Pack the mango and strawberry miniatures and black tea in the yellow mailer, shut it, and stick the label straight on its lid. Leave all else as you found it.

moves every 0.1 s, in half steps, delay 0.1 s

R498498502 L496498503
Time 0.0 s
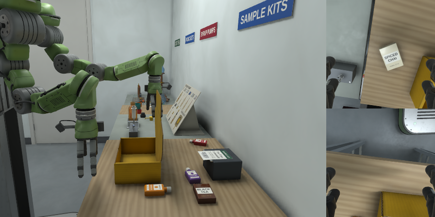C513 R441586418500600500475500597126t518426647i518574647m482574647r482426647e376542455 L491568524500600500525500403126t518574647i518426647m482426647r482574647e417521538

R498492502 L496492503
R498478500e502482500 L498480500e502480500
R496466501e500468500 L498466500e502466500
R496464501e500462500 L496462501e500462500
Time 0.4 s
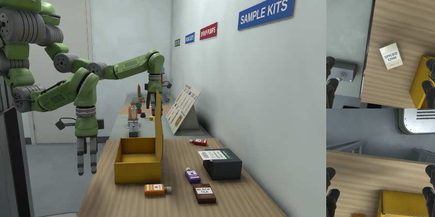C513 R441583418500600500475500597126t518426647i518574647m482574647r482426647e376541455 L491565524500600500525500403126t518574647i518426647m482426647r482574647e417520538

R496474501e500472500 L496474503e500472500
R498488502 L496488503
hold
hold
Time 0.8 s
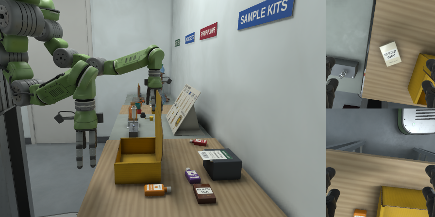C513 R441579418500600500475500597126t518426647i518574647m482574647r482426647e376535455 L491561524500600500525500403126t518574647i518426647m482426647r482574647e417514538

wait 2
Rt500504500i500496500m500496500r500504500 Lt500496500i500504500m500504500r500496500
Rt500509500i500491500m500491500r500509500 Lt500490500i500510500m500510500r500490500
Rt500512500i500489500m500489500r500511500 Lt500488500i500512500m500512500r500488500
Rt500510500i500489500m500489500r500511500 Lt500490500i500511500m500511500r500489500
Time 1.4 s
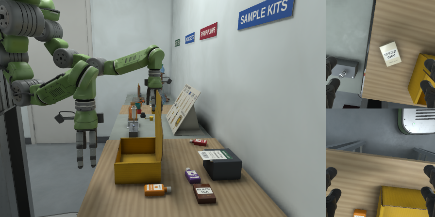C513 R441579418500600500475500597122t518430647i518569647m482569647r482431647e376535455 L491561524500600500525500403123t518569647i518431647m482431647r482569647e417514538

Rt500507500i500489500m500489500r500511500 Lt500493500i500511500m500511500r500489500
Rt500505500i500489500m500489500r500511500 Lt500495500i500511500m500511500r500489500
Rt500505500i500489500m500489500r500511500 Lt500495500i500511500m500511500r500489500
Rt500506500i500496500m500496500r500504500 Lt500494500i500511500m500511500r500489500
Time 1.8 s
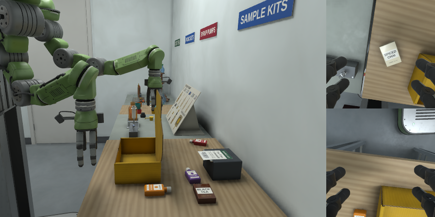C513 R441579418500600500475500597097t518442647i518555647m482555647r482445647e376535455 L491561524500600500525500403097t518558647i518445647m482445647r482555647e417514538

Rt500507500i500496500m500496500r500504500 Lt500493500i500511500m500511500r500489500
Rt500499500 Lt500492500i500504500m500504500r500496500
Rt500505500i500485499m500485499r500515499 Lt500491500i500504500m500504500r500496500
Rt500501500i500499500m500499500r500501500 Lt500491500
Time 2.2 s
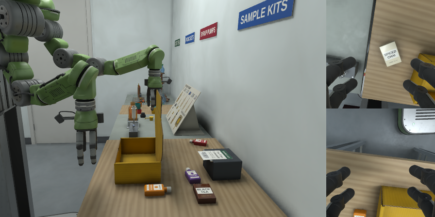C513 R441579418500600500475500597085t518448647i518549647m482549647r482451647e376535455 L491561524500600500525500403077t518550647i518457647m482457647r482543647e417514538

Rt500504500i500497500m500497500r500503500 Lt500499500i500508499m500508499r500492499
Rt500502500i500506500m500506500r500494500 Li500501500m500501500r500499500
Lt500498500
R509494495 L514496530509502491500i500498500m500498500r500502500
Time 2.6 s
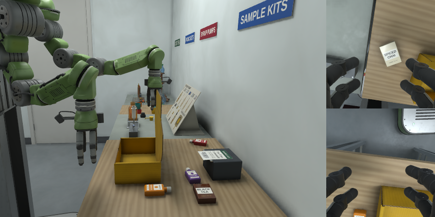C513 R441579418500600500475500597077t518451647i518545647m482545647r482455647e376535455 L491561524500600500525500403068t518545647i518461646m482461646r482539646e417514538

R528486486 L542494573525504476500i500499500m500499500
R538480483502484500500 L561488603536506469500
R534478485502462498500 L566480610540506466500
R529476490503446495500 L565466608540508464500
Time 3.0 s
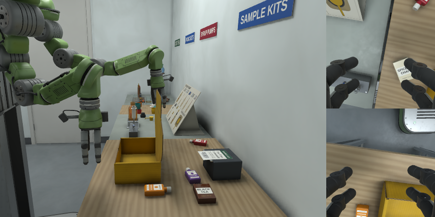C513 R446576415500600501471499596079t518452647i518547647m482547647r482453647e382534452 L499560538513598515523512403066t518541647i518459647m482459647r482541646e416516540

R527476490505440495500 L561454607541508462500
R527474490505440495500 L559442603543510462500
R525476493505442495500 L558434597543512464500
R527476492503442495500 L555426589545512463500
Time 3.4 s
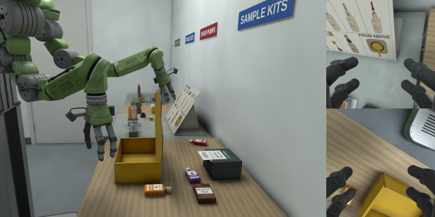C513 R453572413501600505434497575079t518452647i518547647m482547647r482453647e388529448 L513551561537583541523534409066t518541647i518459647m482459647r482541646e415519544

R529478490503440495500 L552416586547514463500
R529476490503440495500 L549406576547516463500
R527476490505442495500 L543396567549518463500
R525476493506442497500 L538388555553520462500
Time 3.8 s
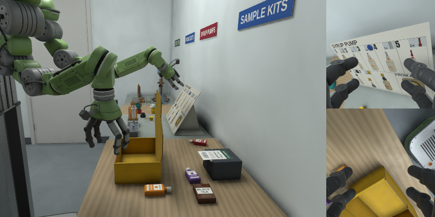C513 R460567411501600509408497540079t518452647i518547647m482547647r482452647e394523444 L525533579560554559526557422066t518541647i518459647m482459647r482541646e414522547

R525476493503440495500 L534380542555524462500
R527476492503440495500e533474479 L528374524558528464500
R529476492505440495500e537474479 L521374507562530465500
R521482493504456497500 L514378484568534468500
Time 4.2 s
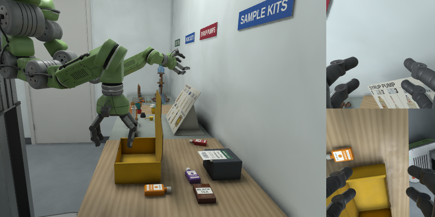C513 R466563409498599512400498497079t518452647i518547647m482548647r482452647e401516440 L533508588578513561531576444066t518541647i518459647m482459647r482541646e411525551

R508490497 L507384461573540472500
R498496500500496498500 L496412454562538477500
L489448463543528486500
L490472471529520492500
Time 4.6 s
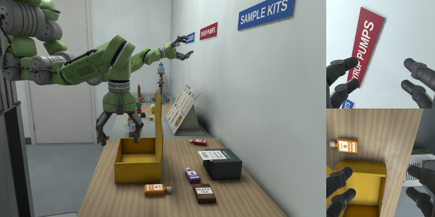C513 R469561408497599514403500477079t518452647i518547647m482547647r482452647e405513438 L537484581590474535536590475066t518541647i518459647m482459647r482541646e408528555

L492480473525516494500
L492484473526516496500
L494484473526516496500
L490482473524514495500
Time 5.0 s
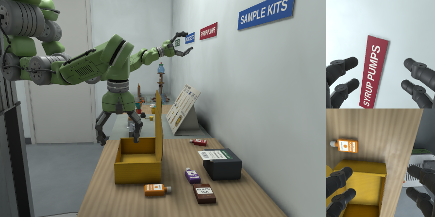C513 R469561408497599514403500478079t518452647i518547647m482547647r482452647e405513438 L535479574592466517536592489066t518541647i518459647m482459647r482541646e404525556

L486490470526516496500
L483502464530520500500
L482506460533520502500
L484506460531520502500
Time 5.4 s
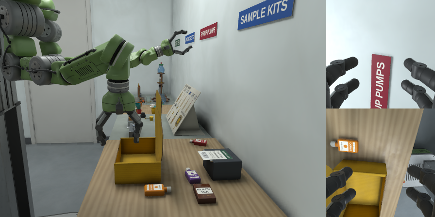C513 R469560408497599514403500478079t518452647i518547647m482547647r482452647e405513438 L534478566593462499538593503066t518541647i518459647m482459647r482541646e399512557

Re502502500 L480516454537524505500e489470510
Re502504500 L466544440554534511500e484484514
L453574436567540519500e482502515
L445598449568540525500e484514514
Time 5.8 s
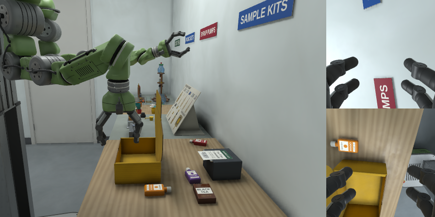C513 R469560408497599514403500478079t518452647i518547647m482547647r482452647e405513438 L529482555591471472536590524066t518541647i518459647m482459647r482541646e396505559

Re502500500 L441606468564536528500e486520514
L438610486559530530500e487514512
L436610503555528531500
L432606517553524531500
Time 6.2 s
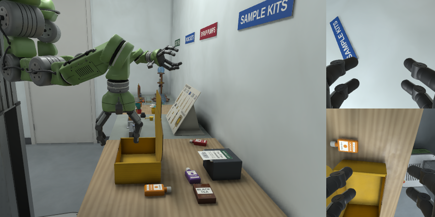C513 R469560408497599514403500478079t518452647i518547647m482547647r482452647e405513438 L517506545582509444529578556066t518541647i518459647m482459647r482541646e391509561

L429602530549522532500
L427598540547518534500
L424590549545516534500
L421582559545514534500
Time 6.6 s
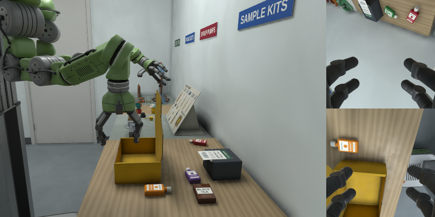C513 R469560408497599514403500478079t518452647i518547647m482547647r482452647e405513438 L502530550566548443522560577066t518541647i518459647m482459647r482541646e387508563

L420576565543514534500
L417568572541512535500
L416560578541510535500
L414548582541508535500
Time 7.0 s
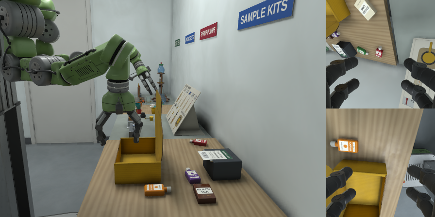C513 R469560409497599514403500478079t518452647i518547647m482547647r482452647e405513438 L484547564545578457517540590066t518541647i518459647m482459647r482541646e384507563

L411540585539508535500
L409530587537508535500
L407524589539506535500
L408514591539506535500
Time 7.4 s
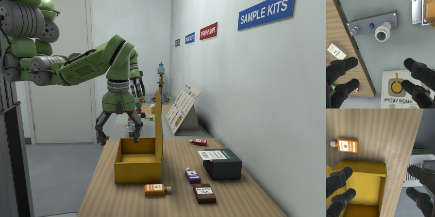C513 R469560409497599514403500478079t518452647i518547647m482547647r482452647e405513438 L464557582521596479516518597066t518541647i518459647m482459647r482541646e381508564

L422506577533504532500
L457500542519502518500
hold
hold
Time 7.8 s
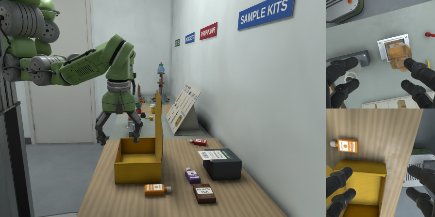C513 R469560409497599514403500478079t518452647i518547647m482547647r482452647e405513438 L448559597500600500517500599066t518541647i518459647m482459647r482541646e379510564

L500498500
hold
hold
R494496501
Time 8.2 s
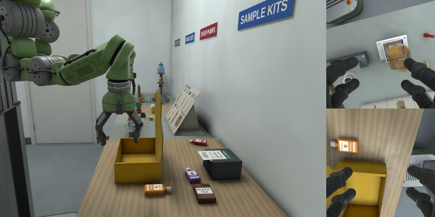C513 R469560409497599514403500478079t518452647i518547647m482547647r482452647e405513438 L448559597500600500517500599066t518541647i518459647m482459647r482541646e380510564

L496498503
hold
hold
hold
B501499500
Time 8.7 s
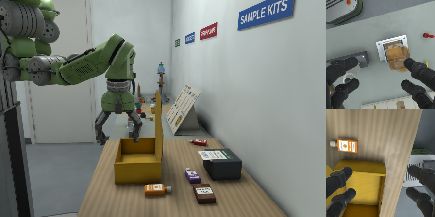C513 R468560409497599514403500478079t518452647i518547647m482547647r482452647e405513438 L448559597500600500517500599066t518541647i518459647m482459647r482541646e380510564

B505494498
B511485495
L501500496 B518476492
B525467490
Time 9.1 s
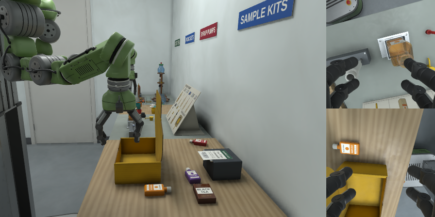C513 R470559405498599513402500479079t518452647i518547647m482548647r482452647e407513436 L452559594501600500518500598066t518541647i518459647m482459647r482541646e383510562

B530460487
B534455485
B537451484
B539447483
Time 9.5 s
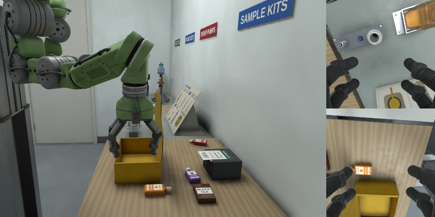C513 R485560385498599514402500482079t518452647i518547647m482547647r482452647e421513421 L474559575500600500522500598066t518541647i518459647m482459647r482541646e401510548

B540445482
B541446482
B540447483
B537450484
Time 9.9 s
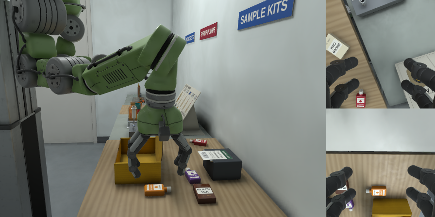C513 R501560360498599514401500488079t518452647i518547647m482547647r482452647e439513399 L500559550500600500527500596066t518541647i518459647m482459647r482541646e425510527

B534454485
B530461487
B525467489
B519475492
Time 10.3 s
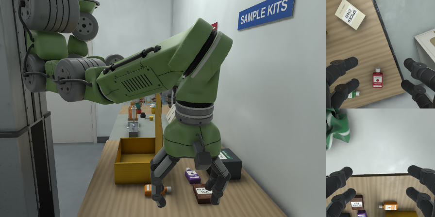C513 R513561338499599514400500492079t518452647i518547647m482547647r482452647e453513379 L521559528500600501531499595066t518541647i518459647m482459647r482541646e445510507

B512483494
B506492497
hold
hold
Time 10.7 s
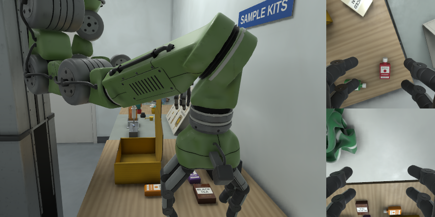C513 R517561331499599514400500493079t518452647i518547647m482547647r482452647e458513371 L527559520500600501532499595066t518541647i518459647m482459647r482541646e453510499

hold
hold
hold
hold
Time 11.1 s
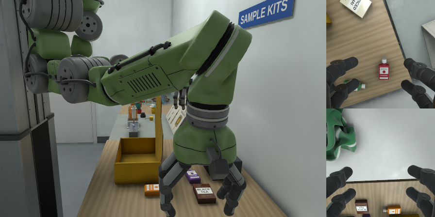C513 R516560332499599514400500493079t518452647i518547647m482547647r482452647e459513371 L526559522500600500532500595066t518541647i518459647m482459647r482541646e453510500

hold
R496498503
hold
hold
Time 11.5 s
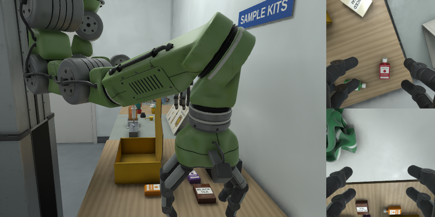C513 R517560331499599514400500493079t518452647i518547647m482547647r482452647e459513371 L527559521500600500532500595066t518541647i518459647m482459647r482541646e453510499

R512512547 L510514499
R527528591 L524530497
R531534611 L530538496
R531532611 L530538498
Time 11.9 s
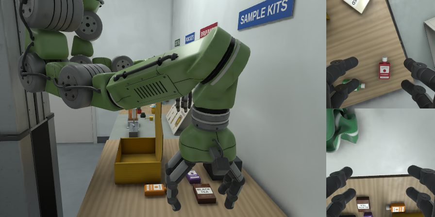C513 R520564344499599514400500493080t518452647i518548647m482548647r482452647e458517375 L530563520500600500532500595066t518541647i518459647m482459647r482541646e456511500

R530532613 L528536496
R529532611e497518521 L525534494e525528503
R529534609 L525534494
R529532609 L527534494
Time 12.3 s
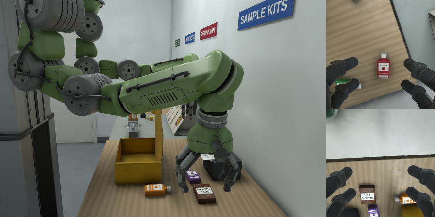C513 R527571368499599513400500493080t518452647i518548647m482548647r482452647e456523383 L536571520500600500532500595066t518541647i518459647m482459647r482541646e461515500

R531532609 L530534496
R531534609 L528536496
R531532609 L527536494
R528530603 L525532494500498498500
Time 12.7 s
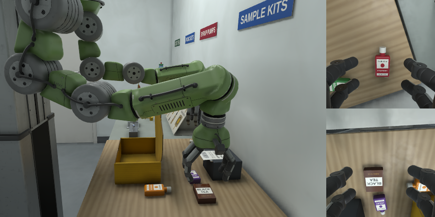C513 R533579391499599513400499493080t518452647i518548647m482548647r482452647e457528389 L543579519499600500532500595066t518541647i518459647m482459647r482541646e467518501

R517518564 L514520496
R505504522
hold
R497498496 L496496499
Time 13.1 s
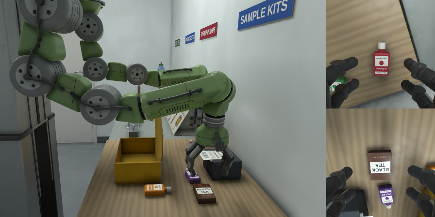C513 R536582403499599513400500493080t518452647i518548647m482548647r482452647e460531393 L546583518500600500531500595066t518541647i518459647m482459647r482541646e470519501

R498506500 L502504498
R500538516 L518538498
R502572532 L534574495500498500500
R502586532 L532586496
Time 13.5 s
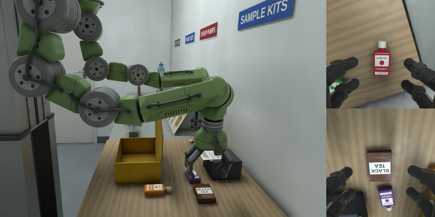C513 R536588405499599514400500493080t518452647i518548647m482548647r482452647e460533393 L548588518500600500531500595066t518541647i518459647m482459647r482541646e472520501

R501580520 L520578497
R497562508 L508560499
R496542501t500503500i500497500m500497500r500503500 L498542498t500497500i500503500m500503500r500497500
R496526499t500509500i500492500m500492500r500508500 L496526499t500492500i500508500m500508500r500492500
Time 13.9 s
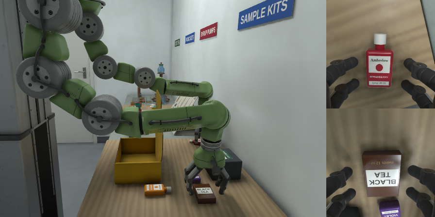C513 R537603409499599514400500493079t518452647i518548647m482548647r482452647e460539394 L553604517500600500531500595066t518541647i518459647m482459647r482541646e478523502

R498514498t500512500i500488500m500488500r500512500 L498514498t500488500i500512500m500512500r500488500
Rt500510500i500488500m500488500r500512500 L500506500t500488500i500512500m500512500r500488500
Rt500511499i500488500m500488500r500512500 Lt500487500i500512500m500512500r500488500
Rt500511500i500488500m500489500r500511500 Lt500492500i500512500m500512500r500488500
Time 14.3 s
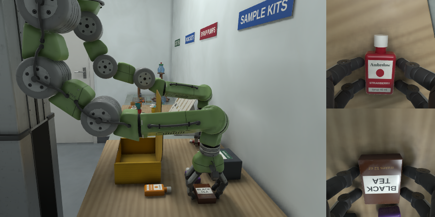C513 R536606409499599514400500493058t518464647i518538647m482536647r482464647e460540394 L552606517500600500530500595043t518528647i518470647m482471647r482529647e479524502

Rt500502500i500489500m500500499r500500499 Lt500498500i500504500m500502500r500499500
R498494500t500503499i500494499m500492498r500506498 L496494501t500495498i500508498m500508498r500493498
R498448500t500507498i500487498m500485497r500513497 L496450501500496500500t500490496i500514495m500514495r500487495
R500394498500502500500t500513497i500485496m500481496r500519496 L498398502500492500500t500486495i500517494m500518494r500482494
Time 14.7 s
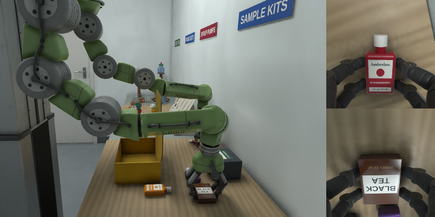C513 R536605409499599514400499493052t518466647i518534647m482534646r482466646e460540394 L552605517500600500530500595038t518526647i518472647m482473647r482527647e479524502

R497366490500514500500 L491370509500486500500
R494370483500530500500t500512497 L479374521500478500500t500488496
R493414467500556500500i500485497 L456406550500456500500i500517495
R493458452500582502500 L439444573500438502500
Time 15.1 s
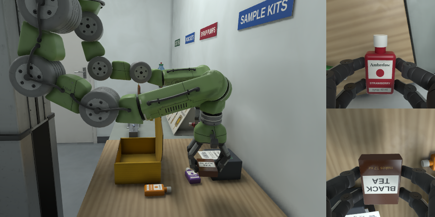C513 R536579406502599514400501509050t518468647i518534646m482533646r482467646e459533394 L550581521501600500517500599037t518525647i518473646m482473647r482526646e474517502

R495486446500594502500 L455476555498454502500
R496494444500598500500 L483490523
R494498444500596500500 L496496503500496502500
R494498444500596500500
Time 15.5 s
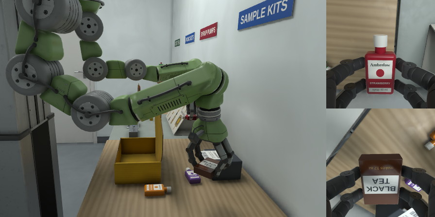C513 R536576395510599510429500570049t518468646i518534646m482533646r482467646e456535392 L542576530501600499491501600037t518525647i518473646m482473647r482526646e468515506

R492496445500596500500
R493494448500590500500
R496496468500558500500
hold
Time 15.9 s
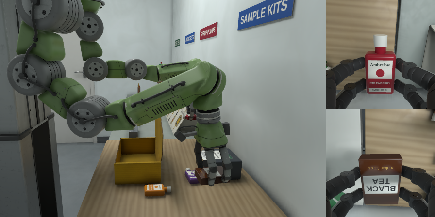C513 R535576383514599502487500599049t518468646i518534646m482533646r482467646e454539390 L542576529500600500490500600037t518525647i518473646m482473647r482526646e469514505

hold
hold
hold
hold
R496498499 L498498498
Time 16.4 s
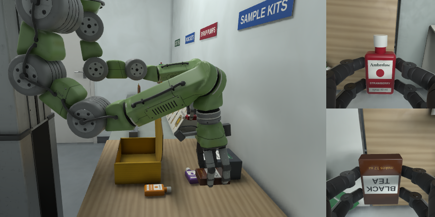C513 R535576383514599501491500600049t518468646i518534646m482533646r482467646e454539390 L542576529500600500490500600037t518525647i518473646m482473647r482526646e469514505

hold
R498500498
hold
hold
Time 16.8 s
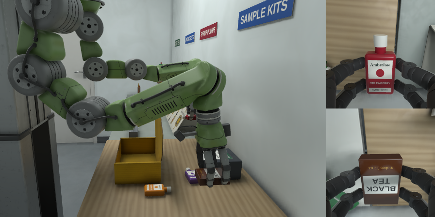C513 R535576383514599501491500600049t518468646i518534646m482533646r482467646e454539390 L542576529500600500490500600037t518525647i518473646m482473647r482526646e469514505

hold
B494501500
B482502500
R494496499500500500500 B469503500
B458505501
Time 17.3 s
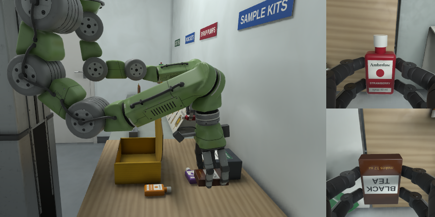C513 R533577383514599501490500600049t518468646i518534646m482533646r482467646e450539390 L541577529499600500490500600037t518525647i518473646m482473647r482526646e465514505

R486492500 B448506501
B441507501
B437508500
B435508500
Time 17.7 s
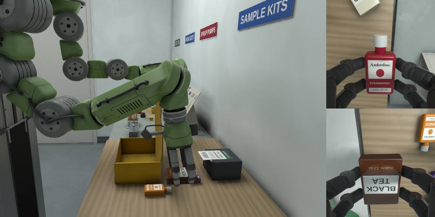C513 R511576384514599502490500600049t518468646i518534646m482533646r482467646e429539391 L518576530500600500490500600037t518525647i518473646m482473647r482526646e444515506

B437507501
B440507501
B447506501
B455505500
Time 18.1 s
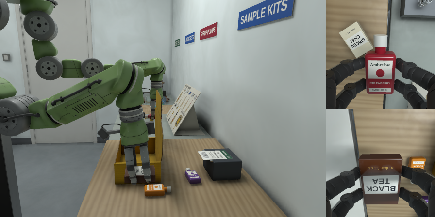C513 R484576385514599501490500600049t518468646i518534646m482533646r482467646e403539391 L490576531500600500490500599037t518525647i518473646m482473647r482526646e417514507

B465504500
B477503500
B491501500
hold
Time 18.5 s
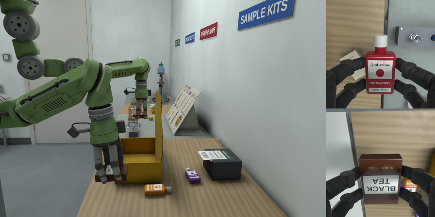C513 R467575385514599502490500600049t518468646i518534646m482533646r482467646e387539392 L474575531501600500490500599037t518525647i518473646m482473647r482526646e401514507

hold
R512506545 B499500500
R515504593
R512500615
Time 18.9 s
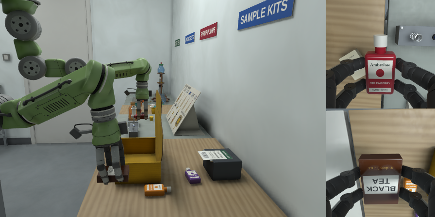C513 R470577388513599502490500600049t518468646i518534646m482533646r482467646e387539392 L476577531500600500490500599037t518525647i518473646m482473647r482526646e401514507

R514502615
R522506616
R526508614
R525508612
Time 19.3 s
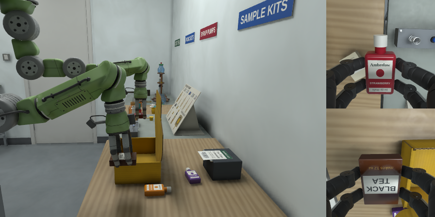C513 R472578413514599501490501600049t518468646i518534646m482533646r482467646e392540399 L473576531500600500490500599037t518525647i518473646m482473647r482526646e400515507

R521508612
R519506612502500500500
R517504607
R509500567
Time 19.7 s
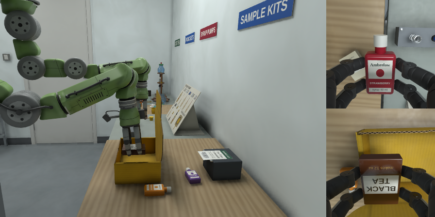C513 R477580437513599501490501600049t518468646i518534646m482533646r482467646e400538408 L474576531500600500490500599037t518525647i518473646m482473647r482526646e400515507

R503498524
hold
hold
hold
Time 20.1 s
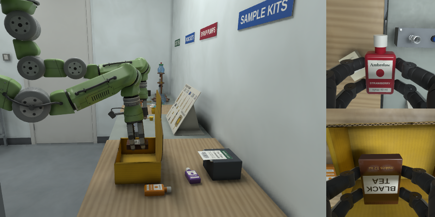C513 R479580446513599501490500600049t518468646i518534646m482533646r482467646e403537412 L474576532500600500490500599037t518525647i518473646m482473647r482526646e400515507

hold
hold
R500500498
hold
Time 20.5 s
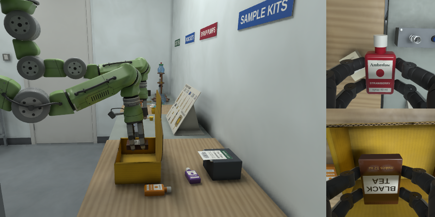C513 R479580446513599501490500600049t518468646i518534646m482533646r482467646e403537412 L474576531500600500490500599037t518525647i518473646m482473647r482526646e400515507

hold
hold
R498538498
R498578500
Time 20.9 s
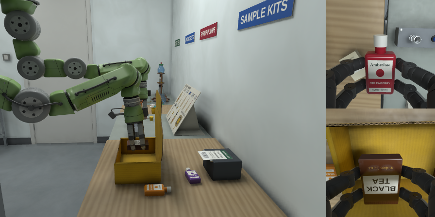C513 R479581445514599502490500600049t518468646i518534646m482533646r482467646e403537412 L474576531500600500490500599037t518525647i518473646m482473647r482526646e400514507

R498596500
R500590498
R498574498
R498552498t500508498i500488497m500487497r500513497
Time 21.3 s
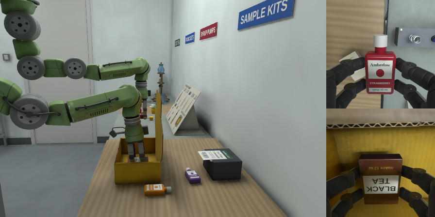C513 R479600445513599501490500600049t518468646i518534646m482533646r482467646e401542411 L474576531500600500490500599037t518525647i518473646m482473647r482526646e400515507

R496528499t500503499i500496499m500495499r500504499
R498512498t500499500i500501500m500501500r500499500
R498506498t500499500m500501500r500499500
Rt500499500i500502501m500502500r500499500
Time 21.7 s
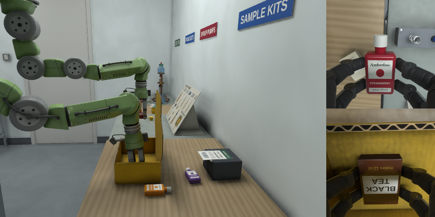C513 R479605446513599502490500600052t518466646i518534646m482534646r482465646e401543411 L474576531500600500490500599037t518525647i518473646m482473647r482526646e400514507

Rt500498500i500503501m500502500r500498500
Rt500494500i500507501m500506500r500495500
R498502498t500493500i500509501m500505500r500494500 L497498494
R498466498t500493500i500511501r500496500 L486500457
R498420498i500511501 L471502409
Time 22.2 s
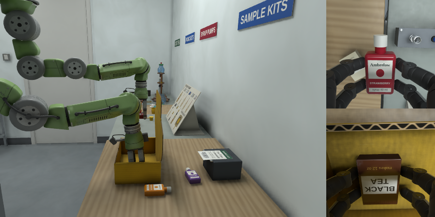C513 R479605446513599502490500600057t518461646i518535646m482539646r482461646e401543411 L474576531500600500490500599037t518525647i518473646m482473647r482526646e400515507

R497388496t500500501i500502500 L461504380
R496384488t500501500m500501500 L462504370
R506412459499500496500t500501500i500497500 L478506370
R518452423499500494500 L496506369
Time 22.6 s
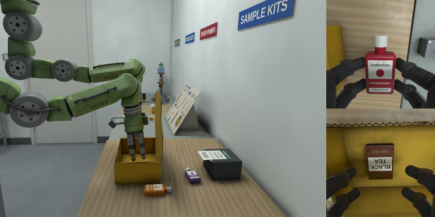C513 R479586445514599502490500600069t518458647i518543647m482540646r482459646e402539411 L468577509501600500490500599037t518525647i518473646m482473647r482526646e391517497

R525488400501502492500 L515508371
R527508391501502490500 L531508373
R527516389501502490500 L537508374
R524516392501500490500 L536504378
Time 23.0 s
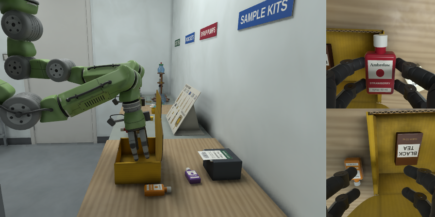C513 R484581426520598502491499600067t518459646i518542647m482541646r482459646e400540404 L471579482500600501490499599037t518525647i518473646m482473647r482526646e394516488

R514508425499500492500 L523502418498500500500
R502502469 L508498467
hold
hold
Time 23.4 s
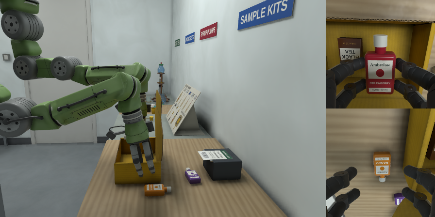C513 R489583410525597503491499600067t518459646i518542647m482541646r482459646e399542398 L477580464499600501490499599037t518525647i518473646m482473647r482526646e402513481

Lt500489497m500518494
hold
R500500500 L500498500
R500500502 L502498502
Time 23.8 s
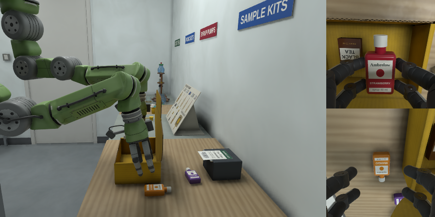C513 R488583411525597502491500600067t518459646i518542647m482541646r482459646e399542399 L477580464499600500490500599037t518525647i518473646m482473647r482526646e402513481

hold
hold
hold
R521534503500502498500 L496540503
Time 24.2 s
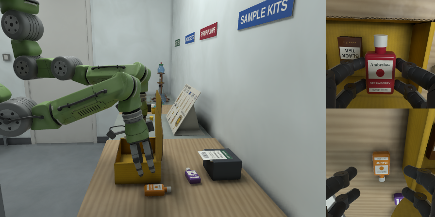C513 R489583411525597502491500600067t518459646i518542647m482541646r482459646e399542399 L478580464499600500490500599037t518526647i518473646m482474647r482526646e402513482

R541570504500504498500 L497580505
R539586505 L497600505
R527578502 L498594502
R510564503 L498576500
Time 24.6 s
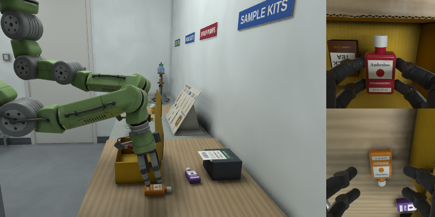C513 R495595411525597502493500600066t518459646i518541647m482541646r482459646e403543399 L477593465499600500490500599037t518526647i518473646m482474647r482526646e403519482

R500544502t500503500i500497500m500497500r500503500 L496552501t500492498i500513497m500514496r500487497
R494526501t500508500i500492500m500491500r500509500 L494526501t500497499i500504499m500505499r500496499
R496514501t500512500i500488500m500488500r500512500 L494512501t500501500i500499500m500499500r500501500
R498510498500500500500t500512500i500488500m500488500r500512500 Lt500501500r500501500
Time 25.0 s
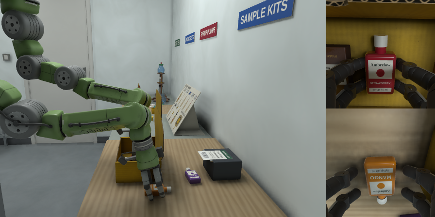C513 R497605412525597502493500600061t518462646i518539647m482538646r482462646e404544399 L477605465499600500490500599038t518526647i518473647m482473647r482527647e404523481

Rt500512500i500488500m500488500r500512500 Lt500501500i500498500m500498500r500501500
Rt500511500i500488500m500489500r500511500 L498506498t500502500i500497500m500497500r500502500
Rt500499500i500488500m500501500r500499500 Lt500506500i500494500m500494500r500505500
R496508499t500502499i500497499m500494498r500504499 Li500493500m500493500r500507500
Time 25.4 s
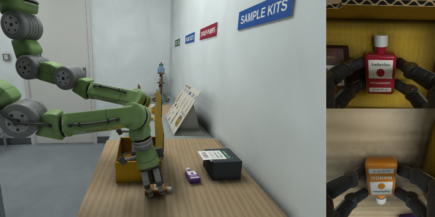C513 R497605412526597502493499600039t518474647i518530647m482528647r482474647e405543399 L477606465500600499490501599042t518528647i518471647m482471647r482528646e405523482

R496476499t500506497i500491497m500487496r500511496 L498468500502502500500t500506500i500493500r500507500
R496430499t500513497i500486496m500482495r500518495 L496418501500506500500i500496500m500495500r500507500
R495390509t500513496i500486496m500482495r500519494 L498380500498510500500t500501500i500501500m500499500r500501500
R487382520i500486496m500482495 L495372505498512500500t500499500i500501500m500501500
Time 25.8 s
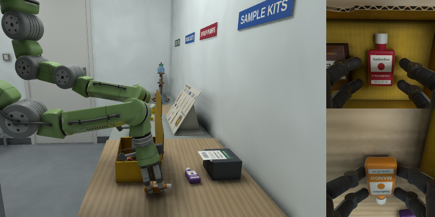C513 R497599412525597502493499600037t518474646i518528646m482527646r482474646e404543399 L478598465500600500492500600055t518535647i518464646m482465647r482535646e403521482

R474404544r500517495 L493380523498530498500t500493500i500507500m500507500r500493500
R462436574500498500500t500511497e489482526 L492392545495554497500t500488500i500511500m500512500r500488500e497480510
R453468595 L493406564494574497500t500489500i500512500m500512500r500488500
R450490606500498500500 L492416576491584495500t500494500i500505500m500505500r500495500
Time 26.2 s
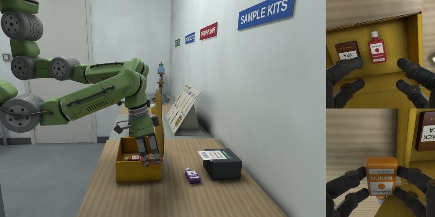C513 R492580420526597502492500600037t519475646i518528646m482527646r482474646e403540402 L477573469502600497514502599044t518529647i518469647m482470647r482530646e399514484

R448504606500496502500 L493424580491588493500t500498500i500505500m500504500r500496500
R449504602 L495424579491590491500t500496499i500505499m500505499r500495499
R461502572 L508432576493590491500t500499500i500501500m500501500r500500501
R482500531 L530442569493588491500i500501500m500501500r500499500
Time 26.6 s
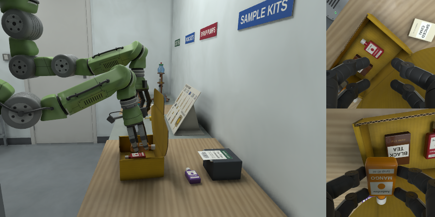C513 R481580442525597502491500600037t519475646i518528646m482527646r482474646e398540409 L475557485503599489571506571029t518522647i518477646m482477647r482523646e398511492

L562466554495580491500
L594490538495570491500t500501500
L577500520497546492500
L535500507499520494500
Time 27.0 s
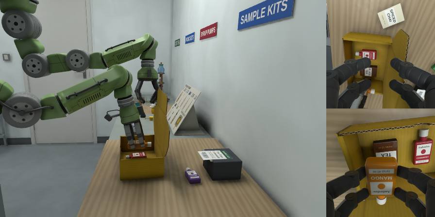C513 R478580446525597503491500600037t519475646i518528646m482527646r482474646e397540410 L488549498501598482598502519028t518521647i518478646m482478646r482522646e412505499

hold
Lr500502501
hold
L498498498
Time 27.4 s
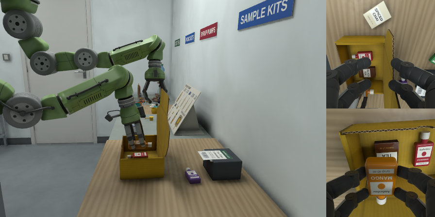C513 R479580446525597503490500600037t519475646i518528646m482527646r482474646e397540410 L492549499502598481600500510028t518522647i518478646m482478646r482521646e416504500

R502500498
R502500498
hold
R498498498
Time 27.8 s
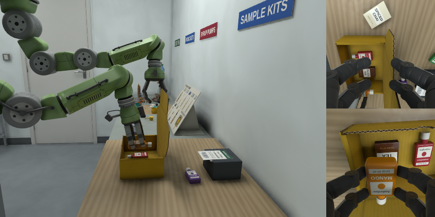C513 R479580446525597503490500600037t519475646i518528646m482527646r482474646e397540410 L492549499502598482600500510028t518522647i518478646m482478646r482521646e416504500

hold
hold
R510504529500496500500
R520514554500494500500
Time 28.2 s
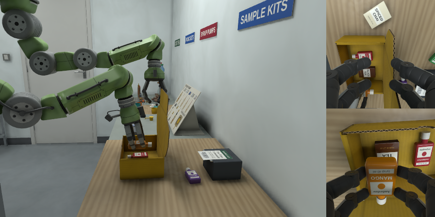C513 R479580446525597503490500600037t519475646i518528646m482527646r482474646e397540410 L492549499502598482599500510028t518522647i518478646m482478646r482522647e416504500

R514534543 Lr500501500
R504552516500498500500
R498562500
R495560497 Lr500502501
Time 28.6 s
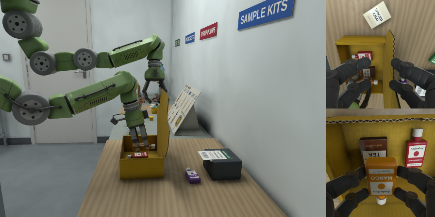C513 R482587454524597503488500599037t519475646i518528646m482527646r482474646e400540414 L492549499502598481599500510028t518522647i518478646m482478646r482521646e416504500

R495554497
R498544498t500508497i500489497m500486496r500513496
R498528500t500503499i500496499m500495499r500505499 Lr500501500
R498512498t500499500i500501500m500501500r500499500
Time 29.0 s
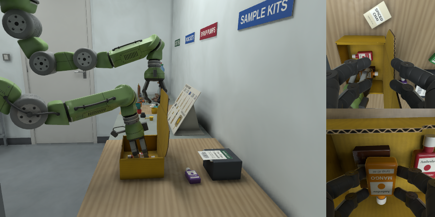C513 R482599454524597503487500599037t519475646i518528646m482527646r482474646e399542413 L492549499502598482599500510028t518522647i518478646m482478646r482522647e416504500

Rt500499500i500501500r500499500
R498506498500500500500t500498500i500502500m500502500r500498500
R498506498t500497500i500502500m500502500r500498500 Lr500499500
Rt500493501i500505500m500505500r500494500
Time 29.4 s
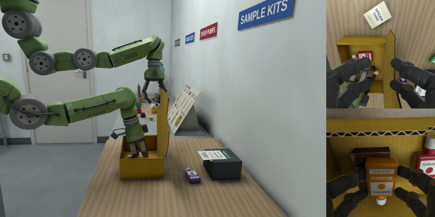C513 R482600454525597503487500599040t518474646i518530646m482529646r482472646e399542413 L492549499502598482599500510028t518522647i518478646m482478646r482523647e416504500

Rt500491501r500495500
Rt500490501i500503500m500503500
R497488496t500490501i500500501 L501498508500500502500
R497438494t500491502i500499500 L511500535499496508500
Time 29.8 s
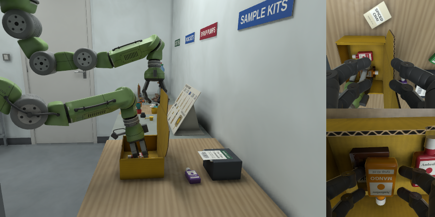C513 R482600454525597503487500599048t518470645i518534646m482533646r482467646e399542414 L492549499502598482599500510028t518522647i518478646m482478646r482522647e416504500

R499386492500494500500t500503501i500496500m500496500r500504500 L515500552499494510500r500501500
R499366480500478502500t500511500i500491500m500491500r500509500 L507496539499496506500
R503372461499456504500t500512499i500489500m500489500r500511500
R503390437497430508500i500495500m500495500r500505500
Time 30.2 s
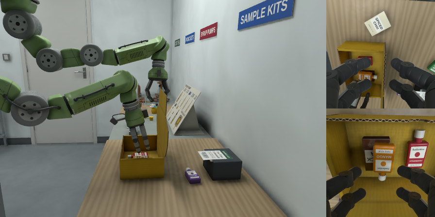C513 R482581452525597505481500598047t518468647i518531647m482530646r482470646e400539413 L495550507497598480599506513028t518522647i518478646m482478646r482522647e421499505

R507404418495410511500t500505500i500495500m500496500r500504500 L495498495
R510412412495402511500t500501500i500498500
R517418415495400509500t500504499i500492498m500493498r500507498
R534428423497400508500t500502500i500499500m500499500r500501500
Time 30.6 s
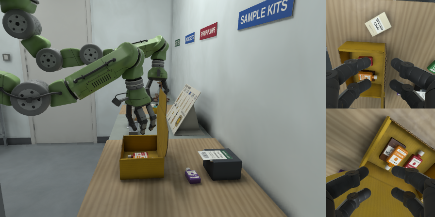C513 R484560438513598514429499571031t518476646i518523647m482523646r482477646e407528407 L494549507497598480599506513028t518522647i518478646m482478646r482522647e421500505

R554442440499406508500t500504500i500495499m500495499r500505499
R574470464503422506500t500499501i500502501m500502501r500498501
R589492484505434503500t500500501r500498501
R574500494504452499500t500499500
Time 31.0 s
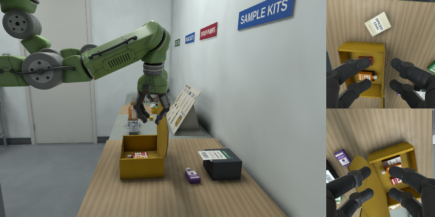C513 R495549425497598517401495511024t518479646i518519646m482520646r482481646e423509403 L494549507497598481599506513028t518522647i518478646m482478646r482522647e421500505

R538498497502476498500
hold
hold
hold
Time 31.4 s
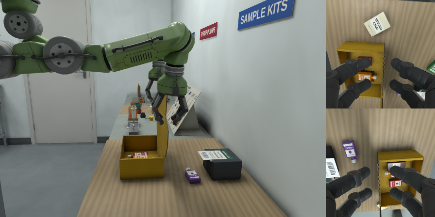C513 R505550424491598518401493489027t518478646i518522647m482522646r482478647e434500403 L495550507497598481599506513028t518522647i518478646m482478646r482522647e421500505

hold
hold
R498500500 L500502498
hold
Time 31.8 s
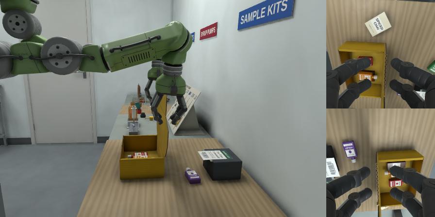C513 R505549425492598518401494489027t518478646i518522647m482522646r482478647e434501403 L494549507497598481599506513028t518522647i518478646m482478646r482522647e421500505

hold
hold
R502502498500500498500 L504500497500502498500
R506510499t500502500i500497500m500498500r500503500 L511508494t500497500i500502500m500503500r500497500
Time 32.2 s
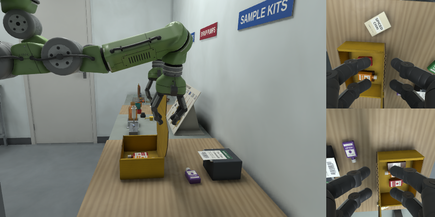C513 R505549425492598518401494489027t518478646i518522647m482522646r482478647e433501403 L494550507497598481599506513028t518522647i518478646m482478646r482522647e421500505

R503534504502500498500i500497499r500503499e504508501 L511534488502502498500t500497499i500503499m500503499r500496499
R497556508t500506498i500490497m500491497r500510497e494518503 L502558486t500493498i500510497m500510497r500490497
R493554509t500503500i500496500m500496500r500504500e497526505 L494554489t500496500i500504500m500504500r500496500e499528496
R495534507t500503501i500497501m500497501r500503501e500514502 L495536493t500497501i500502501m500503501r500497501e497520496
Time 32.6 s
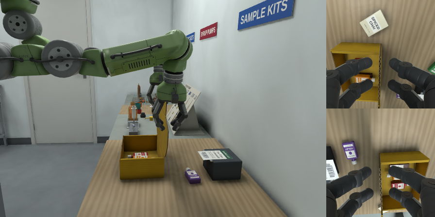C513 R506557426493598518401495489021t518480646i518518646m482519646r482482646e433503403 L497557505498598481599505511021t518518646i518482645m482482646r482518646e422504504

R494516503t500502502i500499502m500499502r500502502 L495516495t500498501i500501502m500501502r500499502
R494506501t500504501i500497501m500496501r500504501 Lt500496501i500503501m500503501r500496501
Rt500505500i500495500m500495500r500505500 Lt500495500i500504500m500505500r500495500
R496498499500504500500t500506500i500494500m500494500r500506500 L496498499500496500500t500495500i500505500m500505500r500494500
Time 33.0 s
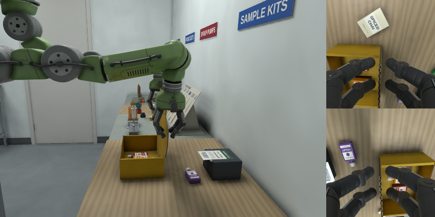C513 R505562427494598518401496489014t518484647i518514647m482515647r482486647e433506404 L496562504498598481599504511014t518514647i518485647m482486647r482514647e421507503

R490498499498520500500t500506500i500494500m500494500r500506500 L490498499500480500500t500494500i500505500m500505500r500494500
R482498498498538500500t500506500i500495500m500494500r500506500 L481498497500462500500t500495500i500505500m500505500r500494500
R472498502498556498500i500495500m500494500r500505500 L473496494502444500500t500497500i500505500m500501500r500494500
R469496506498570498500t500505497i500493496m500492496r500507496 L468496488504430499500t500500499i500505500
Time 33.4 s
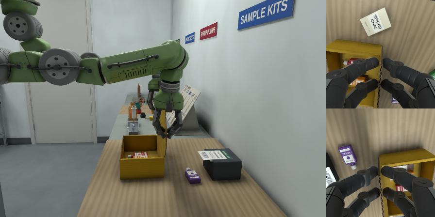C513 R504562427496598518400495504001t518491647i518508647m482510647r482493647e430509404 L495562504501598481597504525002t518508647i518490647m482490647r482508647e418509503

R467498511496578501500t500512494i500485492m500482491r500515492 L469498482504420499500t500494498i500505498m500508497r500494498
R468498517498582500500t500519489i500479487m500474484r500522486 L472498476502416500500t500486494i500513493m500518492r500487493
R467498523499584496500t500519490i500481489 L472500472502414498500t500479490i500520488m500527486r500480488
R465500527499584492500m500476486 L471502468501416492500t500480489i500521487m500527485r500478486
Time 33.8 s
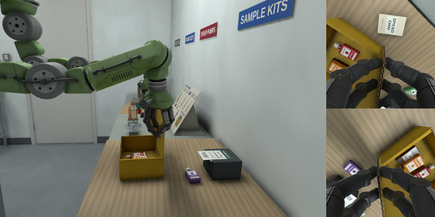C513 R498561428507599515417497556000t518491647i518505645m482508647r482495646e420518404 L489561501510599487568502573000t519509648i518494646m482490647r482505647e407513499

R461502528502584488500m500477487r500522487 L469504466500416486500m500525486
R459506528505580481500 L467506464498418482500r500477486
R457512528511574474500 L465512462496426474500t499482491i500522488m500524487
R457518524512564468500 L463520465495436466500
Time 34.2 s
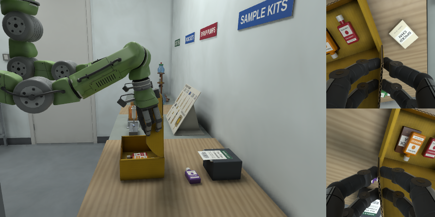C513 R491562433523597507464501593000t519492646i518505645m482507646r482494646e408530407 L484562495524597498513499599000t519507647i518494645m482492647r482505646e393519493

R452526517512546458500 L456530472494454456500
R449536509513526450500 L451540480497474448500t500486493i500516491m500518491r500481490
R450544501510508444500 L448548489502492443500t500495498i500506497m500506497r500493497
R453546496505494445500 L453552496507506445500t500501500i500499500m500499500r500501500
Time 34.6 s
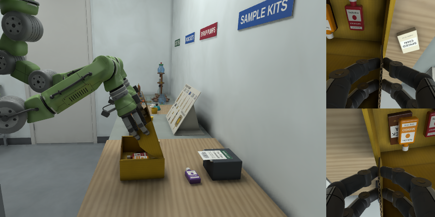C513 R482568436551586503499497600000t519492646i518505645m482507646r482494646e386545403 L476567490551586509478503597000t519507647i518494645m482493646r482506646e369530491

R463540495497486452500 L462548501512514454500i500499500m500499500r500501500
R475534493493482461500 L472542504517518463500t500502500i500499500m500499500r500502500
R485526496492484473500 L482530504515516476500t500502500i500498500m500498500r500502500
R492516497494488483500 L490518503510510486500t500505499i500494500m500495499r500506499
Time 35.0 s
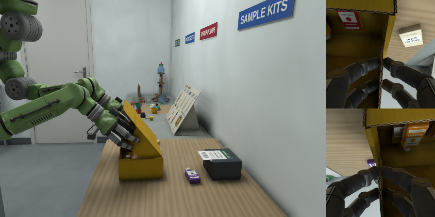C513 R475576434577564508491498600000t519492646i518505645m482507646r482494646e362552392 L469575489577563510486502599002t519510647i518492646m482491647r482508647e344538494

R496508501495494491500 L496508503505504493500t500510499i500489501m500491500r500512499
R498504500 L494502501504502497500t500508500i500491501m500492500r500510500
Re498498498 L478486499r500506500e478502505
Re498496498 L459472498t500501500e461500509
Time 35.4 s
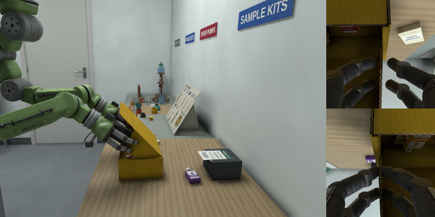C513 R474577434581558510486502599000t519493646i518506645m482507646r482494646e358553389 L467578490581558509490498600019t519518646i518484646m482484646r482518646e340539494

Re498496498 L443462496i500499500e449498513
Re498496498 L440458502502498500500e448500517
L449466543514480500500
L466476589527462502500
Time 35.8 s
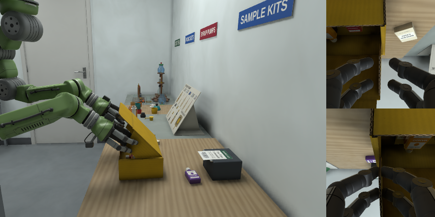C513 R474578434581558510486502599000t519493646i518506645m482507646r482494646e357552389 L457570489581558510490497599022t519519646i518482647m482481647r482519646e330539496

L493482612532456512500
L525488608529460522500
L571498577518472540500
L609506546505486554500
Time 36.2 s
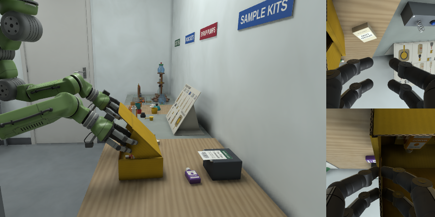C513 R474577434581558510486502599000t519493646i518506645m482507646r482494646e357552389 L454567511569559542466476591022t519519646i518481647m482481647r482519646e335539495

L623504526498496557500
L616504520495500555500t500501500i500499500m500499500r500501500
Rt500516492m500477487r500524487 L604506508489506550500t500506500i500493500m500493500r500506500
L596506491478512543500t500512500i500488500m500488500r500512500
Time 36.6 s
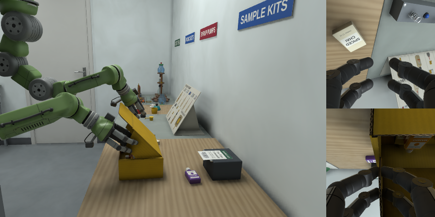C513 R474578434581558510486502599000t519493646i518506645m482507646r482494646e357552389 L477569519539580545473463589022t519519646i518481647m482481647r482519646e377535492

L588510476469518539500t500516500i500483500m500483500r500516500
L567514446449528525500t500513500i500486500m500486500r500514500
L549520417427538512500
L535524400416542505500
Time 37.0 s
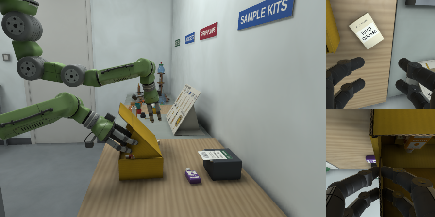C513 R474578434581558510486502599000t519493646i518506645m482507646r482494646e357552389 L495573513519596520494481598053t519535647i518466647m482466647r482534646e406520495

L529522399417540501500
L525518416429532500500
L519516433443524500500
L518516441452522501500
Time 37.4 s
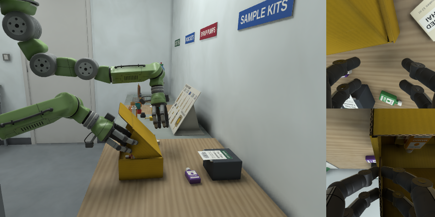C513 R474578434581558510486502599000t519493646i518506645m482507646r482494646e357552389 L502577491513591461521536591059t519538647i518462647m482462647r482538646e418514503

L513514450460518499500
L506506471478508499500
L499502490492502499500
hold
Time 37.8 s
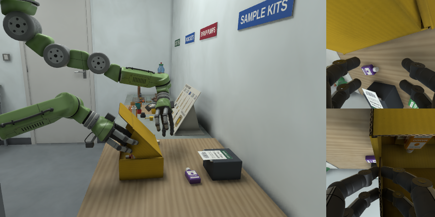C513 R475578434581558510486502599000t519493646i518506645m482507646r482494646e357552389 L505579481507577437531559575060t519538647i518462647m482462647r482538646e428508506

hold
Ri500480490r500524486 L486504502500492500500e478530499
Rt500512494i500485493m500482490r500519490e502504502 L475506506500488502500e457540498
Rt500504498i500495498m500494497r500507497 L468512500
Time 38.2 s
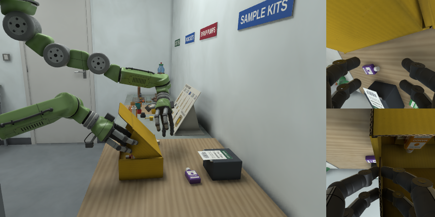C513 R474578434581558510486502599000t519493646i518506645m482507646r482494646e357551389 L505580481508577436530559575060t519538647i518462647m482462647r482538646e427510506

Rt500499500i500501500m500501500r500499500 L473516492
Rt500499500i500501500m500501500r500499500 L480516489
Rt500498500i500501500m500501500r500498500 L485514492
Rt500498500i500502500m500502500r500498500 L491506495
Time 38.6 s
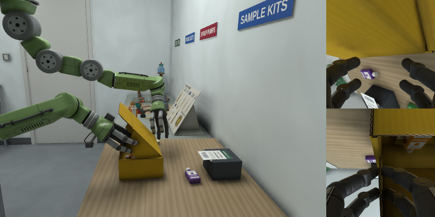C513 R474578434581558510486502599001t519491646i518508646m482509647r482492647e357552389 L499583480509577437527559576060t519538647i518462647m482462647r482538646e420516505

Rt500494500i500506500m500505500r500493500
Rt500491500i500510500m500509500r500490500
R494496499i500509501r500491500
R471480496
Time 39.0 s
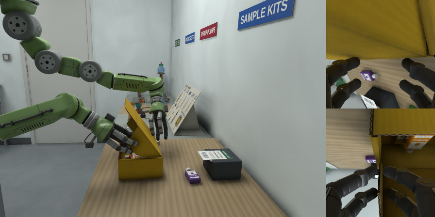C513 R474578434581558510486502599011t519486646i518513646m482513646r482486647e357552389 L499584480509577436527559576060t519538647i518462647m482462647r482538646e419517505

R449462495r500498500
R436454493
R435452497496496501500t500497500i500503500m500503500r500497500
R438444521474478504500m500504500
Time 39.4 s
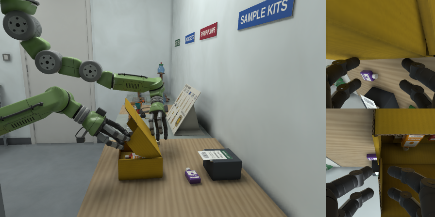C513 R466571432581558510486502599021t519481646i518519647m482518647r482481647e351550385 L499584480509577436527560576060t519538647i518462646m482462647r482538646e419517505

R444434548448456507500i500503500m500503500
R446428560437444509500
R448428564433442511500
R461432570435442511500
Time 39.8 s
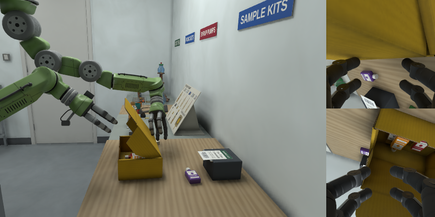C513 R453559440576564512460530587027t519478646i518522647m482522647r482478647e353547382 L498584480509577436527559576060t519538647i518462647m482462647r482538646e419517505

R480438575437440509500
R507446582439438508500
R532452588441436510500
R553458594443434512500
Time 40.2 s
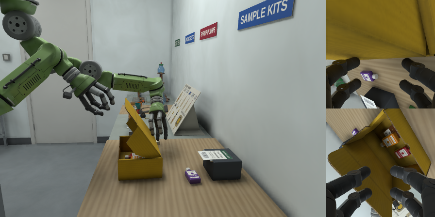C513 R448546455567574511429558540027t519478646i518522647m482522647r482478647e367540396 L499584480509577437527559576060t519538647i518462647m482462647r482538646e419517505

R558464587449438509500
R538476553471460506500
R513490518
R500498498500498498500
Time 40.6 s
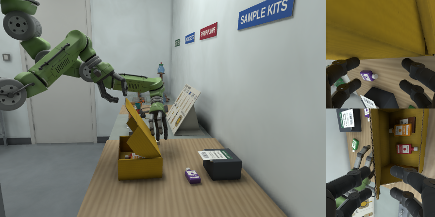C513 R458540472558581508420558488027t519478646i518522647m482522647r482478647e381529415 L499584480509577436527559576060t519538647i518462647m482462647r482538646e419517505

R495498495
hold
hold
Li500499500
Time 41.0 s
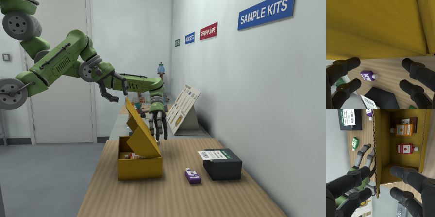C513 R458539472558581509420559487027t519478646i518522647m482522647r482478647e381529415 L498584480509577437527559576059t519538647i518463647m482462647r482538646e419517505

R504498499501500504500 L496498499500498500500
R510496499499500508500 L492498497500494502500
R518508498499500508500i500499500m500499500r500501500 L491498495
R526528500t500505499i500492498m500492498r500508498 L493498495500498502500
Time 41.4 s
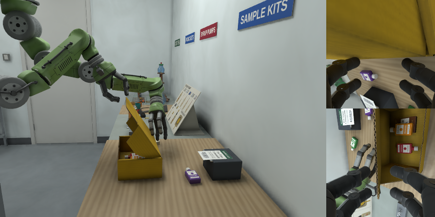C513 R460539473556583508418556487027t519478646i518522647m482522647r482478647e383527416 L498584480510577437525560576060t519538647i518462646m482462647r482538646e418518505

R525538503t500502500i500498500m500498500r500502500
R518530502t500504500i500496500m500496500r500505500
R510516499t500503501i500497501m500497501r500503501
R502506498t500504500r500504500
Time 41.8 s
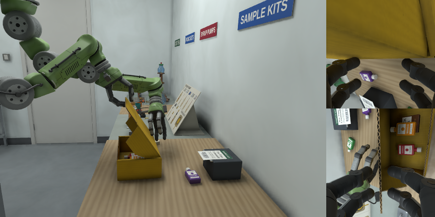C513 R465546473554584508417555487021t519481646i518518646m482518646r482482646e386529417 L498584479510577437524560576060t519538647i518462646m482462647r482538646e417518504

Rt500504500i500495500m500495500r500505500 Li500499501
Rt500505500i500495500m500495500r500505500
R492504497500500488500i500495500m500495500r500505500
R481514497504500469500t500505500i500495500m500495500r500505500
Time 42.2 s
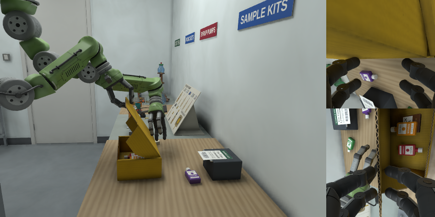C513 R465547473554584508417555487010t519487646i518513647m482513647r482487647e386530417 L498584479510577437524560576060t519538647i518462647m482462647r482538646e417518504

R471524494507500449500t500505500i500495500m500495500r500502500
R466534490509500432500t499500500i500495500m500495500r500500499 Li500500499
R466542490512500424500t500501499i500498499m500498499r500503499 Li500501499
R469550494513500419500t500508496i500490495m500490495r500513495
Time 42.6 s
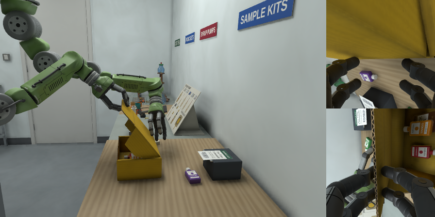C513 R462551473579561511440579490001t518490647i518508647m482508647r482490647e373541406 L498584479510577437524560576061t519538647i518461647m482462647r482538646e417518504

R477554497512500424500t500516492i500481489m500483490r500523489
R486558498509498430500t500520490i500477487m500478487r500527485
R494556501508498438500i500479488
R502556502507498447500m500480490
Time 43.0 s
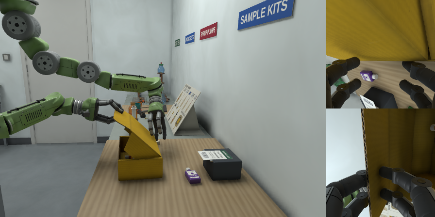C513 R457559471598510514490599499000t518490646i518505645m482505645r482491646e364551392 L498583479510577437524560577061t518539647i518462646m482462647r482538646e418518504

R508550503506498457500t500510496i500490495m500490496r500514494 Lt501497500
R515546504503498465500t500499500i500501500m500501500r500500501 Lt501495500
R515536504i500502500m500502500r500499500 L492506499498502502500t502494500
R508526503500500500500t500498500i500502500m500502500r500498500 L490504497500506498500t502493500
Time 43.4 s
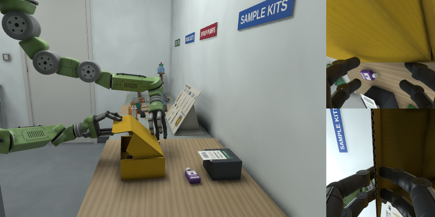C513 R457568472596477515523597504000t518490646i518505645m482505645r482490646e367555397 L498583479511577437525559577064t517542647i518462646m482462647r482538646e418518504

R502522500498500516500t500499500i500503500m500503500r500500499 L488504498501508494500
R500522498494500533500t500499499i500503500m500504500r500500499 L485502496501508494500t502494499
R499524496493502549500t500493499i500511501m500511501r500494499 L485502496499508496500
R500524498492502560500t500487499i500516502m500516502r500489499 L487502496499508496500
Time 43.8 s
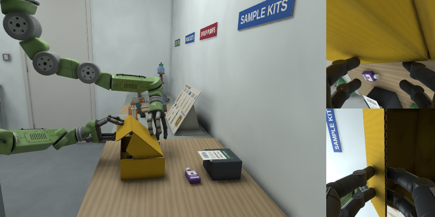C513 R458573472598486515514599502006t518485647i518508645m482508645r482484647e367555397 L498583480510577437532557575061t518539647i518462646m482462647r482538646e417519504

R500526498491500568500t500487499i500515501r500490498 L489504495501510492500t501494499
R496526499490500574500i500510501m500509501 L487504496503514490500
R492526499490500572500t500500501 L484506498502518488500
R490524499490500562500t500504501r500502500 L482506498502520484500
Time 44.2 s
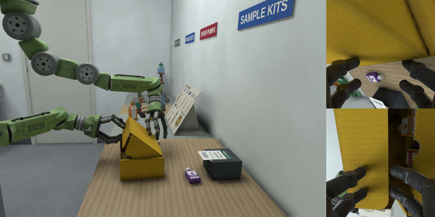C513 R458579472594532514468595495036t518471646i518523646m482522647r482470645e365551394 L496583479511577437542554573060t519538646i518462646m482462647r482538646e415520504

R490528499494498545500t500501500i500498499m500498499r500499500 L482506498504522483500t499495500
R490534499496498527500t500506498i500487496m500488496r500511498 L480506499503524481500
R490536499498500514500t500512496i500479493m500480493r500520496 L480508499503524481500
R488534498t500510498i500484495m500484495r500516497 L482510498504522483500i500501501
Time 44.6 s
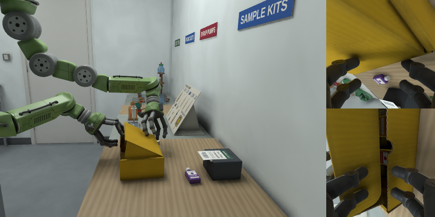C513 R455586471578561513440579490029t518476645i518521645m482521646r482474644e367549397 L494583479511577437559546566060t519537647i518462646m482462647r482538646e413523504

R483522496t500510497i500485494m500485494r500516495 L484510498502520486500t500497500
R477504495t500492504i500514505m500514505r500491504 L485512496503516490500
R467490494r500488505 L487516494503514490500t500501500
R457480494i500517506r500487505 L489518491502516488500t500503500i500503500
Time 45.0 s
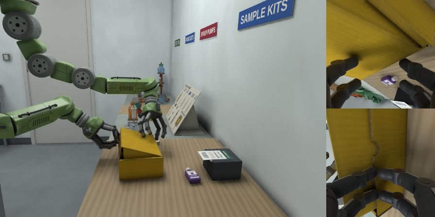C513 R451591471577563512438578490002t518487643i518505640m482505641r482489642e366549396 L492584479510577437572539558058t518534647i518460647m482462647r482538646e411525503

R453474492r500494502 L491518491502518486500t500504500i500503500
R453474492r500499501 L491516493504518485500i500503500
R459480494 L491516495504518485500
R471486498r500501500 L490514497502518486500i500503500
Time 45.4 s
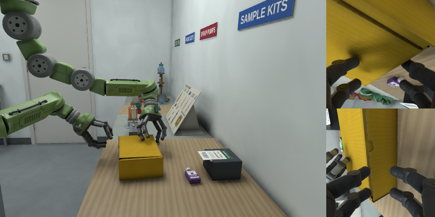C513 R442586469577563512438578490027t518478646i518522646m482521646r482477647e364548391 L491587477510577437581531550060t518537647i518461647m482462647r482538646e410527503

R486494498 L490514499503514490500
R496498501
hold
L490518501502502498500i500504501
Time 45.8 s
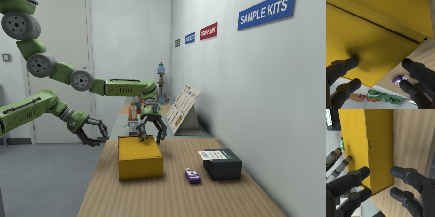C513 R438584468577563512438578490028t518478646i518522646m482522646r482478647e363548389 L491587477510576436587525543061t518538647i518461646m482462647r482538646e410527503

hold
Li500505501
R512476496 L490498501502500500500
R535436489 L488462504502496502500i500505501
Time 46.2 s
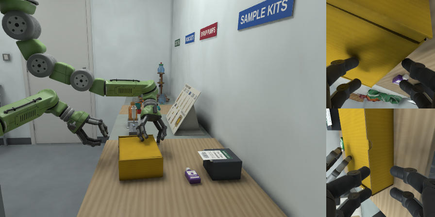C513 R438584469577563512438578490028t518478646i518522646m482522646r482478647e363548389 L491587477510576436587525543061t518538647i518461646m482462647r482538646e410528503

R566428479500502498500 L487438510501484510500t500494500i500505500m500506500r500495500
R596456465 L480440519501466522500t500489500i500508500m500511500r500489500
R615484458499502496500 L473460522500454532500t500488500i500512499m500512500r500488500
R623496457501502496500 L473472522501448536500t500488500i500513500m500512500r500488500
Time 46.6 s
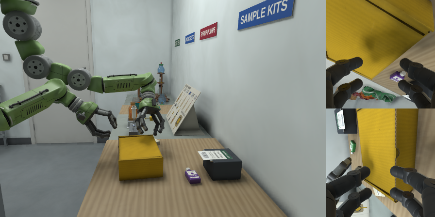C513 R452573465577563512438578490028t518478646i518522646m482522646r482478647e364547392 L488578479511578438578532554050t518533647i518467647m482467647r482534646e406526502

R624500459501502496500 L475480524501448538500t500488500i500513500m500512500r500488500
R624500459501502496500 L475484526499448538500t500490500i500507500m500511500r500489500
R623498457499502496500 L475484526499448538500t500495499i500507498m500508498r500493498
R623498457499502496500 L473482524499448538500t500499500i500502500m500502500r500499500
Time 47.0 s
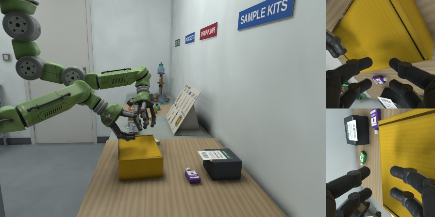C513 R478573457578561511439579492028t518478646i518522646m482522646r482478647e372547400 L483573485513581443541548578021t518518647i518481647m482481647r482520647e400524503

R623500457501502496500 L473480524501448538500t500498499i500503499m500503499r500498499
R623500457501502496500 L473482524501450538500t500492498i500511497m500511497r500489497
R620512459499502496500 L480486519500460530500t500499500i500501500m500501500r500499500
R616534466499502496500 Lt500499500i500503500m500503500r500498500
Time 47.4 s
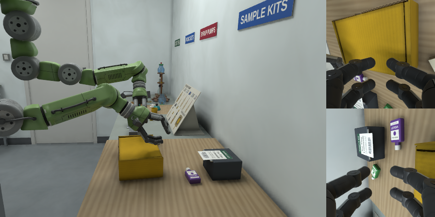C513 R505573448580559510441581493028t518478646i518522646m482522646r482478647e388545406 L478569490511584447495553584012t518514646i518486645m482487645r482515645e396520503

R600564476 L498498500501496504500t500503501i500496502m500495502r500504502
R575594488 Lt500502501i500497501
R544588496
R514546500 L496498499
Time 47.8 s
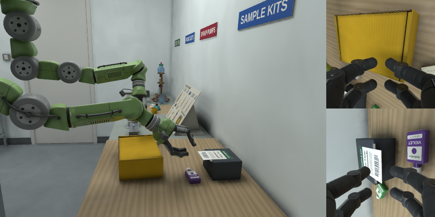C513 R528585443581558509442581493028t518478646i518522646m482522646r482478647e405540409 L477569491510585448483553583012t518514646i518487646m482486646r482514646e396519503

hold
hold
hold
hold
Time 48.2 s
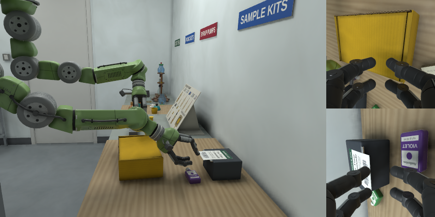C513 R529591443581558509443582493028t518478646i518522646m482522646r482478647e408540410 L477569491510585448484553583014t518515647i518485646m482485646r482515646e396519503

R527498502
R549494503t500503500i500498500m500498500r500503500
R547494504t500505500i500496500m500496500r500505500
R529500502m500496500r500506500
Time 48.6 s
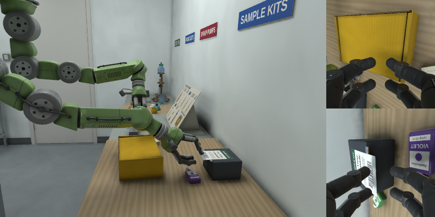C513 R535590444581558509443582493027t518478646i518522646m482522646r482478647e413536412 L477569491510585448484553583014t518515647i518485646m482485646r482515646e396519503

R514498500t500505500i500496500m500496500r500506500
R504494499t500505500i500496500m500496500r500506499
Rt500505500i500496500m500496500r500506499
Rt500505500i500496500m500496500r500505500
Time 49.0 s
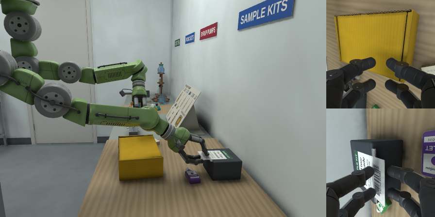C513 R540591445581558509442581493016t518485646i518517646m482517646r482485647e419533413 L477569491510585448484553583014t518515647i518485646m482485646r482515646e396519503

Rt500505500i500496500m500496500r500504500
Rt500505500i500496500m500496500r500504500
Rt500505500i500496500m500496500r500505500
R498498498t500505500i500496500m500496500r500505500
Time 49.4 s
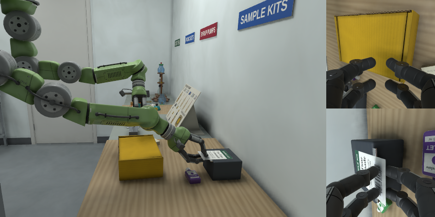C513 R540590445581558509442581493005t518491646i518512646m482512646r482491646e419533413 L477569491510585448484553583014t518515647i518485646m482485646r482515646e396519503

R498492498t499500500i500495500m500495500
R500480500501500504500t500501499i500498499m500498499r500502499
R506464499499500508500t500505497i500493496m500493496r500508496
R514452500500500512500t500510496i500488494m500488494r500514493
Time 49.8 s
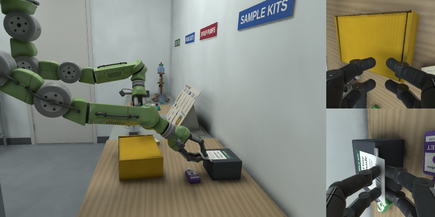C513 R540589445580559509442581493000t518493647i518509647m482509647r482493647e419532413 L477569491510585448484553583014t518515647i518485646m482485646r482515646e396519503

R514444500500500512500t500511495i500486493m500485493r500516492
R512436500r500514493
R498428502
R480420503
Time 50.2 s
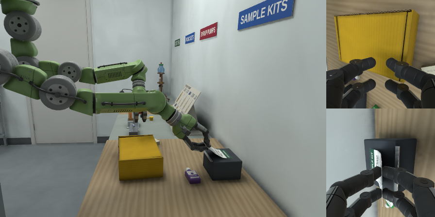C513 R543578445576564509436577492000t518496646i518508645m482507645r482496646e422527414 L477569491510585448484553583014t518515647i518485646m482485646r482515646e396519503

R447436509500498500500
R410466520
R383492530500496500500
R375500533e404538489 Le504502501
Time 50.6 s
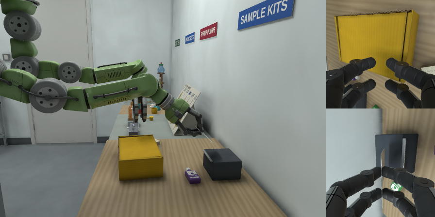C513 R533565448576564510436576492000t518496646i518508645m482507645r482496646e413531413 L477569491510585448484553583014t518515647i518485646m482485646r482515646e396519503

R375504533498496500500
R375504533
R373508532500496500500
R375504531
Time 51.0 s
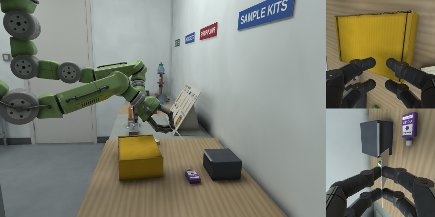C513 R506565454576564511436577490000t518496646i518508645m482507645r482496646e393538409 L476569491510585448484553583014t518515647i518485646m482485646r482515646e396519503

R375504531500496500500
R375504533500496502500
R403504525500496502500
R451502513500498500500
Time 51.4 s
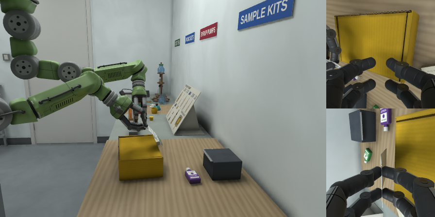C513 R480566461575564514437577488000t518496646i518508645m482507645r482496646e375542403 L477569491510585448484553583014t518515647i518485646m482485646r482515646e396519503

hold
R500502498
hold
R498508498 L501504490
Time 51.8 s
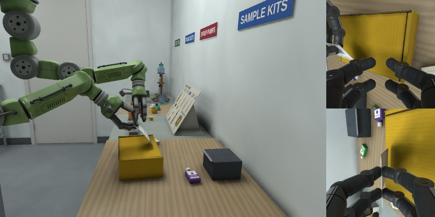C513 R474566462575564514437576488000t518496646i518508645m482507645r482496646e373543401 L477569491510585448484553583014t518515647i518485646m482485646r482515646e396519503

R498522498 L506512471
R493534495500502500500 L510518456
R485538494 L514522452
R477540493498500502500 L514524452
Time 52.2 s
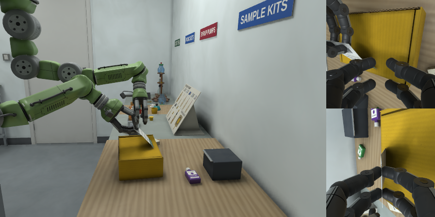C513 R474571462575564514437576488000t518496646i518508645m482507645r482496646e372544400 L478571486510585448484553583014t518515647i518485646m482485646r482515646e397520502

R477536495499500508500 L514522454
R479534497498500514500 L512522454
R482532498496500517500 L510524452
R488526498496500517500 L508524453
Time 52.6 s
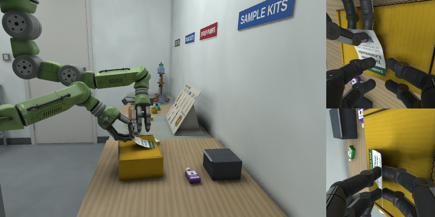C513 R469579461572569513432573487000t518496646i518508645m482507645r482496646e370545399 L482577476509585448484553583014t518515647i518485646m482485646r482515646e399522498

R494518499498500516500 L506526455
R496510499500500512500t500505498i500493498m500493498r500507497 L503526465
Rt500501500i500499500m500499500r500501500 L500526482
R498498498t500499500i500501500m500501500r500499500 L497526494
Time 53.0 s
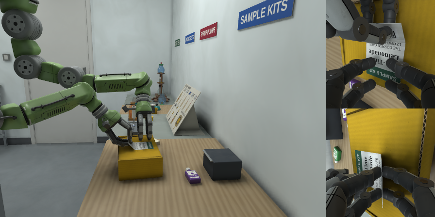C513 R468584461564576511425565486000t518496646i518508645m482507645r482496646e372544401 L484582467509585448484553583014t518515647i518485646m482485646r482515646e401524495

R500494500t500498500i500501500m500502500r500498500 L496526501
R500492500t500498499i500502499m500502499r500498499 L496524501r500501501
R502492500t500497499i500502499m500502499r500497499 L496524499
R502492500t500490500i500510500m500508499r500490500 L497524496t500506503r500506503
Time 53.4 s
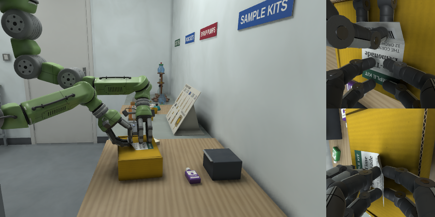C513 R468583461563577511425564486001t518494646i518510646m482511647r482494646e373544401 L484586467510585448484553583009t518510644i518485646m482485646r482510644e401526495

Rt500485501i500518500m500516499r500484501 Lt500509504r500509504
Rt500486501i500519500m500517498r500485501 Lt500511505r500512505
Ri500510501m500514498r500490501 Lt500513505r500514506
Ri500501500m500510498 Lt500515506r500516506
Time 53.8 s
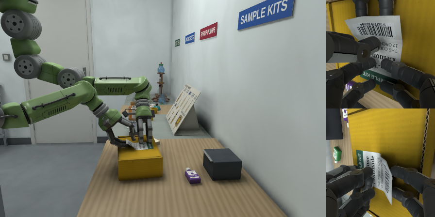C513 R468583461563576511425564486029t518480646i518525646m482524647r482481646e373544401 L484587468511585448484553584007t519507643i518485646m482485646r482507643e401526495

R492496499i500496501 Lt499516506r500518507
R486494498i500495500m500505499 Lt499518507r500519507
R475494493 L495520495t499519507r500520507
R462494489i500497500m500503500 Lt499519507r500521507
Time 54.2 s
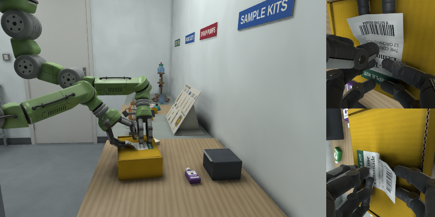C513 R468583461564576511425565486033t518477646i518526647m482529646r482477647e373544401 L484586467511585448484553583008t519509644i518485646m482485646r482508644e401526495

R451490479m500494501 Lt499520506r500522506
R437486464m500491501 Lt499522506r500524506
R447490469m500492501 Lt499522506r500524506
R475496483i500501500 Lt499522506r500525506
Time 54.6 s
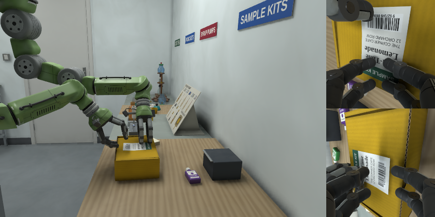C513 R458581456564576512425565486030t518477646i518523647m482528646r482477647e366544394 L484586466511585448485553583010t519511645i518485646m482485646r482510645e402525495

Lt499522506
Lr500524505
Lr500525505
Lt499522505
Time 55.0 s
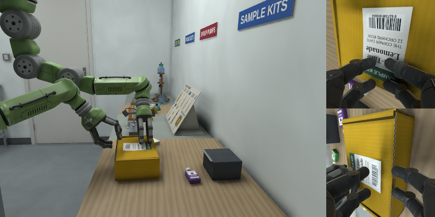C513 R455580454563576512425564486031t518477646i518524647m482524647r482477647e363544392 L484586466511585448485553583012t518513646i518485646m482485646r482512646e402525495

Lr500526505
R505502503
R507504505 Lr500527505
hold
Lr500527505
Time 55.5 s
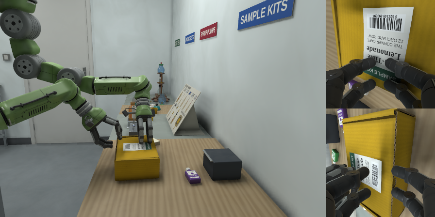C513 R455580454563576512425564486031t518477646i518524647m482524647r482477647e363544392 L484585466511585448485553583013t518513646i518485646m482485646r482513646e402525495

Lr500528505
R502500500 L493528507
R496496486 L493506507
R491492465 L493476507r500529505
R490486443 L490472501501504504500t500517504
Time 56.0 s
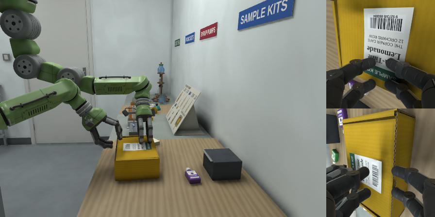C513 R455580453563577511425564486031t518477646i518524647m482524647r482477647e363544391 L484585466511585448484553583016t518517647i518485646m482485646r482517647e401525495

R490480425t500498500i500502500m500501500r500498500 L485482492500506502500t500505501r500511501
R491470418t500492500i500507500m500507500r500492500 L483504490500506500500t501483496i500507498m500507498r500482496
R495460422t500487500i500513500m500513500r500487500 L485522492t501473492i500515494m500515494r500465490
R500456425t500488500i500512500m500513500r500488500 L490532497t501471489i500523489m500523489r500459484
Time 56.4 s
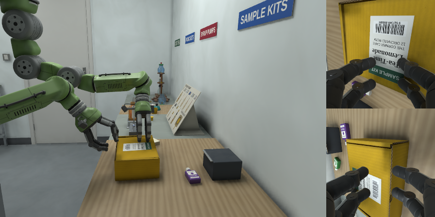C513 R454576439563577512425564486036t518474646i518526647m482525647r482474647e354542385 L482582465508585448486553584027t518529650i518486646m482486646r482533650e400524494

R502458429r500492500 L496532499t500497500i500494502m500494502r500496499
R503472451m500504500 L502520488t500506503r500507503
R502488482 L506508471
L504508457t500508503r500508504
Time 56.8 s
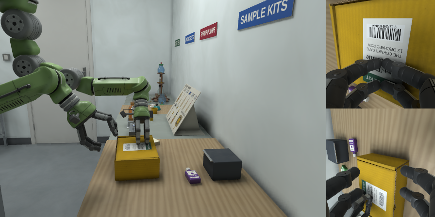C513 R454568425563577512425564486058t518462646i518537647m482538647r482463647e347539385 L482586464508585448487553584003t519509644i518490645m482490645r482508644e400526494

L503510449t500508503r500509503
L490512457t500509503r500509503
R500500498 L472512472r500510503
L457514482498500502500t500509504r500510504
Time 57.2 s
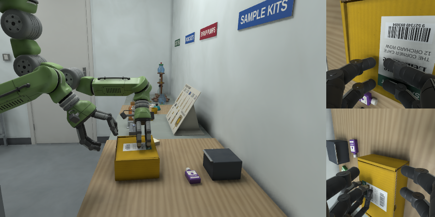C513 R454568424563577511425564486059t518462646i518538647m482538647r482463647e347539385 L483586456509585448487553584010t518511645i518485646m482485647r482511645e401526491

L450514489t500509504r500510504
L447514495t500510504r500511504
L450516503t501510504
L460516518t501511504r500511504
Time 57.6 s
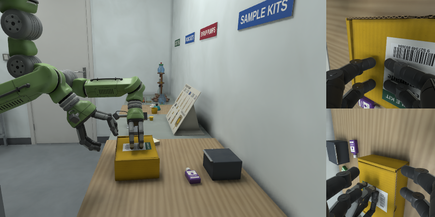C513 R454568424563577511425564486059t518462646i518538647m482538647r482463647e347539385 L475586453509585448487553584012t518513646i518485646m482485647r482513646e393528490

L475516536
L482514547r500512504
L487512552t501513504r500513504
L492486542t501514504r500514504
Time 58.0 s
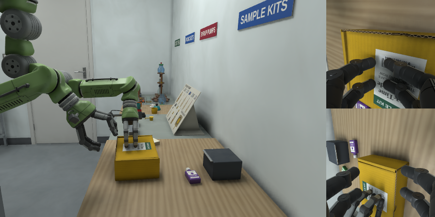C513 R454568424563577512425564486059t518462646i518538647m482538647r482463647e347539385 L470586458509584447487554583011t518512646i518485646m482485647r482512646e388529492

L493454525t500514503r500515504
L489440540t500516501i500494500m500494500r500516501
L482440571t499507498i500488500m500488500r500507498
L473456595t500507497i500484500m500483500r500507497
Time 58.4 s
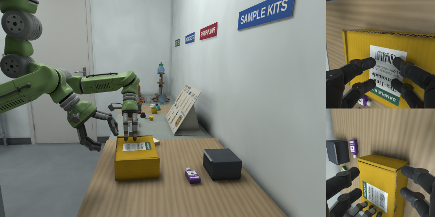C513 R455568424563577511425564486059t518462646i518538647m482538647r482463647e347539385 L469578466508585448487553584027t519527649i518484647m482484647r482526650e386527494

L470466607t500508498i500482500m500482500r500509498
L471470613t500507499m500486500
L473472611i500492500m500492500
L480482575
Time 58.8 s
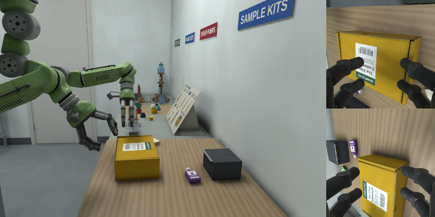C513 R454567424563577512425564486059t518462646i518538647m482538647r482463647e347539385 L463571488508585447487553583055t519537647i518466647m482465647r482536647e383523500

L490492532
hold
hold
hold
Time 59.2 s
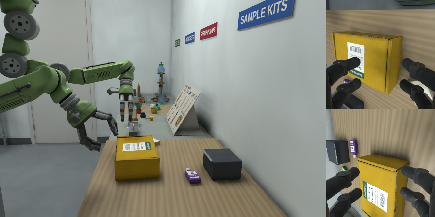C513 R454568424563577511425564486059t518462646i518538647m482538647r482463647e347539385 L460568498508585447487553584060t519538647i518463647m482462647r482538647e383521503

hold
hold
R495498497
hold
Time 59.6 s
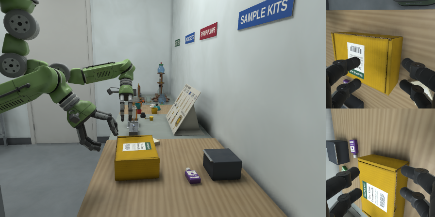C513 R454568424563577511425564486059t518462646i518538647m482538647r482463647e347539385 L460568497508585447487553584060t519538647i518462647m482462647r482538647e383521503

hold
hold
hold
hold
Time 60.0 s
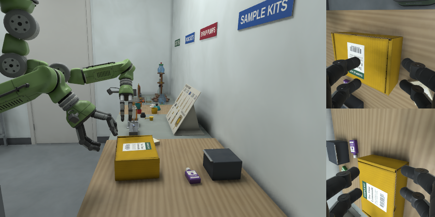C513 R454567424563577511425564486059t518462646i518538647m482538647r482463647e347539385 L460568497508585448487553584060t519538647i518462647m482462647r482538647e383521503

hold
hold
hold
hold
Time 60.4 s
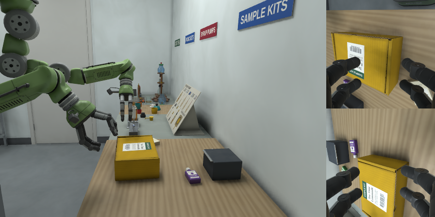C513 R454567424563577511425564486059t518462646i518538647m482538647r482463647e347539385 L460568497508585447487553584060t519538647i518462647m482462647r482538647e383521503

done
